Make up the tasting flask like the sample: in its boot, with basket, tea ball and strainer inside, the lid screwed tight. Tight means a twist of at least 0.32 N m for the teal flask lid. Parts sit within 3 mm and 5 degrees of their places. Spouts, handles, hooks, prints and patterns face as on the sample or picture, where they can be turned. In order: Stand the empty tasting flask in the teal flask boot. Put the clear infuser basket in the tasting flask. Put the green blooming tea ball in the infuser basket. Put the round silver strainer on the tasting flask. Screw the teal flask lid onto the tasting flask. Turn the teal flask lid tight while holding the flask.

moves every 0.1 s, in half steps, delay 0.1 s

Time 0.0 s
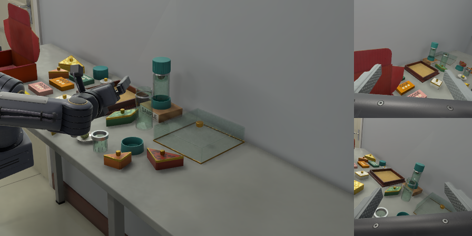C525 R459628575519507598591463485110e372612510 L329622744599507491491493401110e281568691

hold
B499497495
B495489483
B489478466
B483467451
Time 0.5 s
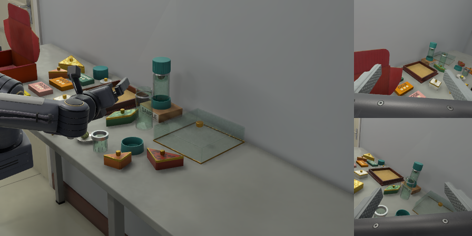C525 R459628569522507597591462482110e370612507 L334622742599507488488492401110e284568690

B479459438
B477455432
B476454428
B477456431
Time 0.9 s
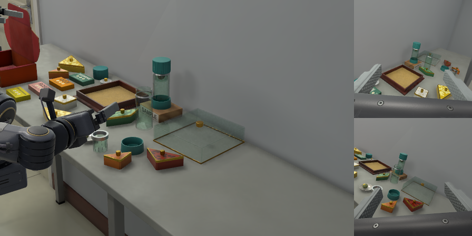C525 R456628529539507592586463466110e358612486 L364622722595507470471493405110e303568681

B479461439
B483467450
B488476463
B494488481
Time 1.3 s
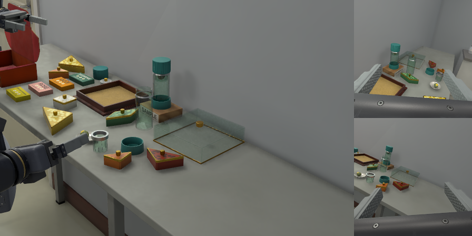C525 R445628493554507584579463452110e341612467 L386622698589507455455493411110e321568668

hold
hold
hold
hold
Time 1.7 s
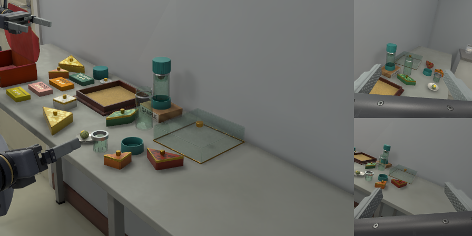C525 R443628490555507583579462451110e337612464 L389622697588507453454493412110e324568666

hold
hold
hold
L509504495501500501474
L522510488501498504500
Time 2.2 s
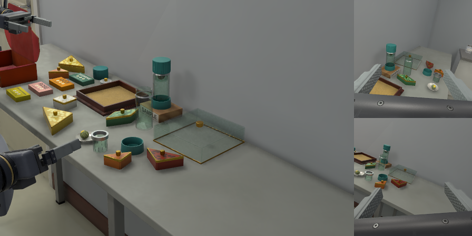C525 R444628490555507583579463451110e337612463 L389622696588507453454493412110e324568665

L543520476505496509500
L562528467507496513500
L577536459508496514500
L585542454508494517500
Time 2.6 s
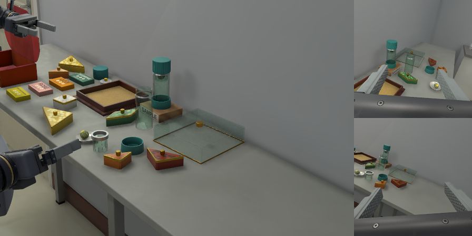C525 R444628490555507583579463451110e337612463 L397626692589513455456493411084e325566663

L585542454509492519500
L584542452509492519500
L584542452509494516500
L587544452511494517500
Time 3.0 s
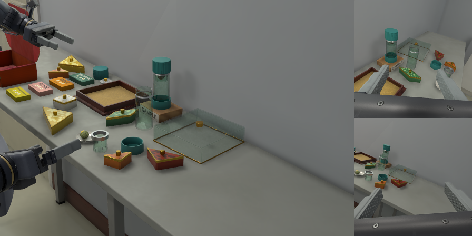C525 R444628490555507583579463451110e337612463 L417635681588528461461493408084e328565662

L587542455509494519500
L585542454509492519500
L585542454508492517500
L585542454509492516500
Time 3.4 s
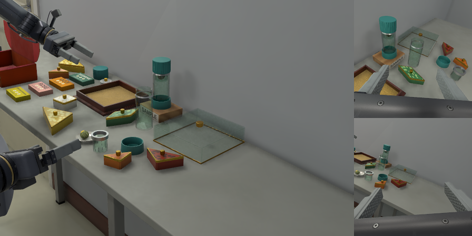C525 R444628490555507583579463451110e337612463 L433643673585540466465495406084e332567666

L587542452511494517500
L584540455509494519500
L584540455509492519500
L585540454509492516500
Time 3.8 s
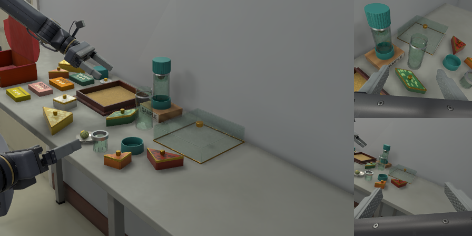C525 R444628490555507583579463451110e337612463 L450652663581552473470497405084e343571673

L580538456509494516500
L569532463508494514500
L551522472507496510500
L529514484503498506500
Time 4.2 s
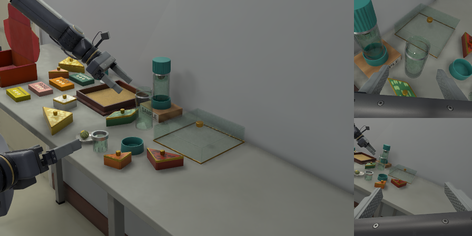C525 R444628490555507583579463451110e337612463 L467660654575563480475499403084e363573669

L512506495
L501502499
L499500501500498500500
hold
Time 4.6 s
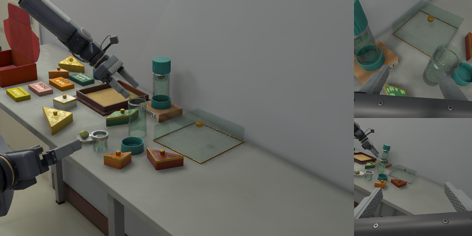C525 R444628490555507583579463451110e337612463 L471662652574565481475500403084e368573665

L497498500
L496498498
L493498490500504500500
L490498474500506500500
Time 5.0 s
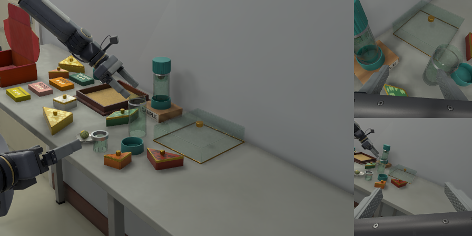C525 R444628489555507583579463451110e337612463 L471662651574565482476500403084e368573665

L482496451500510500500
L474494437501514501500
L477496443501512501500
L484498463500508500500
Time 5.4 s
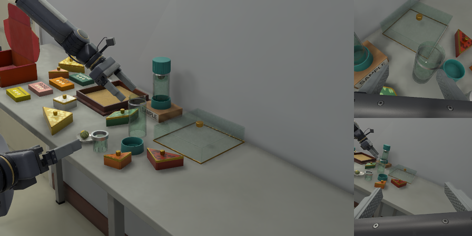C525 R444628490555507583579463451110e337612463 L468661642572566477469500405084e367572664

L491498481
hold
hold
L499500501
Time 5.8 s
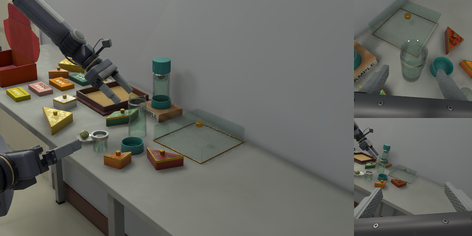C525 R444628489555507583579463451110e337612463 L466661637571566475466500406084e366571663

L500500500
L504504499
L511512498
L523522492
L533530489
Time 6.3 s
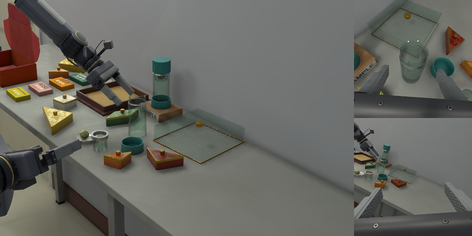C525 R444628489555507583579463451110e337612463 L468663637571566475466500406084e368572664

L537534487
L537534487
L527528491
L519518494
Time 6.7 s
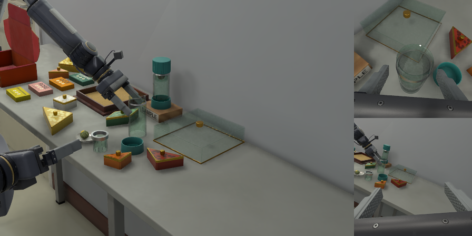C525 R444628489555507583579463451110e337612463 L476671633571566474466500406084e379581668

L513512496
L510506496
L503504497
hold
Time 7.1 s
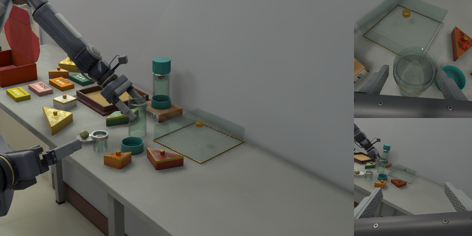C525 R444628489555507583579463451110e337612463 L478673633571566474466500406084e381583668

hold
L499498501500500500460
L499498501500500500460
L499498501500500500460
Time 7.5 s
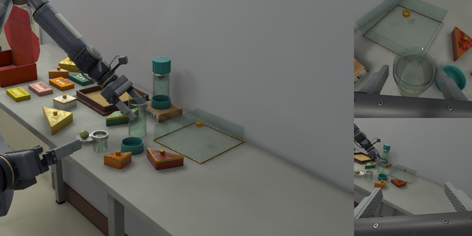C525 R444628490555507583579463451110e337612463 L478673633571566475466500406084e381583668

hold
L497498500500500500460
L497498500500500500460
L499498501500500500490
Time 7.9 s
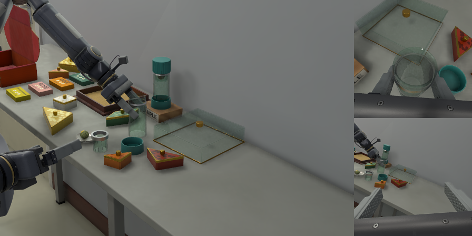C525 R444628489555507583579463451110e337612463 L478673633571566475466500406057e381583668

L499498501500500500490
L499498501500500500490
L499490501
L499480501
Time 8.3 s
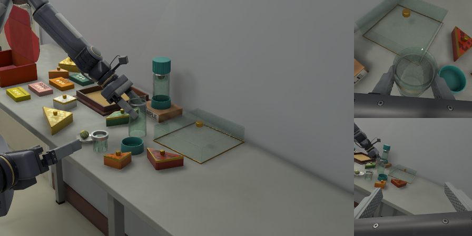C525 R444628490555507583579463451110e337612463 L478673633571566475466500406057e381582667

L497462500
L497450500
L497440500
L499440501
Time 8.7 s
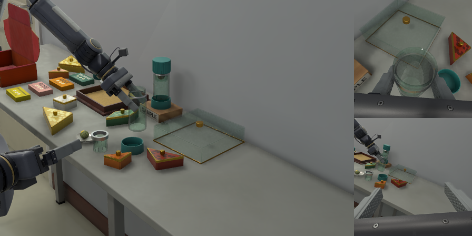C525 R444628490555507583579463451110e337612463 L478665633571566474466500406057e379576660

L497456503
L497472503
L497486503
hold
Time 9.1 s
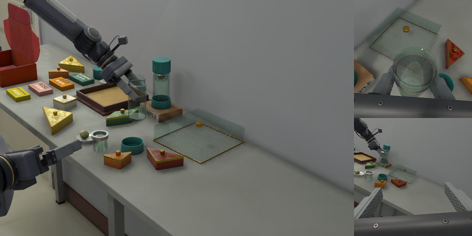C525 R444628489555507583579463451110e337612463 L478657633571566475466500406057e376569650

hold
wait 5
L496498493
L495496480
L493494460
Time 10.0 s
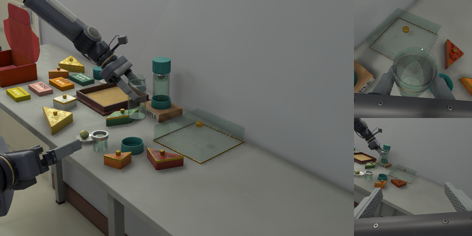C525 R444628490555507583579463451110e337612463 L478657631571566475466500406057e376569649

L492492442499498499500
L492492423
L492494415500498500500
L492504423500498500500
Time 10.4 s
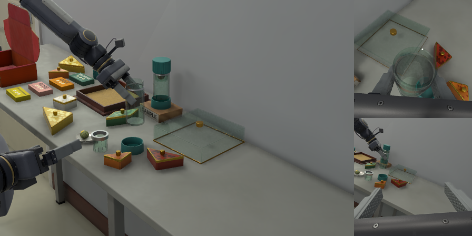C525 R444628490555507583579463451110e337612463 L477656618571566475467500406057e376568646

L492516442
L494522470500498500500
L496522490
hold
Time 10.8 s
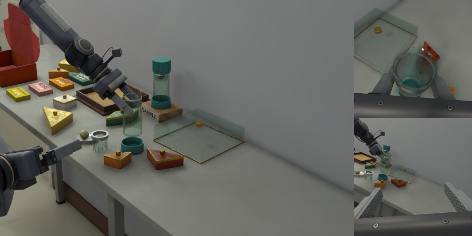C525 R444628489555507583579463451110e337612463 L476660608571566477469500405057e380569643

L499502501
hold
hold
L496506501
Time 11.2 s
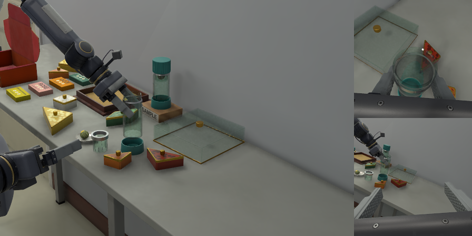C525 R444628489555507583579463451110e337612463 L476660608571566476469500405057e380570644

L496516501
L494522503
L497524503
L497522503
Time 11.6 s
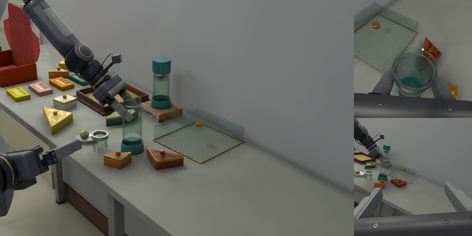C525 R444628489555507583579463451110e337612463 L476665608571566477469500405057e383574650

L496522501
L496520501
L497524503
L499532501500500500500
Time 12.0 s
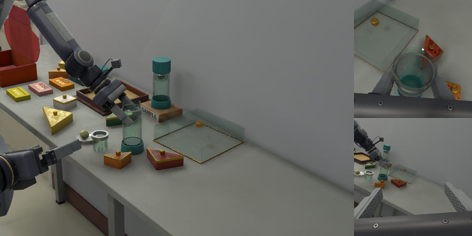C525 R444628489555507583579463451110e337612463 L476667608572565476469500405057e385576653

L499540501
L500542503
L500540503
hold
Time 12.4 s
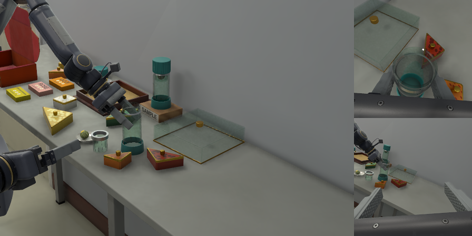C525 R443628489555507583579463451110e337612463 L476670608573564476469501405057e387580657

hold
L499524501
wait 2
L500528503
L500534503
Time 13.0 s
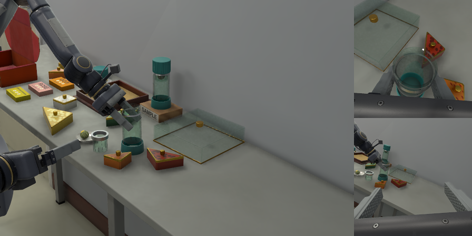C525 R443628489555507583579463451110e337612463 L476671608573564476469501405057e388581658

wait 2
L499530501
hold
L499528501
L499522501
L499514501
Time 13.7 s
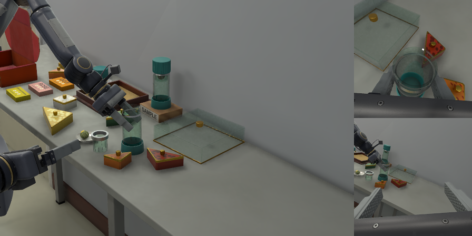C525 R443628489555507583579463451110e337612463 L476671608573564476469500405057e388581658

L499508501
L499502501500500503525
L499500501
hold
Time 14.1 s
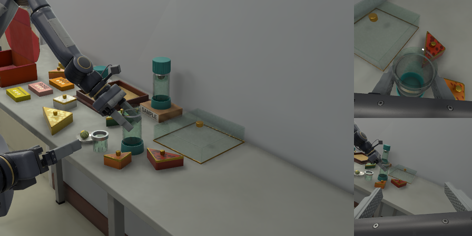C525 R444628489555507583579463451110e337612463 L476671608572565476469500405057e388581658

hold
hold
L499498501
hold
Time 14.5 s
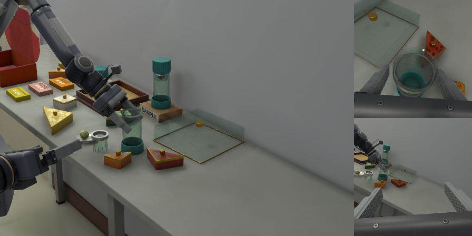C525 R444628489555507583579463451110e337612463 L476671608572565476469500405082e388580657

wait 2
L488492505
L476480509
L456464514
L439458516501498501500
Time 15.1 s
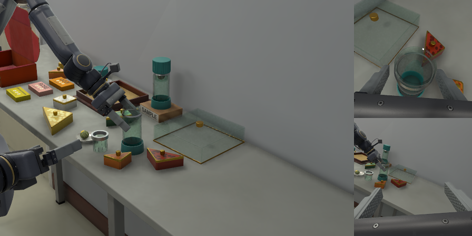C525 R444628489555507583579463451110e337612463 L474670608572565476469500405082e385578657

L419474510501492501500
L404498499500486503492e453474502
L401520493501480504500e473486500
L410526488501480504500e492492494
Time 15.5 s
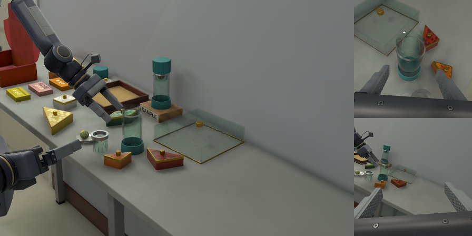C525 R444628489555507583579463451110e337612463 L458665610572566480474500404082e373571658

L434524490500486503500e502500493
L458516496501490501500e506500495
L480508499e504500496
L493502501e501500499
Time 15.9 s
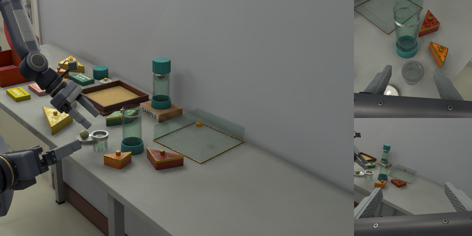C525 R444628489555507583579463451110e337612463 L444669608573568489485501401074e372570656

hold
hold
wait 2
L503508500
L510516499
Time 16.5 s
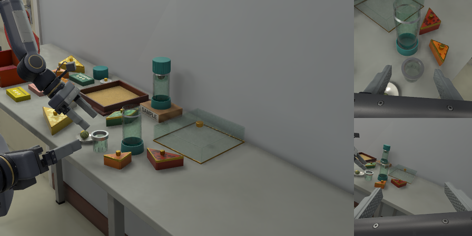C525 R444628489555507583579463451110e337612463 L443670608573568490485501401074e373570656

L520528498497500500500
L526536498
L523534498
L517526498
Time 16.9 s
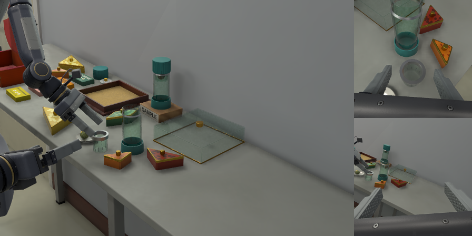C525 R444628489555507583579463451110e337612463 L448677607572568489485500401074e382577658

L511516500
L508510500
hold
hold
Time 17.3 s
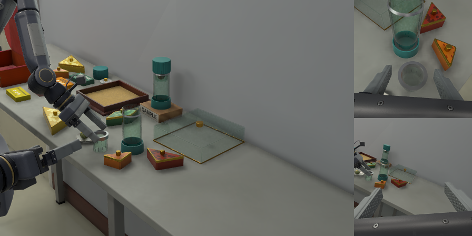C525 R444628489555507583579463451110e337612463 L450679607573568489486500401074e385579658

hold
L499500501500500500475
L499500501
hold
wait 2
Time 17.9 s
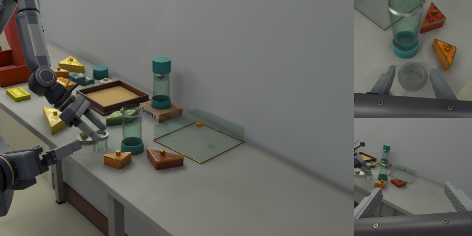C525 R444628489555507583579463451110e337612463 L450679607573568489486500401051e386579658

hold
L499494501
L499488501
L499472501
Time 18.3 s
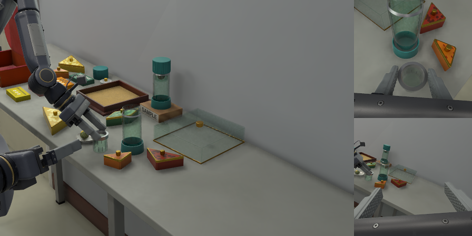C525 R444628489555507583579463451110e337612463 L450679607573568489485500401051e385579658

L497456503
L499444501
L499442501
L499450501
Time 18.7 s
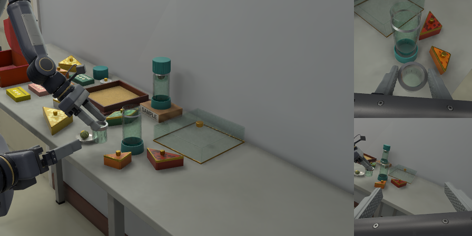C525 R444628489555507583579463451110e337612463 L450670607573568489486500401051e378573656

L499462501
L499480501
hold
L499498501
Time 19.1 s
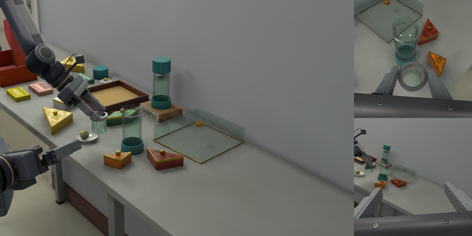C525 R444628489555507583579463451110e337612463 L450663607573568489485500401051e370568653

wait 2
L500486503
L501470501
L504444502
L506422503500498500500
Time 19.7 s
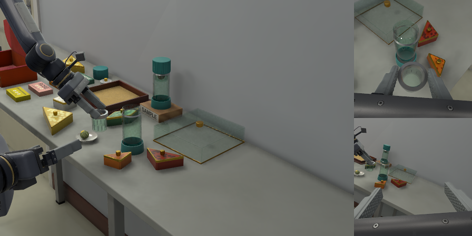C525 R444628489555507583579463451110e337612463 L451660607573568489485500401051e368566652

L514402503
L525400504500496500500
L554426505
L582458506
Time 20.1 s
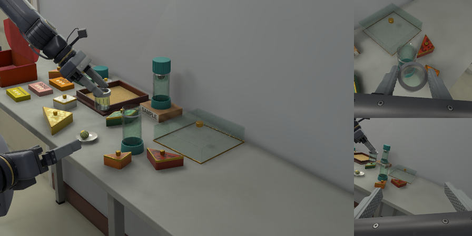C525 R444628489555507583579463451110e337612463 L455640607573568491488500401051e357562650

L593488509500498500500
L583506507
L554518505
L524522505
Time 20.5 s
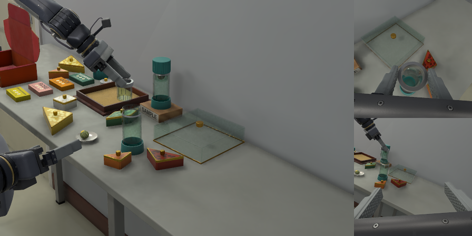C525 R444628489555507583579463451110e337612463 L471637608573568492489500401051e368565650

L503516503
hold
hold
L499498501
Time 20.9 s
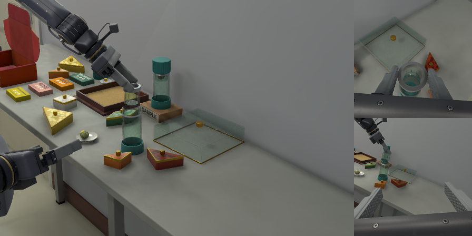C525 R444628489555507583579463451110e337612463 L475641608573568492489500401051e371567650

L499500501
L497508503
L493516504499500499500
L494520503
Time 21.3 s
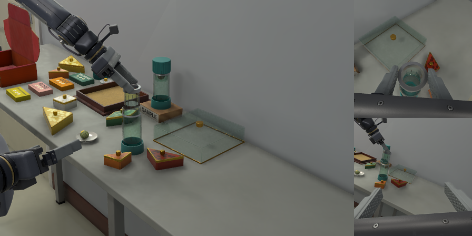C525 R444628489555507583579463451110e337612463 L475642608573568492489500401051e372567649

L496522501
L497530503
L497536503
L499540501
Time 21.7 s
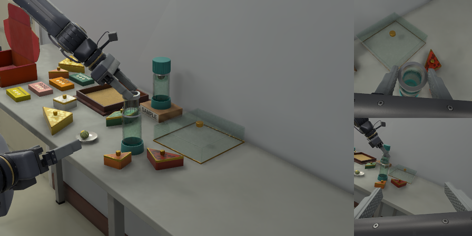C525 R444628489555507583579463451110e337612463 L474648609573568492489500401051e373567648

L499538501
L497528503
L496518501500500500517
L497508500
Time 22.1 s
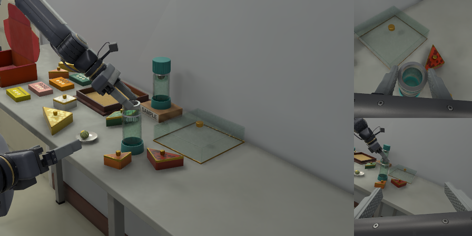C525 R444628489555507583579463451110e337612463 L474655608573568491489500401051e377569646

L499502501
L499502501
hold
hold
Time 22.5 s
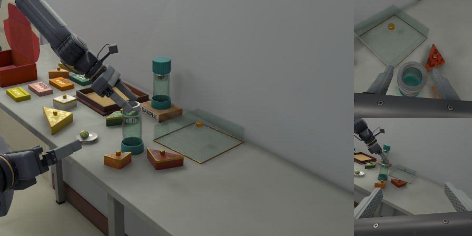C525 R444628489555507583579463451110e337612463 L474656608573568492489500401068e378569645

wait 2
L494488503
L486476505
L467464509500496500500
L447468514500494500469
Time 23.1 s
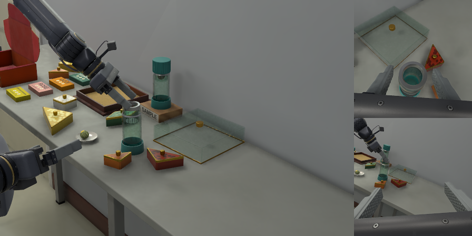C525 R444628489555507583579463451110e337612463 L472653609573568492489500401068e375568646

L430500521500488500500
L418538529500482503500
L415560532500480503500
L414562534499480501500
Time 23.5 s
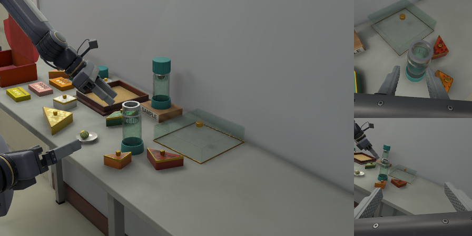C525 R444628489555507583579463451110e337612463 L458655613573568499499500400038e366564646

L414562534499478501500
L414562534500478503500
L420560531500480503500
L427554530500482503500
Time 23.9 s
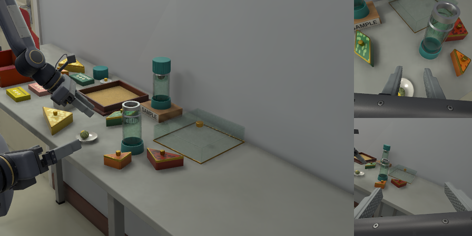C525 R444628489555507583579463451110e337612463 L438670621571569511515500401037e367565649

L448538521500486500500
L467524514500492500500
L484512506
hold
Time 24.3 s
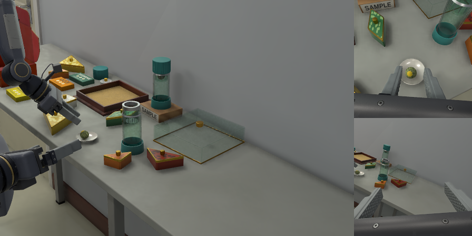C525 R444628489555507583579463451110e337612463 L430675624570569515522500402037e371567649

L499500501
hold
L500500503500498500500
L503508503
L508516503
L517530506
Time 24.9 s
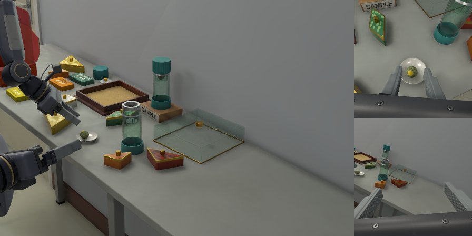C525 R444628489555507583579463451110e337612463 L430676624570569516522500403037e373567649

L524540508
L521540508
L514532506
L507522505500500500500
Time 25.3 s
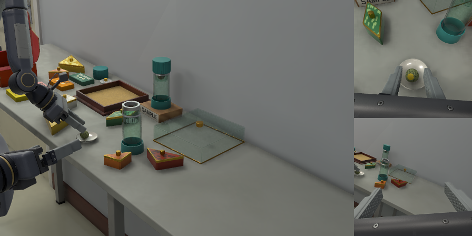C525 R444628489555507583579463451110e337612463 L435684625570569516523500403037e384575651

L503516503
hold
L499502501
hold
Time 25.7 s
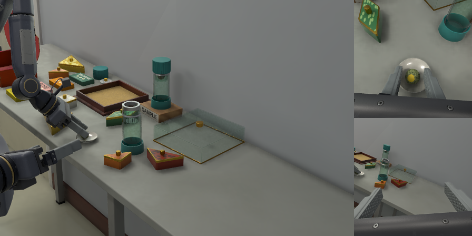C525 R444628489555507583579463451110e337612463 L436687625570570516522500403037e387577651

L499500501500500500497
L499500501
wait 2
L499500501500500500497
hold
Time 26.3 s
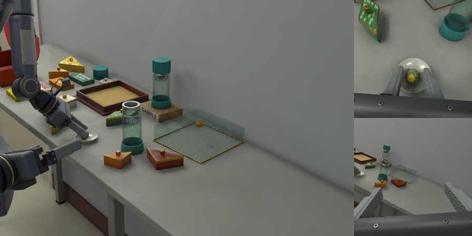C525 R444628489555507583579463451110e337612463 L436687625570569516523500403034e387577651

L499498501500500500497
hold
L499500501500500500497
L499500501
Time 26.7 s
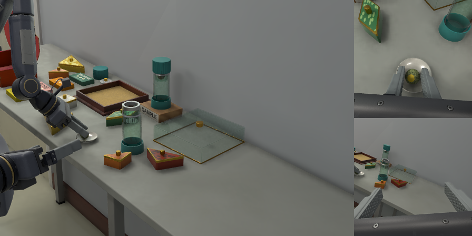C525 R444628489555507583579463451110e337612463 L436687625570570516523500403026e387577651

L499500501500500500497
hold
L499496501
L499488501
L499474501
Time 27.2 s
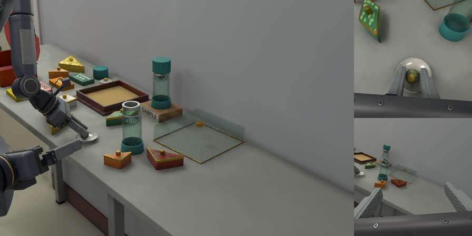C525 R444628489555507583579463451110e337612463 L436686625570570517523500403025e387577651

L499456501
L499444501
L499442501
L499450501
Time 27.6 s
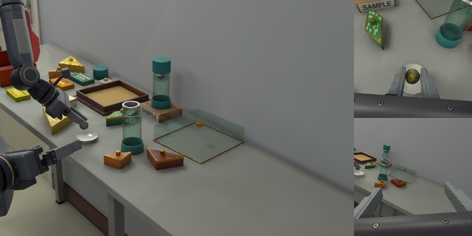C525 R444628489555507583579463451110e337612463 L436677625570570516523500403025e377570650

L499464501
L499480501
hold
hold
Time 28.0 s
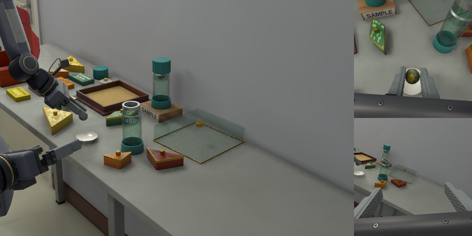C525 R444628489555507583579463451110e337612463 L436671625570570516523500403025e368565649

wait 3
L500500503
hold
L500498503
hold
hold
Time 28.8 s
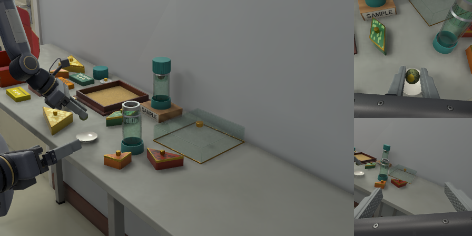C525 R444628489555507583579463451110e337612463 L436671625570570516523500403025e367565649

L507490499500504500500
L516478494500508500500
L532458487500514500500
L545442480500520500500
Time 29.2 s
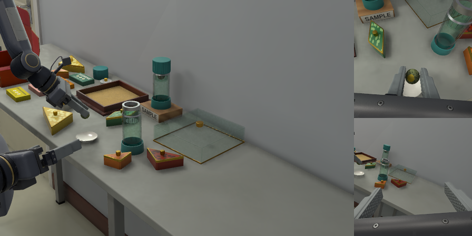C525 R444628489555507583579463451110e337612463 L438668624570570514519501402025e364564649

L558426474500524500500
L559422470500528500500
L559422470499528499500
L553428475499526499500
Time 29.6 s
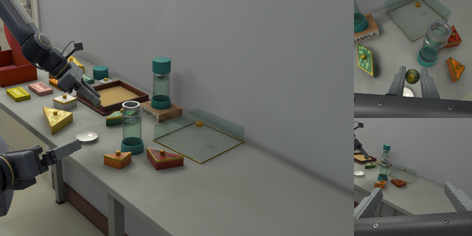C525 R444628489555507583579463451110e337612463 L450653618572570501501501400025e357561648

L537448484500518500500
L523468490500512500500
L509486495
hold
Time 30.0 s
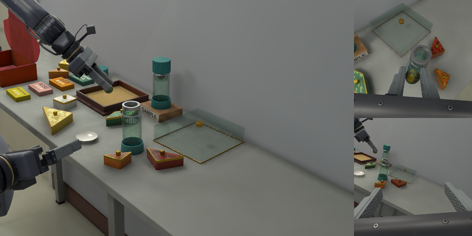C525 R444628489555507583579463451110e337612463 L458643615571570493490500401025e357562650

hold
hold
L509500497
L521500494
L542502486
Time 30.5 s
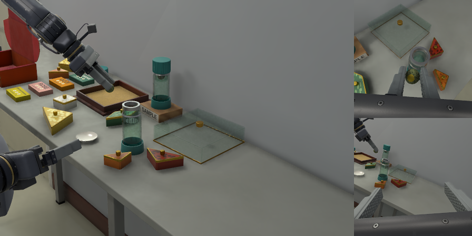C525 R444628489555507583579463451110e337612463 L458643614571570492489500401025e357562650

L557504480
L560506477
L555508479
L536518489
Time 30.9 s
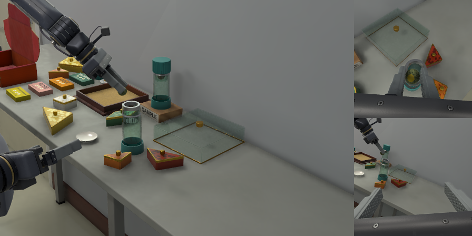C525 R444628489555507583579463451110e337612463 L471645610571570492489500401025e371566647

L514528498
L501528501
L497522500
L497518500
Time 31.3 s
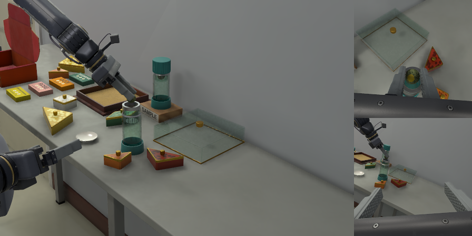C525 R444628489555507583579463451110e337612463 L474649609571570493489500401025e374567646

L499516501500500500511
hold
hold
hold
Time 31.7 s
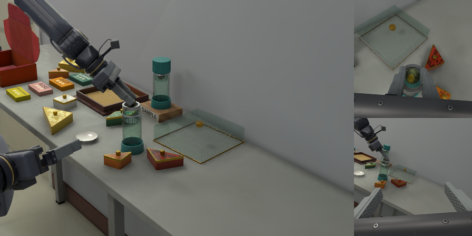C525 R444628489555507583579463451110e337612463 L474653609571570492489500401025e376567644

hold
hold
hold
hold
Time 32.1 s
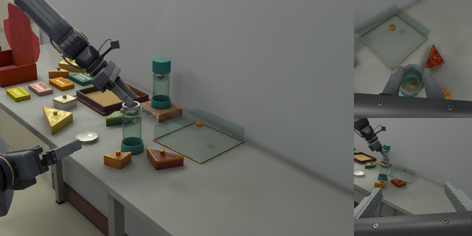C525 R444628489555507583579463451110e337612463 L474653609571570492489500401036e376567644

hold
L493488501
L486474505
L475458520499498499500
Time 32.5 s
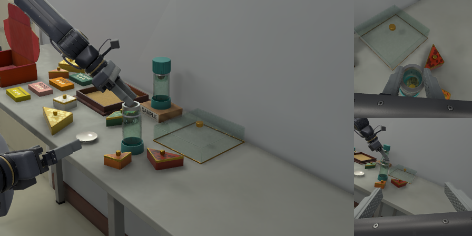C525 R444628489555507583579463451110e337612463 L474651609571570492489500401036e374567645

L469456540500496500503
L468478568501492499500
L470506594501490499500
L472522605499488499500
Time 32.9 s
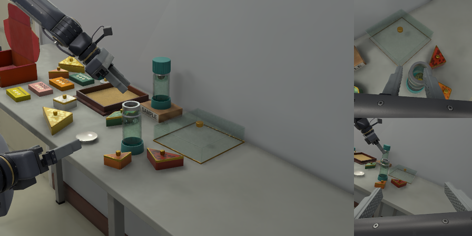C525 R444628489555507583579463451110e337612463 L468645616572569495492500400036e366564649

L472524608499488499500
L470526609500486497500
L470526606500486497500
L470526606501486499500
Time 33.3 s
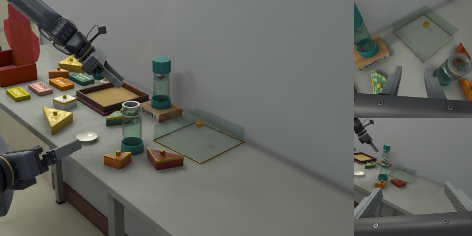C525 R444628489555507583579463451110e337612463 L463650638573568501501500400039e358564653

L473524607501486499500
L470526609501486499500
L472526608499488499500
L472524608500488497500
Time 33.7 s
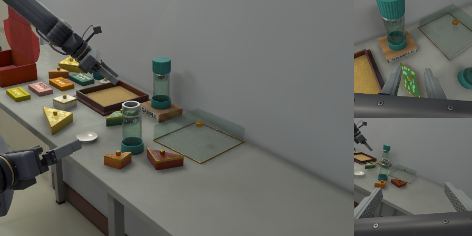C525 R444628489555507583579463451110e337612463 L456656663573567509512501401039e354565660

L472524608500486497500
L470524606501486499500
L470526609501486499500
L470524609501486499500
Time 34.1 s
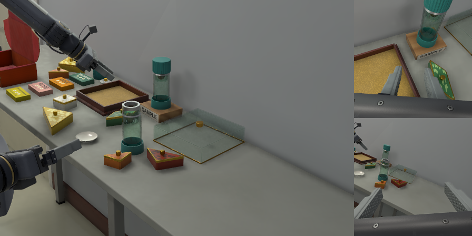C525 R444628490555507583579463451110e337612463 L451660682573566515520500402039e350570669

L470524606500488497500
L472524608500488497500
L472526608500486497500
L472524605501486499500
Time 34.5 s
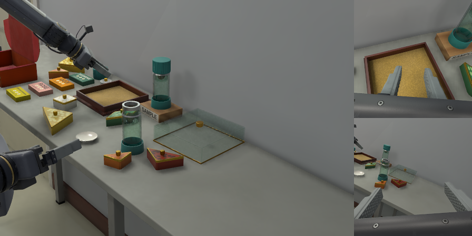C525 R444628490555507583579463451110e338612463 L445666705572565522529500404039e345576679

L470524606501486499500
L470524606500486497500
L469526608500486497500
L472522599501488499500
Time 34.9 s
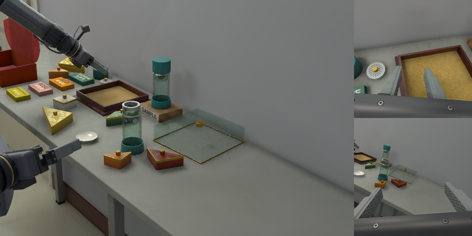C525 R444628490555507583579463451110e337612463 L438672730571564530539500408039e342585688

L475520588501488499500
L483514564
L490508539500494500500
L495502518
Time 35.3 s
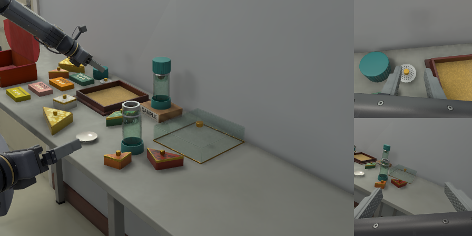C525 R444628490555507583579463451110e337612463 L434676746569564535545500411039e344589691

hold
hold
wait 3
L499498499
L499498496
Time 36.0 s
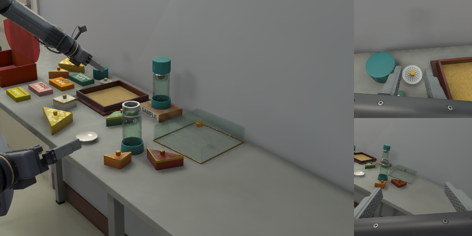C525 R444628490555507583579463451110e337612463 L433676747568564536547500411039e344589691

hold
hold
hold
L504506502
L510516505
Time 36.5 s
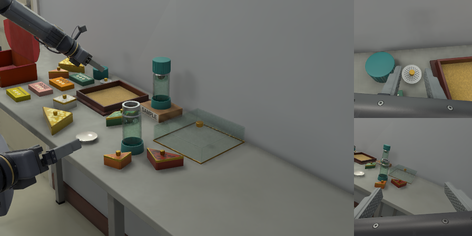C525 R444628490555507583579463451110e337612463 L434676747568564536547500412039e344590691

L517532509
L522540512
L521540511
L515530508
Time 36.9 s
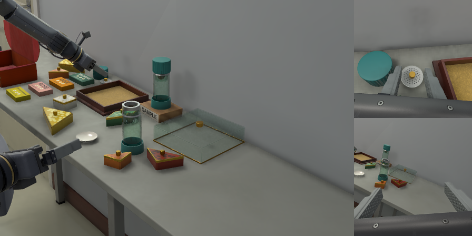C525 R444628490555507583579463451110e337612463 L438684749568564536546500411039e347597696

L507522505
L501516501
L500508500
hold
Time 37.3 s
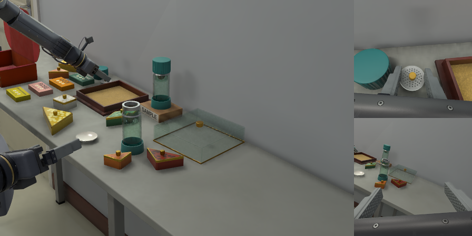C525 R444628490555507583579463451110e337612463 L439688750568564536546500411039e347600698

hold
L497500500500500500470
hold
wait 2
L500498500
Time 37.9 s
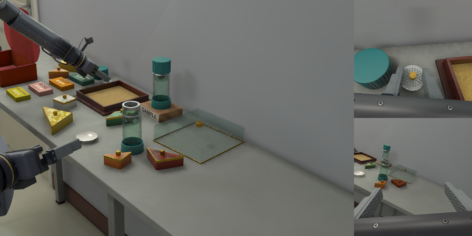C525 R444628490555507583579463451110e337612463 L439688750568564536546500411025e347601698

hold
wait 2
L499496499
L499490499
L499482499
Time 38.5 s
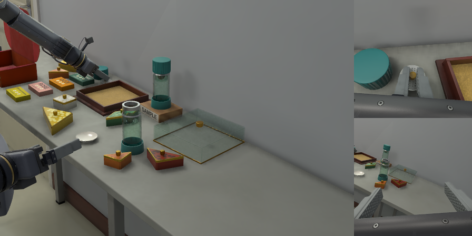C525 R444628490555507583579463451110e337612463 L439687750568564536546500411012e347600697

L500464500
L500448500
L499440499
L499442499
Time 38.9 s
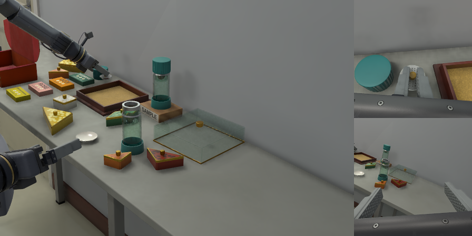C525 R444628490555507583579463451110e337612463 L439681750568564536546500411012e349594694

L499456499
L500474500
L500488500
hold
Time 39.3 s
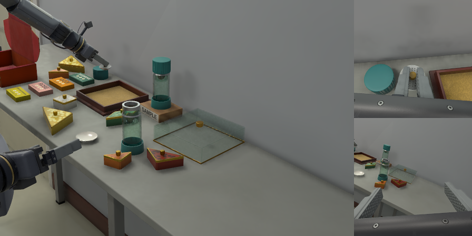C525 R444628490555507583579463451110e337612463 L439672750568564536547500411012e352587688

hold
L502496487500504500500
L507492472500508500500
L513486447501512499500e479490495
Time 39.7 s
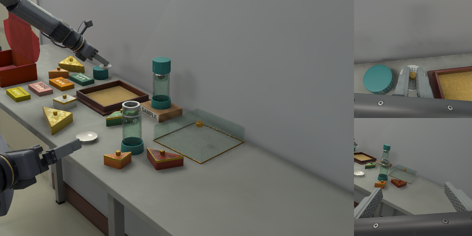C525 R444628490555507583579463451110e337612463 L439671748569564535545500411012e352587688

L518482426501516499500e476484492
L522478406499522499500e482478484
L525474398500524500500e490474477
L527474391500526500500e491474476
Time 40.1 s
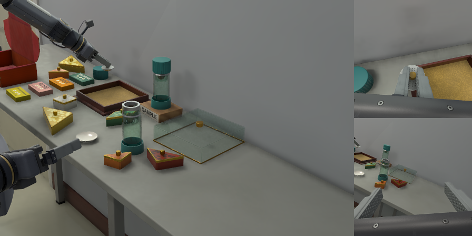C525 R444628490555507583579463451110e337612463 L443668732573563526533500406012e348583686

L527474391500526500500e495474474
L525474392499526501500e500476476
L527476391499526501500e504476475
L525474395499524499500e505478473
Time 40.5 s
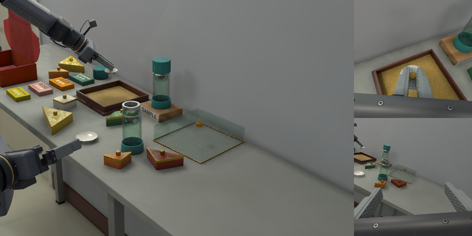C525 R444628490555507583579463451110e337612463 L449662710576564512515500401012e347578680

L524476393499524499500e507480475
L524474393500526500500e508482473
L525474395500526500500e512482475
L525474392500526500500
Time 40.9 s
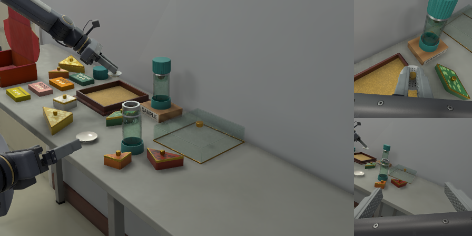C525 R444628490555507583579463451110e337612463 L456657685577563496495500400012e349573673

L524474393500524500500
L524476393500524500500
L522476395500526500500
L524474393499526499500
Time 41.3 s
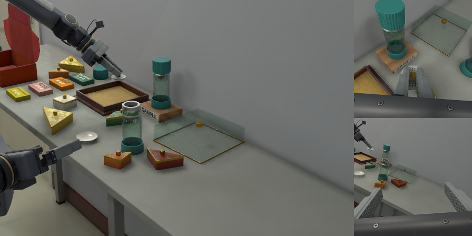C525 R444628490555507583579463451110e337612463 L461652662575564483478500403012e353569668

L522474395499526499500
L522474395499524501500
L522474395500524500500
L519476403500522500500
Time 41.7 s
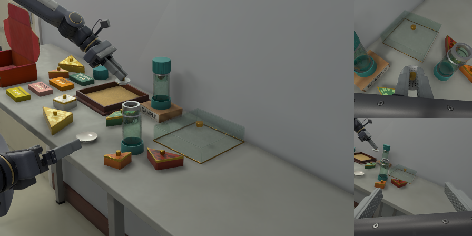C525 R444628490555507583579463451110e337612463 L465647643571564471463500407012e357568664

L517480413500522500500
L512484440500516500500
L507490461499510499500
L502494482
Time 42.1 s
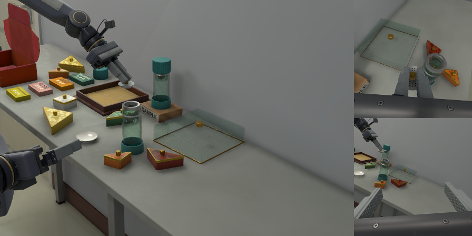C525 R444628489555507583579463451110e337612463 L469643627567564462451500413012e362567659

hold
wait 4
L497498503
hold
L497500503
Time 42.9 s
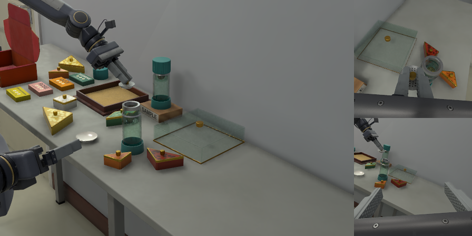C525 R444628489555507583579463451110e337612463 L469643625567563461450500414012e363567658

hold
hold
L502498493
L504500480
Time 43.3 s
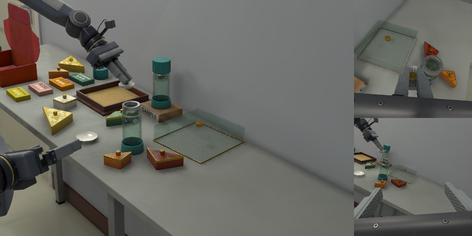C525 R444628489555507583579463451110e337612463 L469643625567563461450500414012e363567658

L509502462
L512502445
L514502438
L512506440
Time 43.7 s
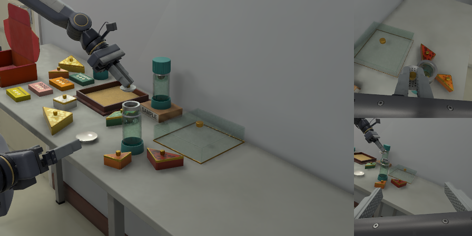C525 R444628489555507583579463451110e337612463 L471644618567563461450500414012e366567655

L509514456
L504524477
L500528494500500500500
L499526501
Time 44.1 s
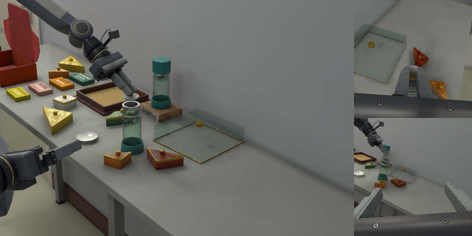C525 R444628489555507583579463451110e337612463 L474647608567563461450500414012e371567651

L499520501
L497514500
L497508503
hold
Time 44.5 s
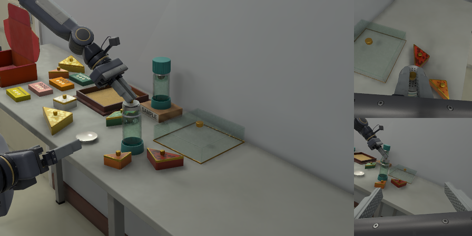C525 R444628489555507583579463451110e337612463 L474652608567564461450500414012e374569653

hold
L499500501501500501516
hold
hold
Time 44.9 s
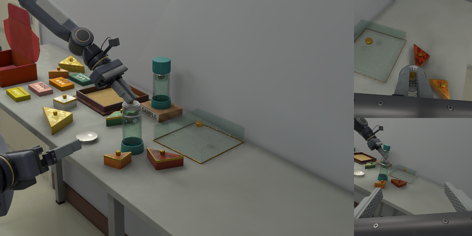C525 R444628489555507583579463451110e337612463 L474652608567564462450500414012e374569653

hold
hold
hold
hold
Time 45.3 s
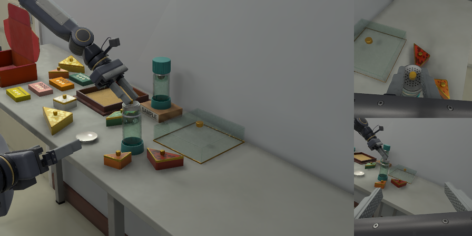C525 R444628489555507583579463451110e337612463 L474652608567564462450500414028e374569652

hold
R497486503500502500474 L493488504
R498470504500502503500 L487476509
R500442511501506504500 L478460526499498499500e457484507
R502422520501508504500 L470458544499494499540e446482512
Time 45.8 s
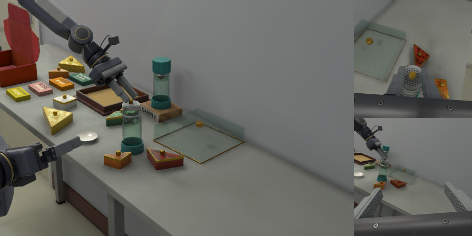C525 R444625490556507583579463450110e337610464 L473650609567564462450500414028e372568652

R504412537501510507500 L467478574500486500540e446486518
R508412555503510509500 L467504596500478500540
R511428574503510509500 L469522608500474500540
R514448591501510507500 L472524608500472500540
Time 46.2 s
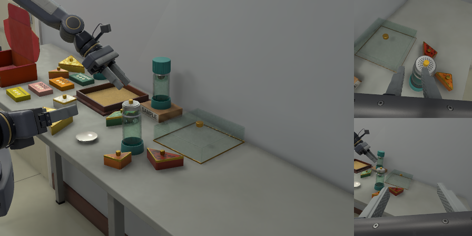C525 R445609497561510579577468445084e335598473 L466645622570563468458500409036e361566656

R515468601501512507500e484470539 L470526609500472500534
R514484607503512506500 L469526608500472500500
R516494608504510507500 L468524609500472500500
R514498607503510509500 L469524608500474500500
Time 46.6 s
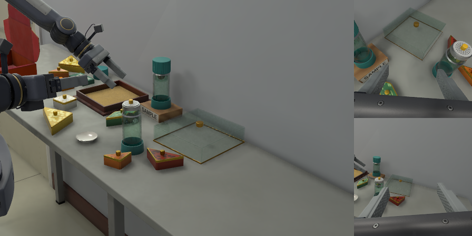C525 R449601517566513574574472439084e332591481 L460651645575563482477500403084e354567663

R516500608501510507500 L470526609500474500500
R514500610501512507500 L469526608500472500500
R516500608504512507500 L468524606500472500500
R516500608504510507500 L466524608500472500500
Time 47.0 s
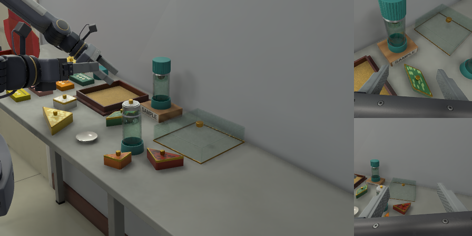C525 R452601539571516569571478433084e334585485 L454656667577563497496500400084e348570670

R514500604501510507500 L469524605501474499500
R514500604501510507500 L469524605501474499500
R514498607501510507500 L466524608500472500500
R514500607503510509500 L468524606500472500500
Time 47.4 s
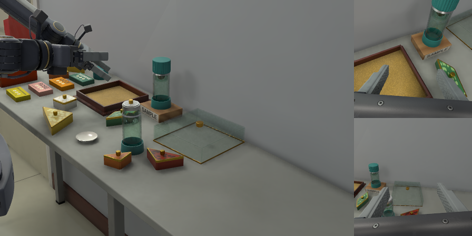C525 R456602561575520563566482427084e344577487 L447661690577563512515500401084e342574677

R514506607504510507500 L468524606500472500500
R514514604503510506500e622452529 L468524606500474500500
R512528598501510507500e626456547 L468522603500474500500
R512546592503512509500e631462564 L463524608500472500500
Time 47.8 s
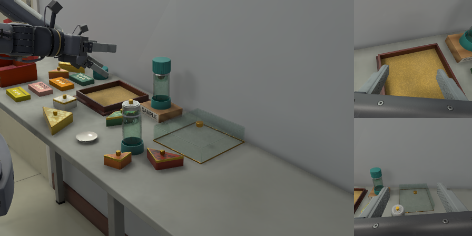C525 R460604586579524557561488421084e373564495 L440667715572563528537500407084e340580683

R510568578503510506500 L465524606500472500500
R509586560503510506500 L465522606503472500500
R506598538503510509500 L463524605503472500500
R502604523503510509500 L465522603500472500500
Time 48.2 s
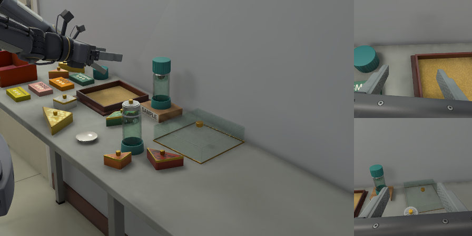C525 R462617601581528552556491417084e392560507 L434672734566563540552500415084e340584687

R503608509501512507500 L467520596500474500500
R501612501501512507500 L471518584501478499500
R501610499503510509500 L478512559501484499500
R500612497503510509500 L484506539500490500500
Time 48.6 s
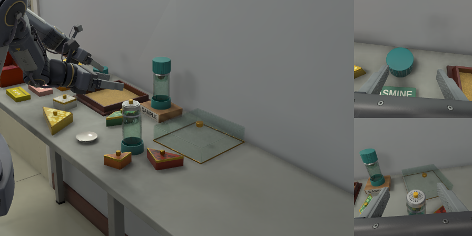C525 R462640604583532545549495413084e413563525 L427677755558563552567500425084e343589691

R500602497501510507500 L497500514500496500500
R499594499501510507500 L497498503
R499566499501508504500
R499542496500504503500
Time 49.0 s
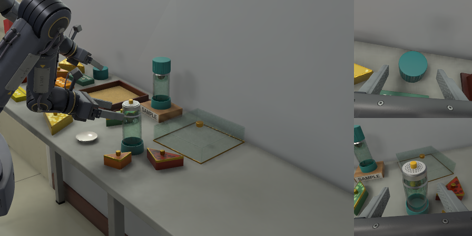C525 R462661605584536540543499410084e431574543 L425678760556563554570500429084e345590692

R500518497500502503500
R500506497
hold
hold
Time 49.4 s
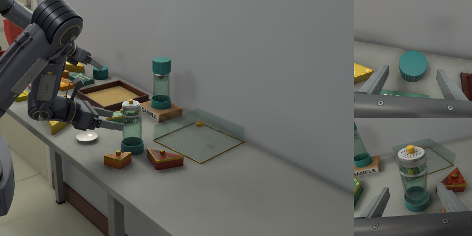C525 R462667605585538538541500409084e435579547 L425678760556563554570500429084e345590692

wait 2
L499498496
R499498496 L500496494
L500496494
R499498496
R497498497
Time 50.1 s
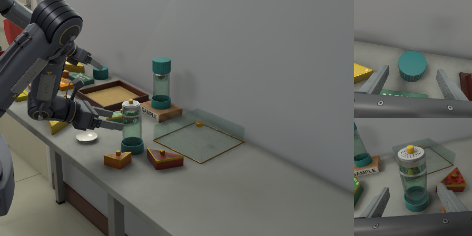C525 R462667604585538538541500409084e435579547 L425678760556563554570500429084e345590691

hold
R500500497
R506504500
R514510503 L501500499
R527520508 L506506503
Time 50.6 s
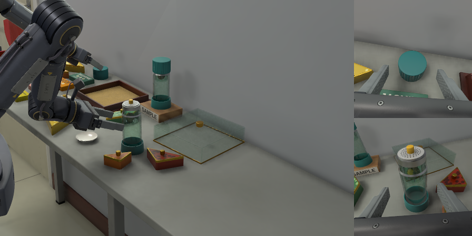C525 R463668605584538538541500409084e435579547 L425678760556563554570500429084e345590691

R536528510 L511516509
R539530510 L519528518
R536526510 L523536522
R529520508 L520532522
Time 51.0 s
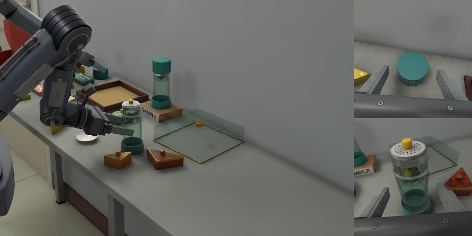C525 R471673607585538538541500409084e440584549 L428682763556563554570500429084e347594694

R520512506 L515522516
R513506505 L510512510
R508504500 L507506505
R504502499 L504502502
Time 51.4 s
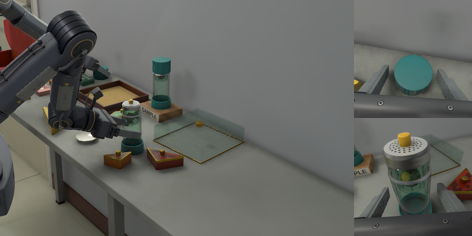C525 R475676609585538538541500409084e442587550 L432687767556563554570500429084e352600697

R501500499 L501500499
hold
R499498499501500499460 L496498498501498501460
R497498497501500499460 L499496499501498501460
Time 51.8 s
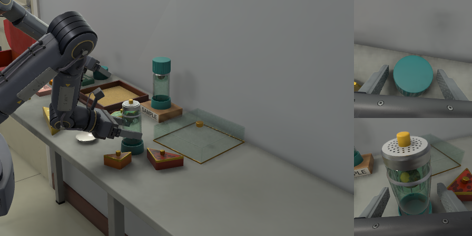C525 R475676609585538538541500409084e443587550 L432688767556563554570500429084e352600697

R499500496500500500460 L500496497501500499460
hold
L497498497500500500460
R499498499500500500460 L500496497500500500460
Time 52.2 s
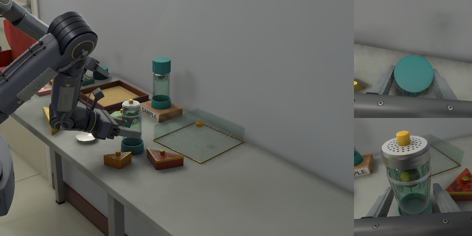C525 R475676609585537538541500409062e443588550 L432688767555562555570500429060e352601697

R500498497500500500490 L500496497500500500490
R500498497500500500490 L497498497500500500490
R500498497500500500490 L499494499500500500490
L499488499
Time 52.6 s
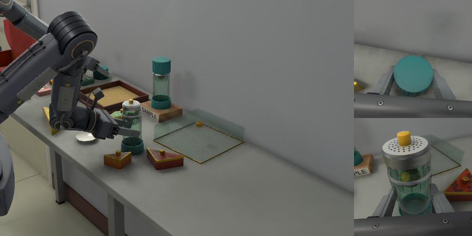C525 R475676609585537538541500409057e443587550 L432688767555563555570500429060e353600697

L499476499
L499460496
L499446496
L499440496
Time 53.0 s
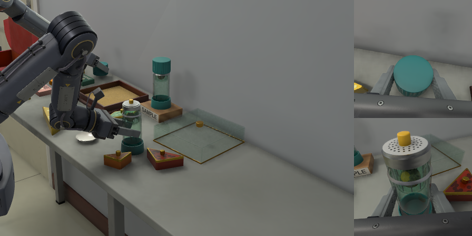C525 R475676609584538538541500409057e442587550 L432682767555563555570500429060e354597694

L500444497
L499460499
L499474499
hold
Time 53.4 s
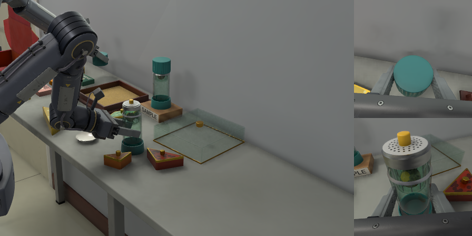C525 R475676609584538538541500409057e443587550 L432672767555563555570500429060e359588687

hold
hold
hold
L502496485500504500500
L508492468500510500500
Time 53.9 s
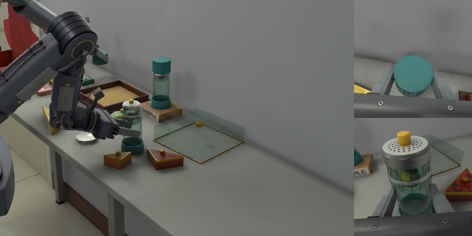C525 R475676609585538538541500409057e442587550 L432672767555563555570500429060e359588686

L515486443500518500500
L521480420500524500500
L526476399501530499500
L531476389500534500500
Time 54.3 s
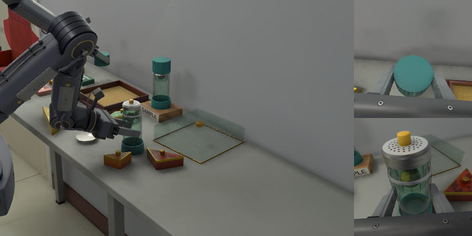C525 R475676609585537538541500409057e443587550 L436669754562563547560500420060e354585685

L531476389500534500500e468484492
L533476388500536500500e472486490
L528476386500536500500
L530476385499536499500
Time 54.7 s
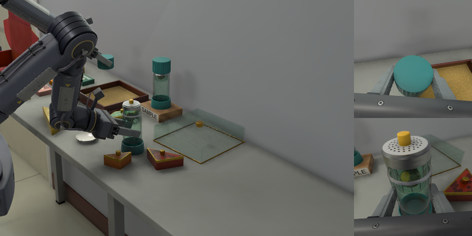C525 R475676609585537538541500409057e443587550 L443664731572563530538501408060e346581683

L530476385499534499500
L528476386500534500500
L528474386500534500500
L528476386500534500500
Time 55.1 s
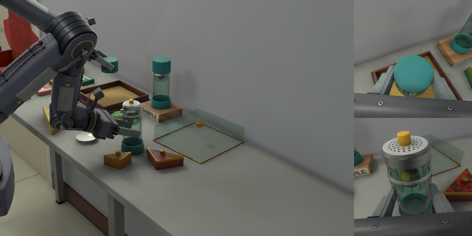C525 R475676609585537538541500409057e442587550 L450659705577563509512500401060e344576679

L528478389500534500500
L527476388500536500500
L527474385500536500500
L527476388500534500500
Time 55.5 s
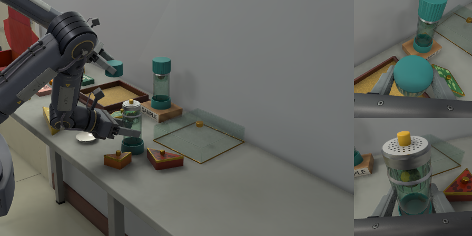C525 R475676609585537538541500409057e442587550 L455655685578563492490501401060e346574676

L526476386499534499500
L524476388499534499500
L524476388500536500500
L526476386500536500500
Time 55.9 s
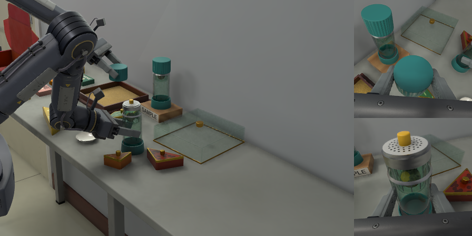C525 R475676609585537538541500409057e442587550 L461651662574562474466500406060e350573673

L524476388500534500500e538504494
L523476389500534500500
L521478396500532500500
L519480409500528500500
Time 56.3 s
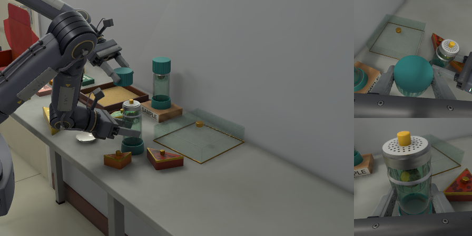C525 R475676609585538538541500409057e443587550 L466646639564563456444501417060e358573671

L514484430499522499500
L507488455499514499500
L501494480
L499496493500502500500
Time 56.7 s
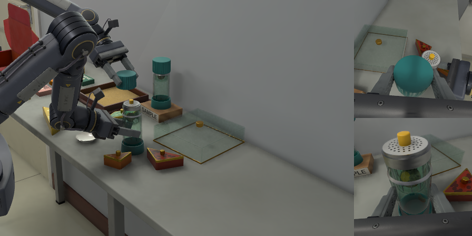C525 R475676609584538538541500409057e443587550 L469644627558562448433500426060e365574669

hold
hold
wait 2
L497500500
hold
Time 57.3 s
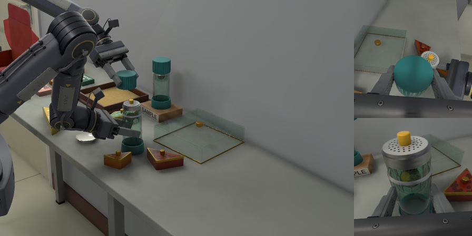C525 R475676609585537538541500409057e443587550 L469643626558563447433500426060e365574668

L497498500
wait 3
L500498492
L504500477
L509500459
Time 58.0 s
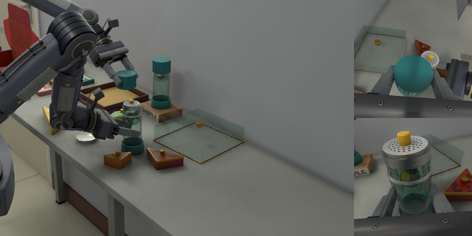C525 R475676609585537538541500409057e443587550 L469643626558562448433500426060e366574668

L512500442
L515500431
L515502431
L512506445
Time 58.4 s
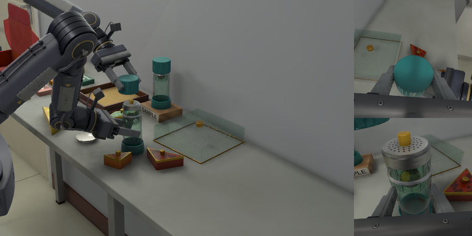C525 R475676609585537538541500409057e443587550 L472644616558563447433500426060e370573664

L507514461
L502518482
L499522493499500499500
L497522500
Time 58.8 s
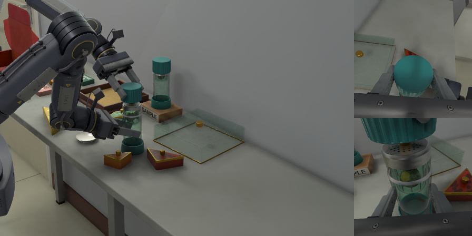C525 R476676609584538538541500409057e443587550 L474647607558563448433500426060e375574661

L497520500
L499516499
L499512499
hold
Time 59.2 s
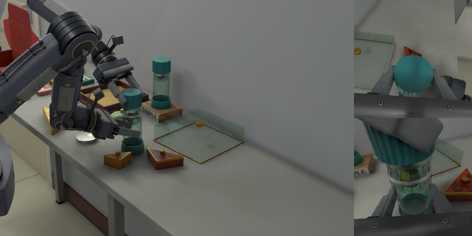C525 R476676609585538538541500409057e443587550 L474651607558562447433500426060e377576663

hold
hold
L500500500
L500502500
L500506500
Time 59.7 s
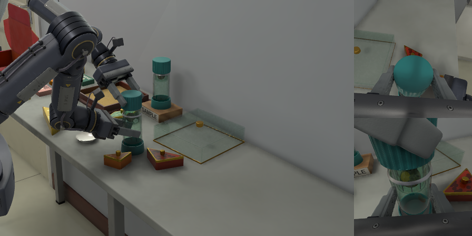C525 R476676609585537538541500409057e443587550 L475652607558562447433500426060e377577663

L499510499
L499512499
L497518500
hold
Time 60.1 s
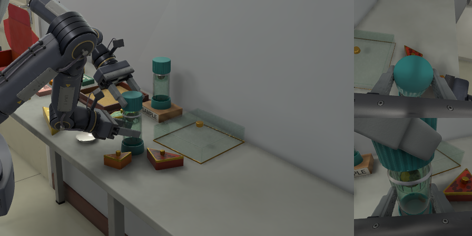C525 R475676609585537538541500409057e443588550 L475653607558561447433500426060e378578664

hold
L499510499
L499504499
hold
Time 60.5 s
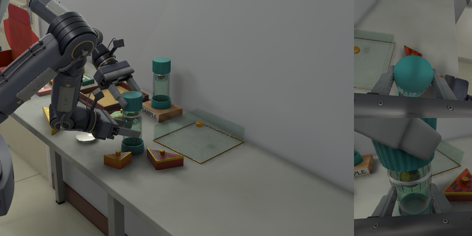C525 R475676609585537538541500409057e443588550 L475653607558561447433500426060e378577664

L496502498
hold
hold
hold
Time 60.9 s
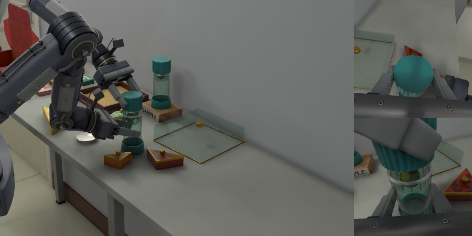C525 R475676609585537538541500409057e443588550 L475653607559561447433500426060e378577664

L496504498
L496506498
L497508500
L497512500
L497516500
L497518500
hold
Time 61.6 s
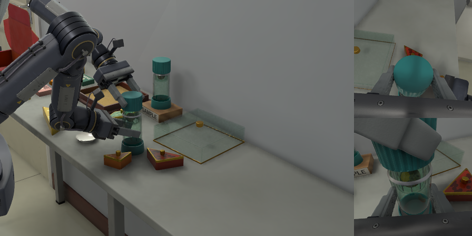C525 R475676609585537538541500409057e443588550 L475653607558561446433499426060e378578665

hold
L497510500506500500500
L497504500
L496504498
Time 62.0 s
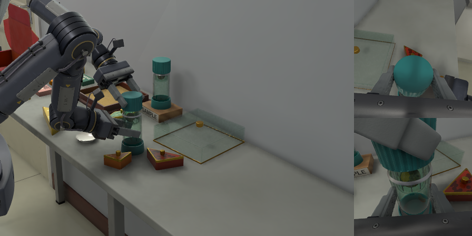C525 R475676609585537538541500409057e443588550 L475653607558561446433499426060e378578665

L496504498
hold
hold
L494504497
hold
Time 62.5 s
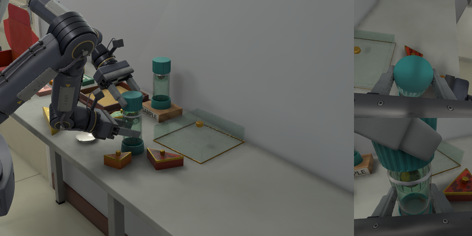C525 R475676609585537538541500409057e443588550 L475653607559562447433500426060e378577664

L497504497
hold
hold
L500498500
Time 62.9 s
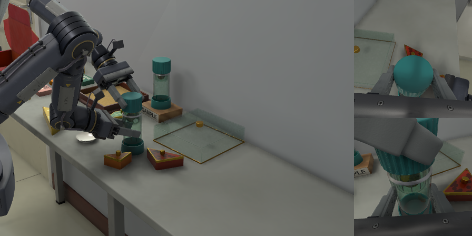C525 R476676609584538538541500409057e443587550 L475654607558562448433501426060e378577663

hold
L499498501
L496498501
hold
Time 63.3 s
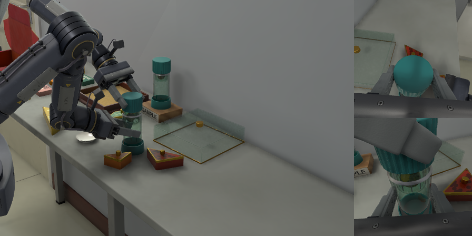C525 R476676609584538538541500409057e443587550 L475653607558562448433500426060e378577663

L494498500
L496500498
hold
L499504499
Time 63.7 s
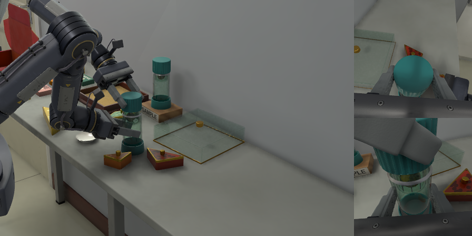C525 R475676609585538538541500409057e443587550 L474654607558562448433501426060e378577664

L499508499
L499510499
hold
hold
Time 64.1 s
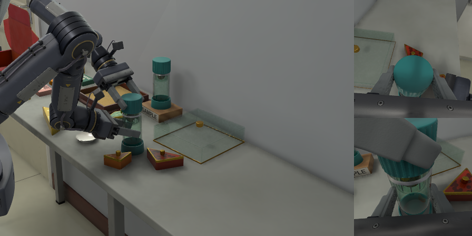C525 R475676609584538538541500409057e443587550 L474654607559562448433501426060e378578664

L497502500
L497498500500500500517
hold
R499498499
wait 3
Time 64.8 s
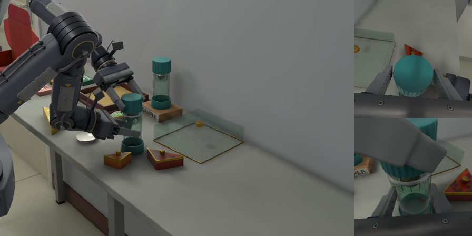C525 R476676609584538538541500409057e443587550 L474654607559562448433501426077e378578664

L499498499501500501500
L499500499507500507500
L499500499514500515500e508476449
L499500499520500522500
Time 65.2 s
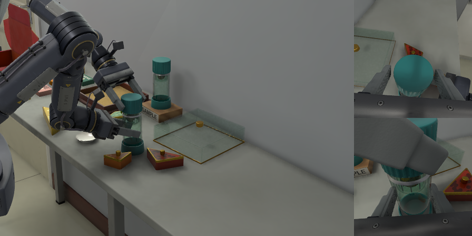C525 R475676609585538538541500409057e443587550 L474655607557564449433500426077e378576662

L496502501526500528500
L496500501527500529500
L496500501527500529500
L496500504527500529500
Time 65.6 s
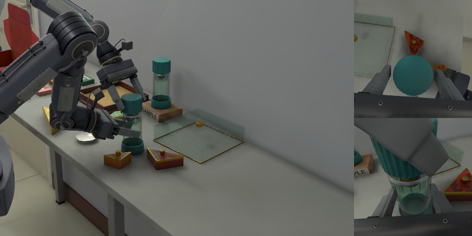C525 R475676609585538538541500409057e443587550 L474655607542583462433500426077e382570643

L494498503529500528500
L494498503529500528500
L494498503526500528500
L494498503526500528500
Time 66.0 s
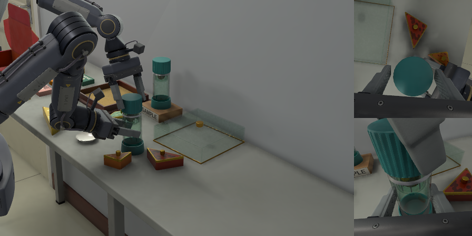C525 R475676609584538538541500409057e443587550 L473655608525594478432501426077e386571633

L494498503526500528500
L494496500523500525500
L494496503519500521500
hold
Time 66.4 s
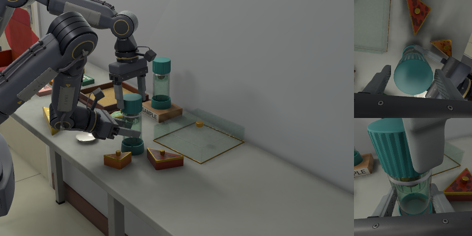C525 R475676609584538538541500409057e443587550 L473655608506600495433500426077e394577624

hold
L497498500500500500500
hold
hold
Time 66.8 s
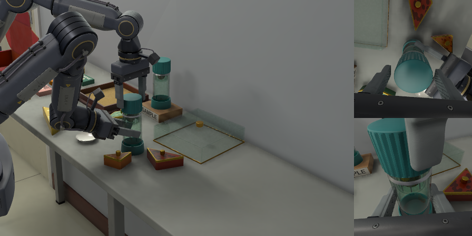C525 R475676609584538538541500409057e443587550 L473654609501600500432500426077e396579621

L499500499
L499500499500500500460
L499500499500500500460
L497498500500500500460
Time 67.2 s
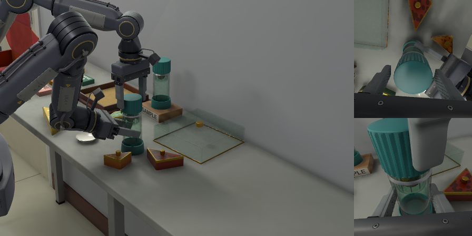C525 R475676609584538538541500409057e443587550 L473654608501600500432500426077e396579621

L497498500
hold
L497498500500500500460
L497498500500500500490
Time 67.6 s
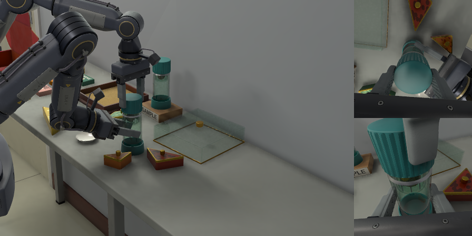C525 R476676609584538538541500409057e443587550 L473654608501600500432500426059e396579621

L497498500500500500490
L497500500500500500490
hold
L497502500500508500500
L497502500500544500500
L497504500501584499500
L497504500500606500500e507508531
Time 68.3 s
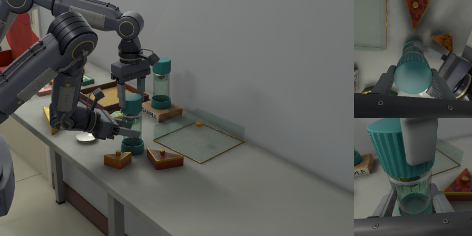C525 R476676609585538538541500409057e443587550 L473654608501600500424501434059e397579622

L497504500500610500500
L497504500500610500500
L497504500500612500500
L497504500500610500500
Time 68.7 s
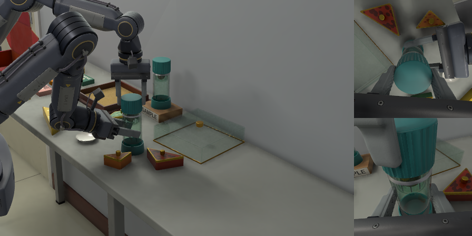C525 R475676609585538538541500409057e443587550 L473655608501600500401501515059e398581628

L497502500500610500500
L497502500500610500500
L497502500500610500500
L497502500499610501500
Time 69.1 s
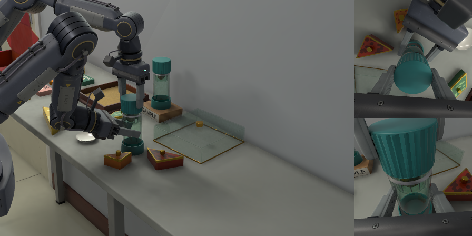C525 R476676609585538538541500409057e443587550 L473655608502600500433501574059e398582632

L497502500500610503500
L497502500501610501500e513520526
L497502500501612501500
L497502500500610503500
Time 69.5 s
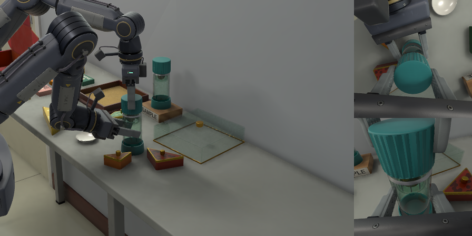C525 R476676609584538538541500409057e443587550 L473655608502600500505500600059e400584636

L497502500501608501500
L496502498501608501500
L496502498501610501500
L497502500501610501500
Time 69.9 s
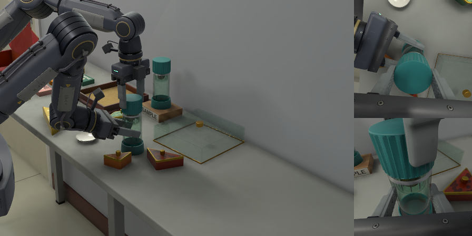C525 R475676609584538538541500409057e443587550 L473655608501600500574499568059e401586640

L497502500501612501500
L497502500501608501500
L497502500501608501500
L497502500503610500500
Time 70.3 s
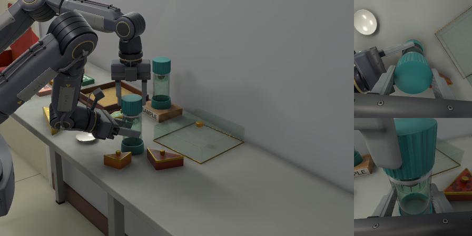C525 R475676609584538538541500409057e443587550 L473655608501600499599499486059e403590644

L497502500501610499500e511522517
L497502500501608499500
L497502500503608500500
L497502500503610500500
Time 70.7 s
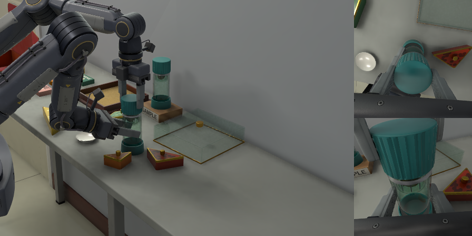C525 R475676609585537538541500409057e443588550 L473655608501600499568499427059e404593647

L497502500501602499500
L497502500501564499500
L497502500501526499500
hold
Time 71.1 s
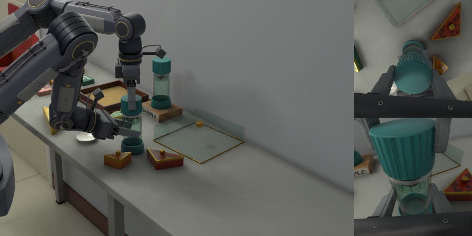C525 R475676609585537538541500409057e443588550 L473655608501600499508499400059e405595648

hold
L499500499
L499498499501498499511
hold
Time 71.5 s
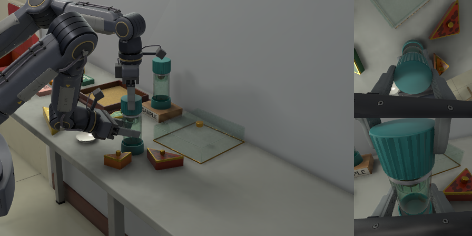C525 R475676609585537538541500409057e443588550 L473655608501600499505499400059e405595649

hold
L497496500
L499496501500500500500
hold
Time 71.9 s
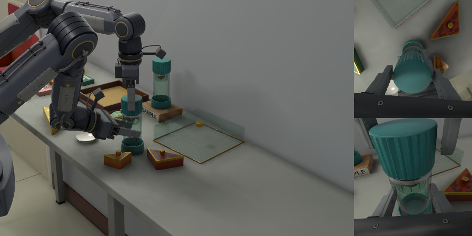C525 R476676609585537538541500409057e443587550 L473655608501600500506500400070e405595648

L497500500500492500500
L497500500500456500500
L497498500500416500500
L497498500500396500500e497492491
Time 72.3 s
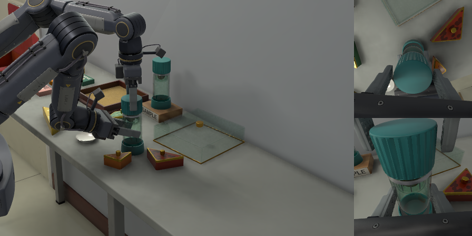C525 R476676609585537538541500409057e443587550 L473655608501600500526500403070e405595648

L497498500500390500500
L497500500500390500500
L499498499500388500500
L497498500500392500500
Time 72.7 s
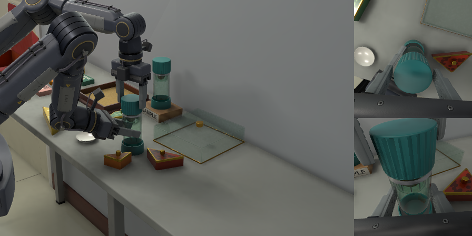C525 R476676609585537538541500409057e443587550 L473655608501600500587500450070e403592646

L497498500499390499500
L497498500499388499500
L497498500499390501500
L499498499499392501500e499494487
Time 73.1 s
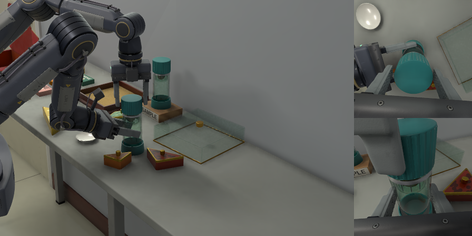C525 R476676609585537538541500409057e443588550 L473655608501600500593500536070e402588641

L497498500500390500500
L497498500500392500500
L497498500499390499500
L497500500499390499500
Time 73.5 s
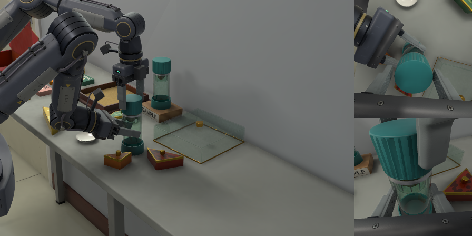C525 R476676609585537538541500409057e443587550 L473655608501600500549500587070e401586639

L497500500499388501500
L497498500499390501500
L499498501500388500500
L497498500499392499500e496494484
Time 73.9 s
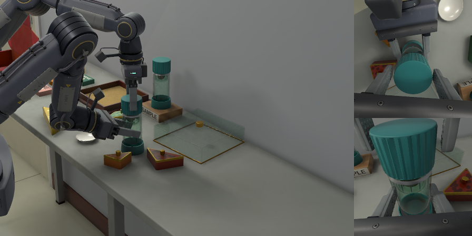C525 R476676609585537538541500409057e443587550 L473655608501600500462500593070e399583634

L499498499499400499500
L497498500500434500500
L497498500500474500500
hold
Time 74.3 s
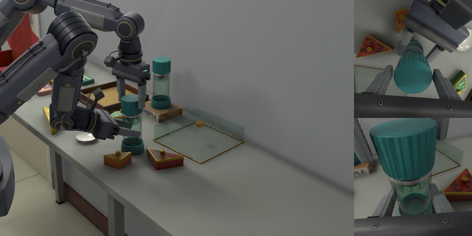C525 R476676609585537538541500409057e442588550 L473655608501600500424501564070e398582631

L497500500500500500460
L497498500500502500460
L497498500500502500460
L499498501500500500460
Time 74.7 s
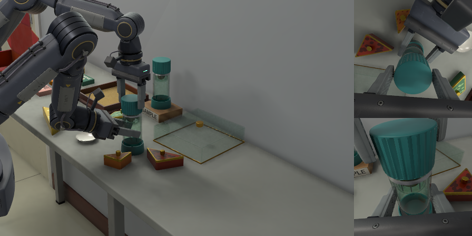C525 R476676609585537538541500409057e442588550 L473655608501600500424501564061e398582631

L499498501500500500490
L497498500500500500490
L497498500500508500490
L497500500500546500500
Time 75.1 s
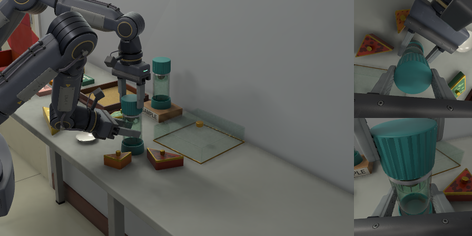C525 R476676609584538538541500409057e442587550 L473655608501600499424501565059e398582631

L497500500500588500500
L497500500500610500500
L497500500500612500500
L497500500500614500500
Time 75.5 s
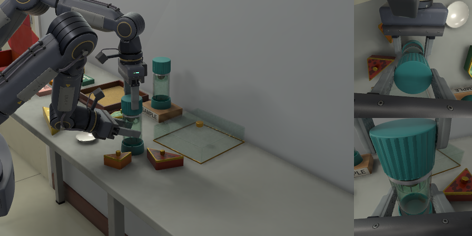C525 R476676609584538538541500409057e442587550 L473655608501600500475501597059e399583634

L497500500500616500500
L499500499500614500500
L499500499500614500500e513520523
L499500499500616500500
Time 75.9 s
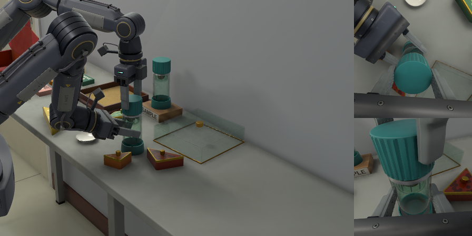C525 R476676609584538538541500409057e442587550 L473655608501600500554500584059e400585638

L497500500500614500500
L496500498500612500500
L497500497500616500500
L497500497500616500500
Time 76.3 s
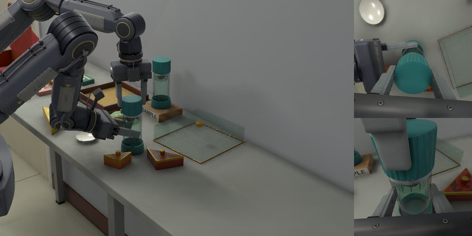C525 R475676609585537538541500409057e443587550 L473655608501600500598499519059e402588642

L497500497500614500500
L496500498500616500500
L496500498500614500500e511522517
L496500498501616499500
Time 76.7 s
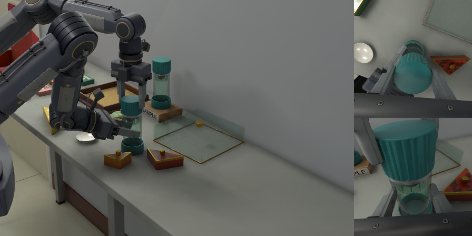C525 R475676609585537538541500409057e443588550 L473656608501600500574499433059e404592646

L496500498501610501500
L496500498501580501500
L496500498500544500500
L497500500500528500500
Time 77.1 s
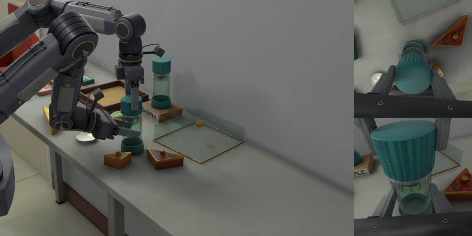C525 R475676609585537538541500409057e443588550 L473656608501600500526499403059e405595648

R499498501500498500500 L496500498500524500500
L496500498501518501500
L496500498500512500500
L497500500500510500500
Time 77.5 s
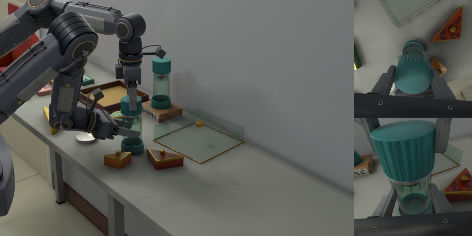C525 R475676609585537537540500408057e443588550 L473656608501600500515500401059e405595648

L497500500500510500500
L497500500500510500500
L496500498500510500500
L496500498500510500500
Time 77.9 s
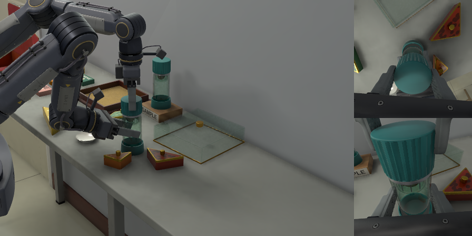C525 R475676609585537537540500408057e443588550 L473656608501600499509499400059e405595648

L496500498500510500500
L497500500500510500500
L497500500500510500500
R497498500500498500500 L497498500500498500500
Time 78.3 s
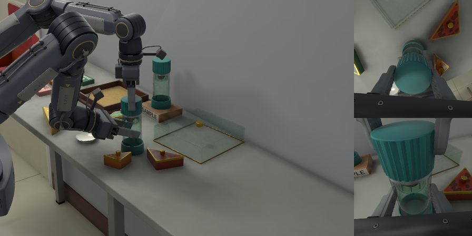C525 R475676609585537536539500408057e443588551 L473656608501600499505499400059e405595649

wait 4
R497498500500500500525 L497498500500500500521
hold
hold
hold
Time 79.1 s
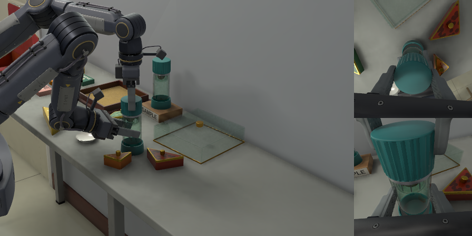C525 R475676609585537537540500408057e443588550 L473656608501600500506500400059e405595648

hold
hold
hold
hold
R496498498 L497494500
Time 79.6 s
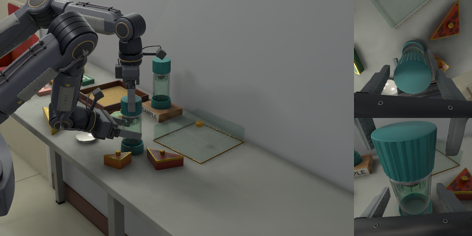C525 R475676609585537537540500408082e443588550 L473656608501600500506500400080e405595648

R486494494 L497482500
R469486488 L494462500
R450476478 L487436501
R436468472 L473422503
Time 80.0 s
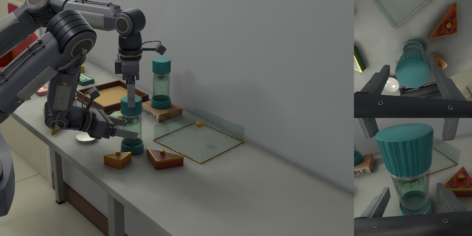C525 R471675607585537537540500408082e442586550 L472650608501600500506500400080e404594648

R435458471 L450426505
R443456477 L439438508
R460464483 L449456507
R478478491 L469476504
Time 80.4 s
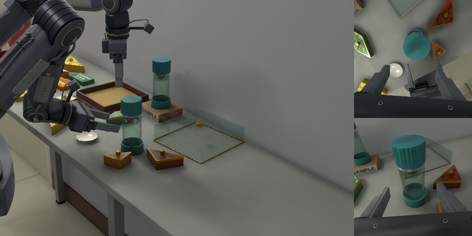C525 R458666601585537538540500409082e434578547 L462635610501600500506500400080e395584651

hold
hold
hold
L497498500
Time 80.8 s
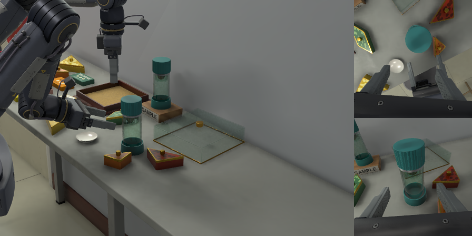C525 R458665601585537537540500408082e433577546 L461634610501600500506499400080e394583651

hold
R496498501
L497498500
hold
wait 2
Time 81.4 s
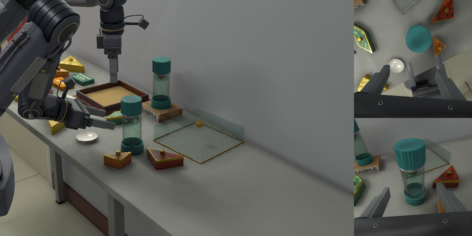C525 R457665601585537537540500408082e433577546 L461634610501600500506499400080e394583651

hold
hold
hold
hold
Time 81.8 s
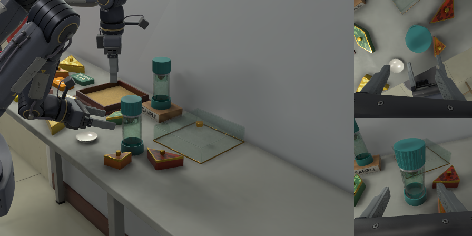C525 R457665601585537537540500408082e433577546 L461634610501600500506500400080e394583651

hold
hold
hold
hold
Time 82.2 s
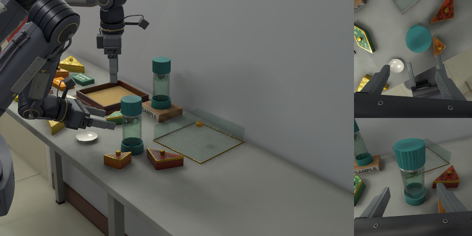C525 R457665601585537537540500408082e433577546 L461634610501600500506500400080e394583651

done
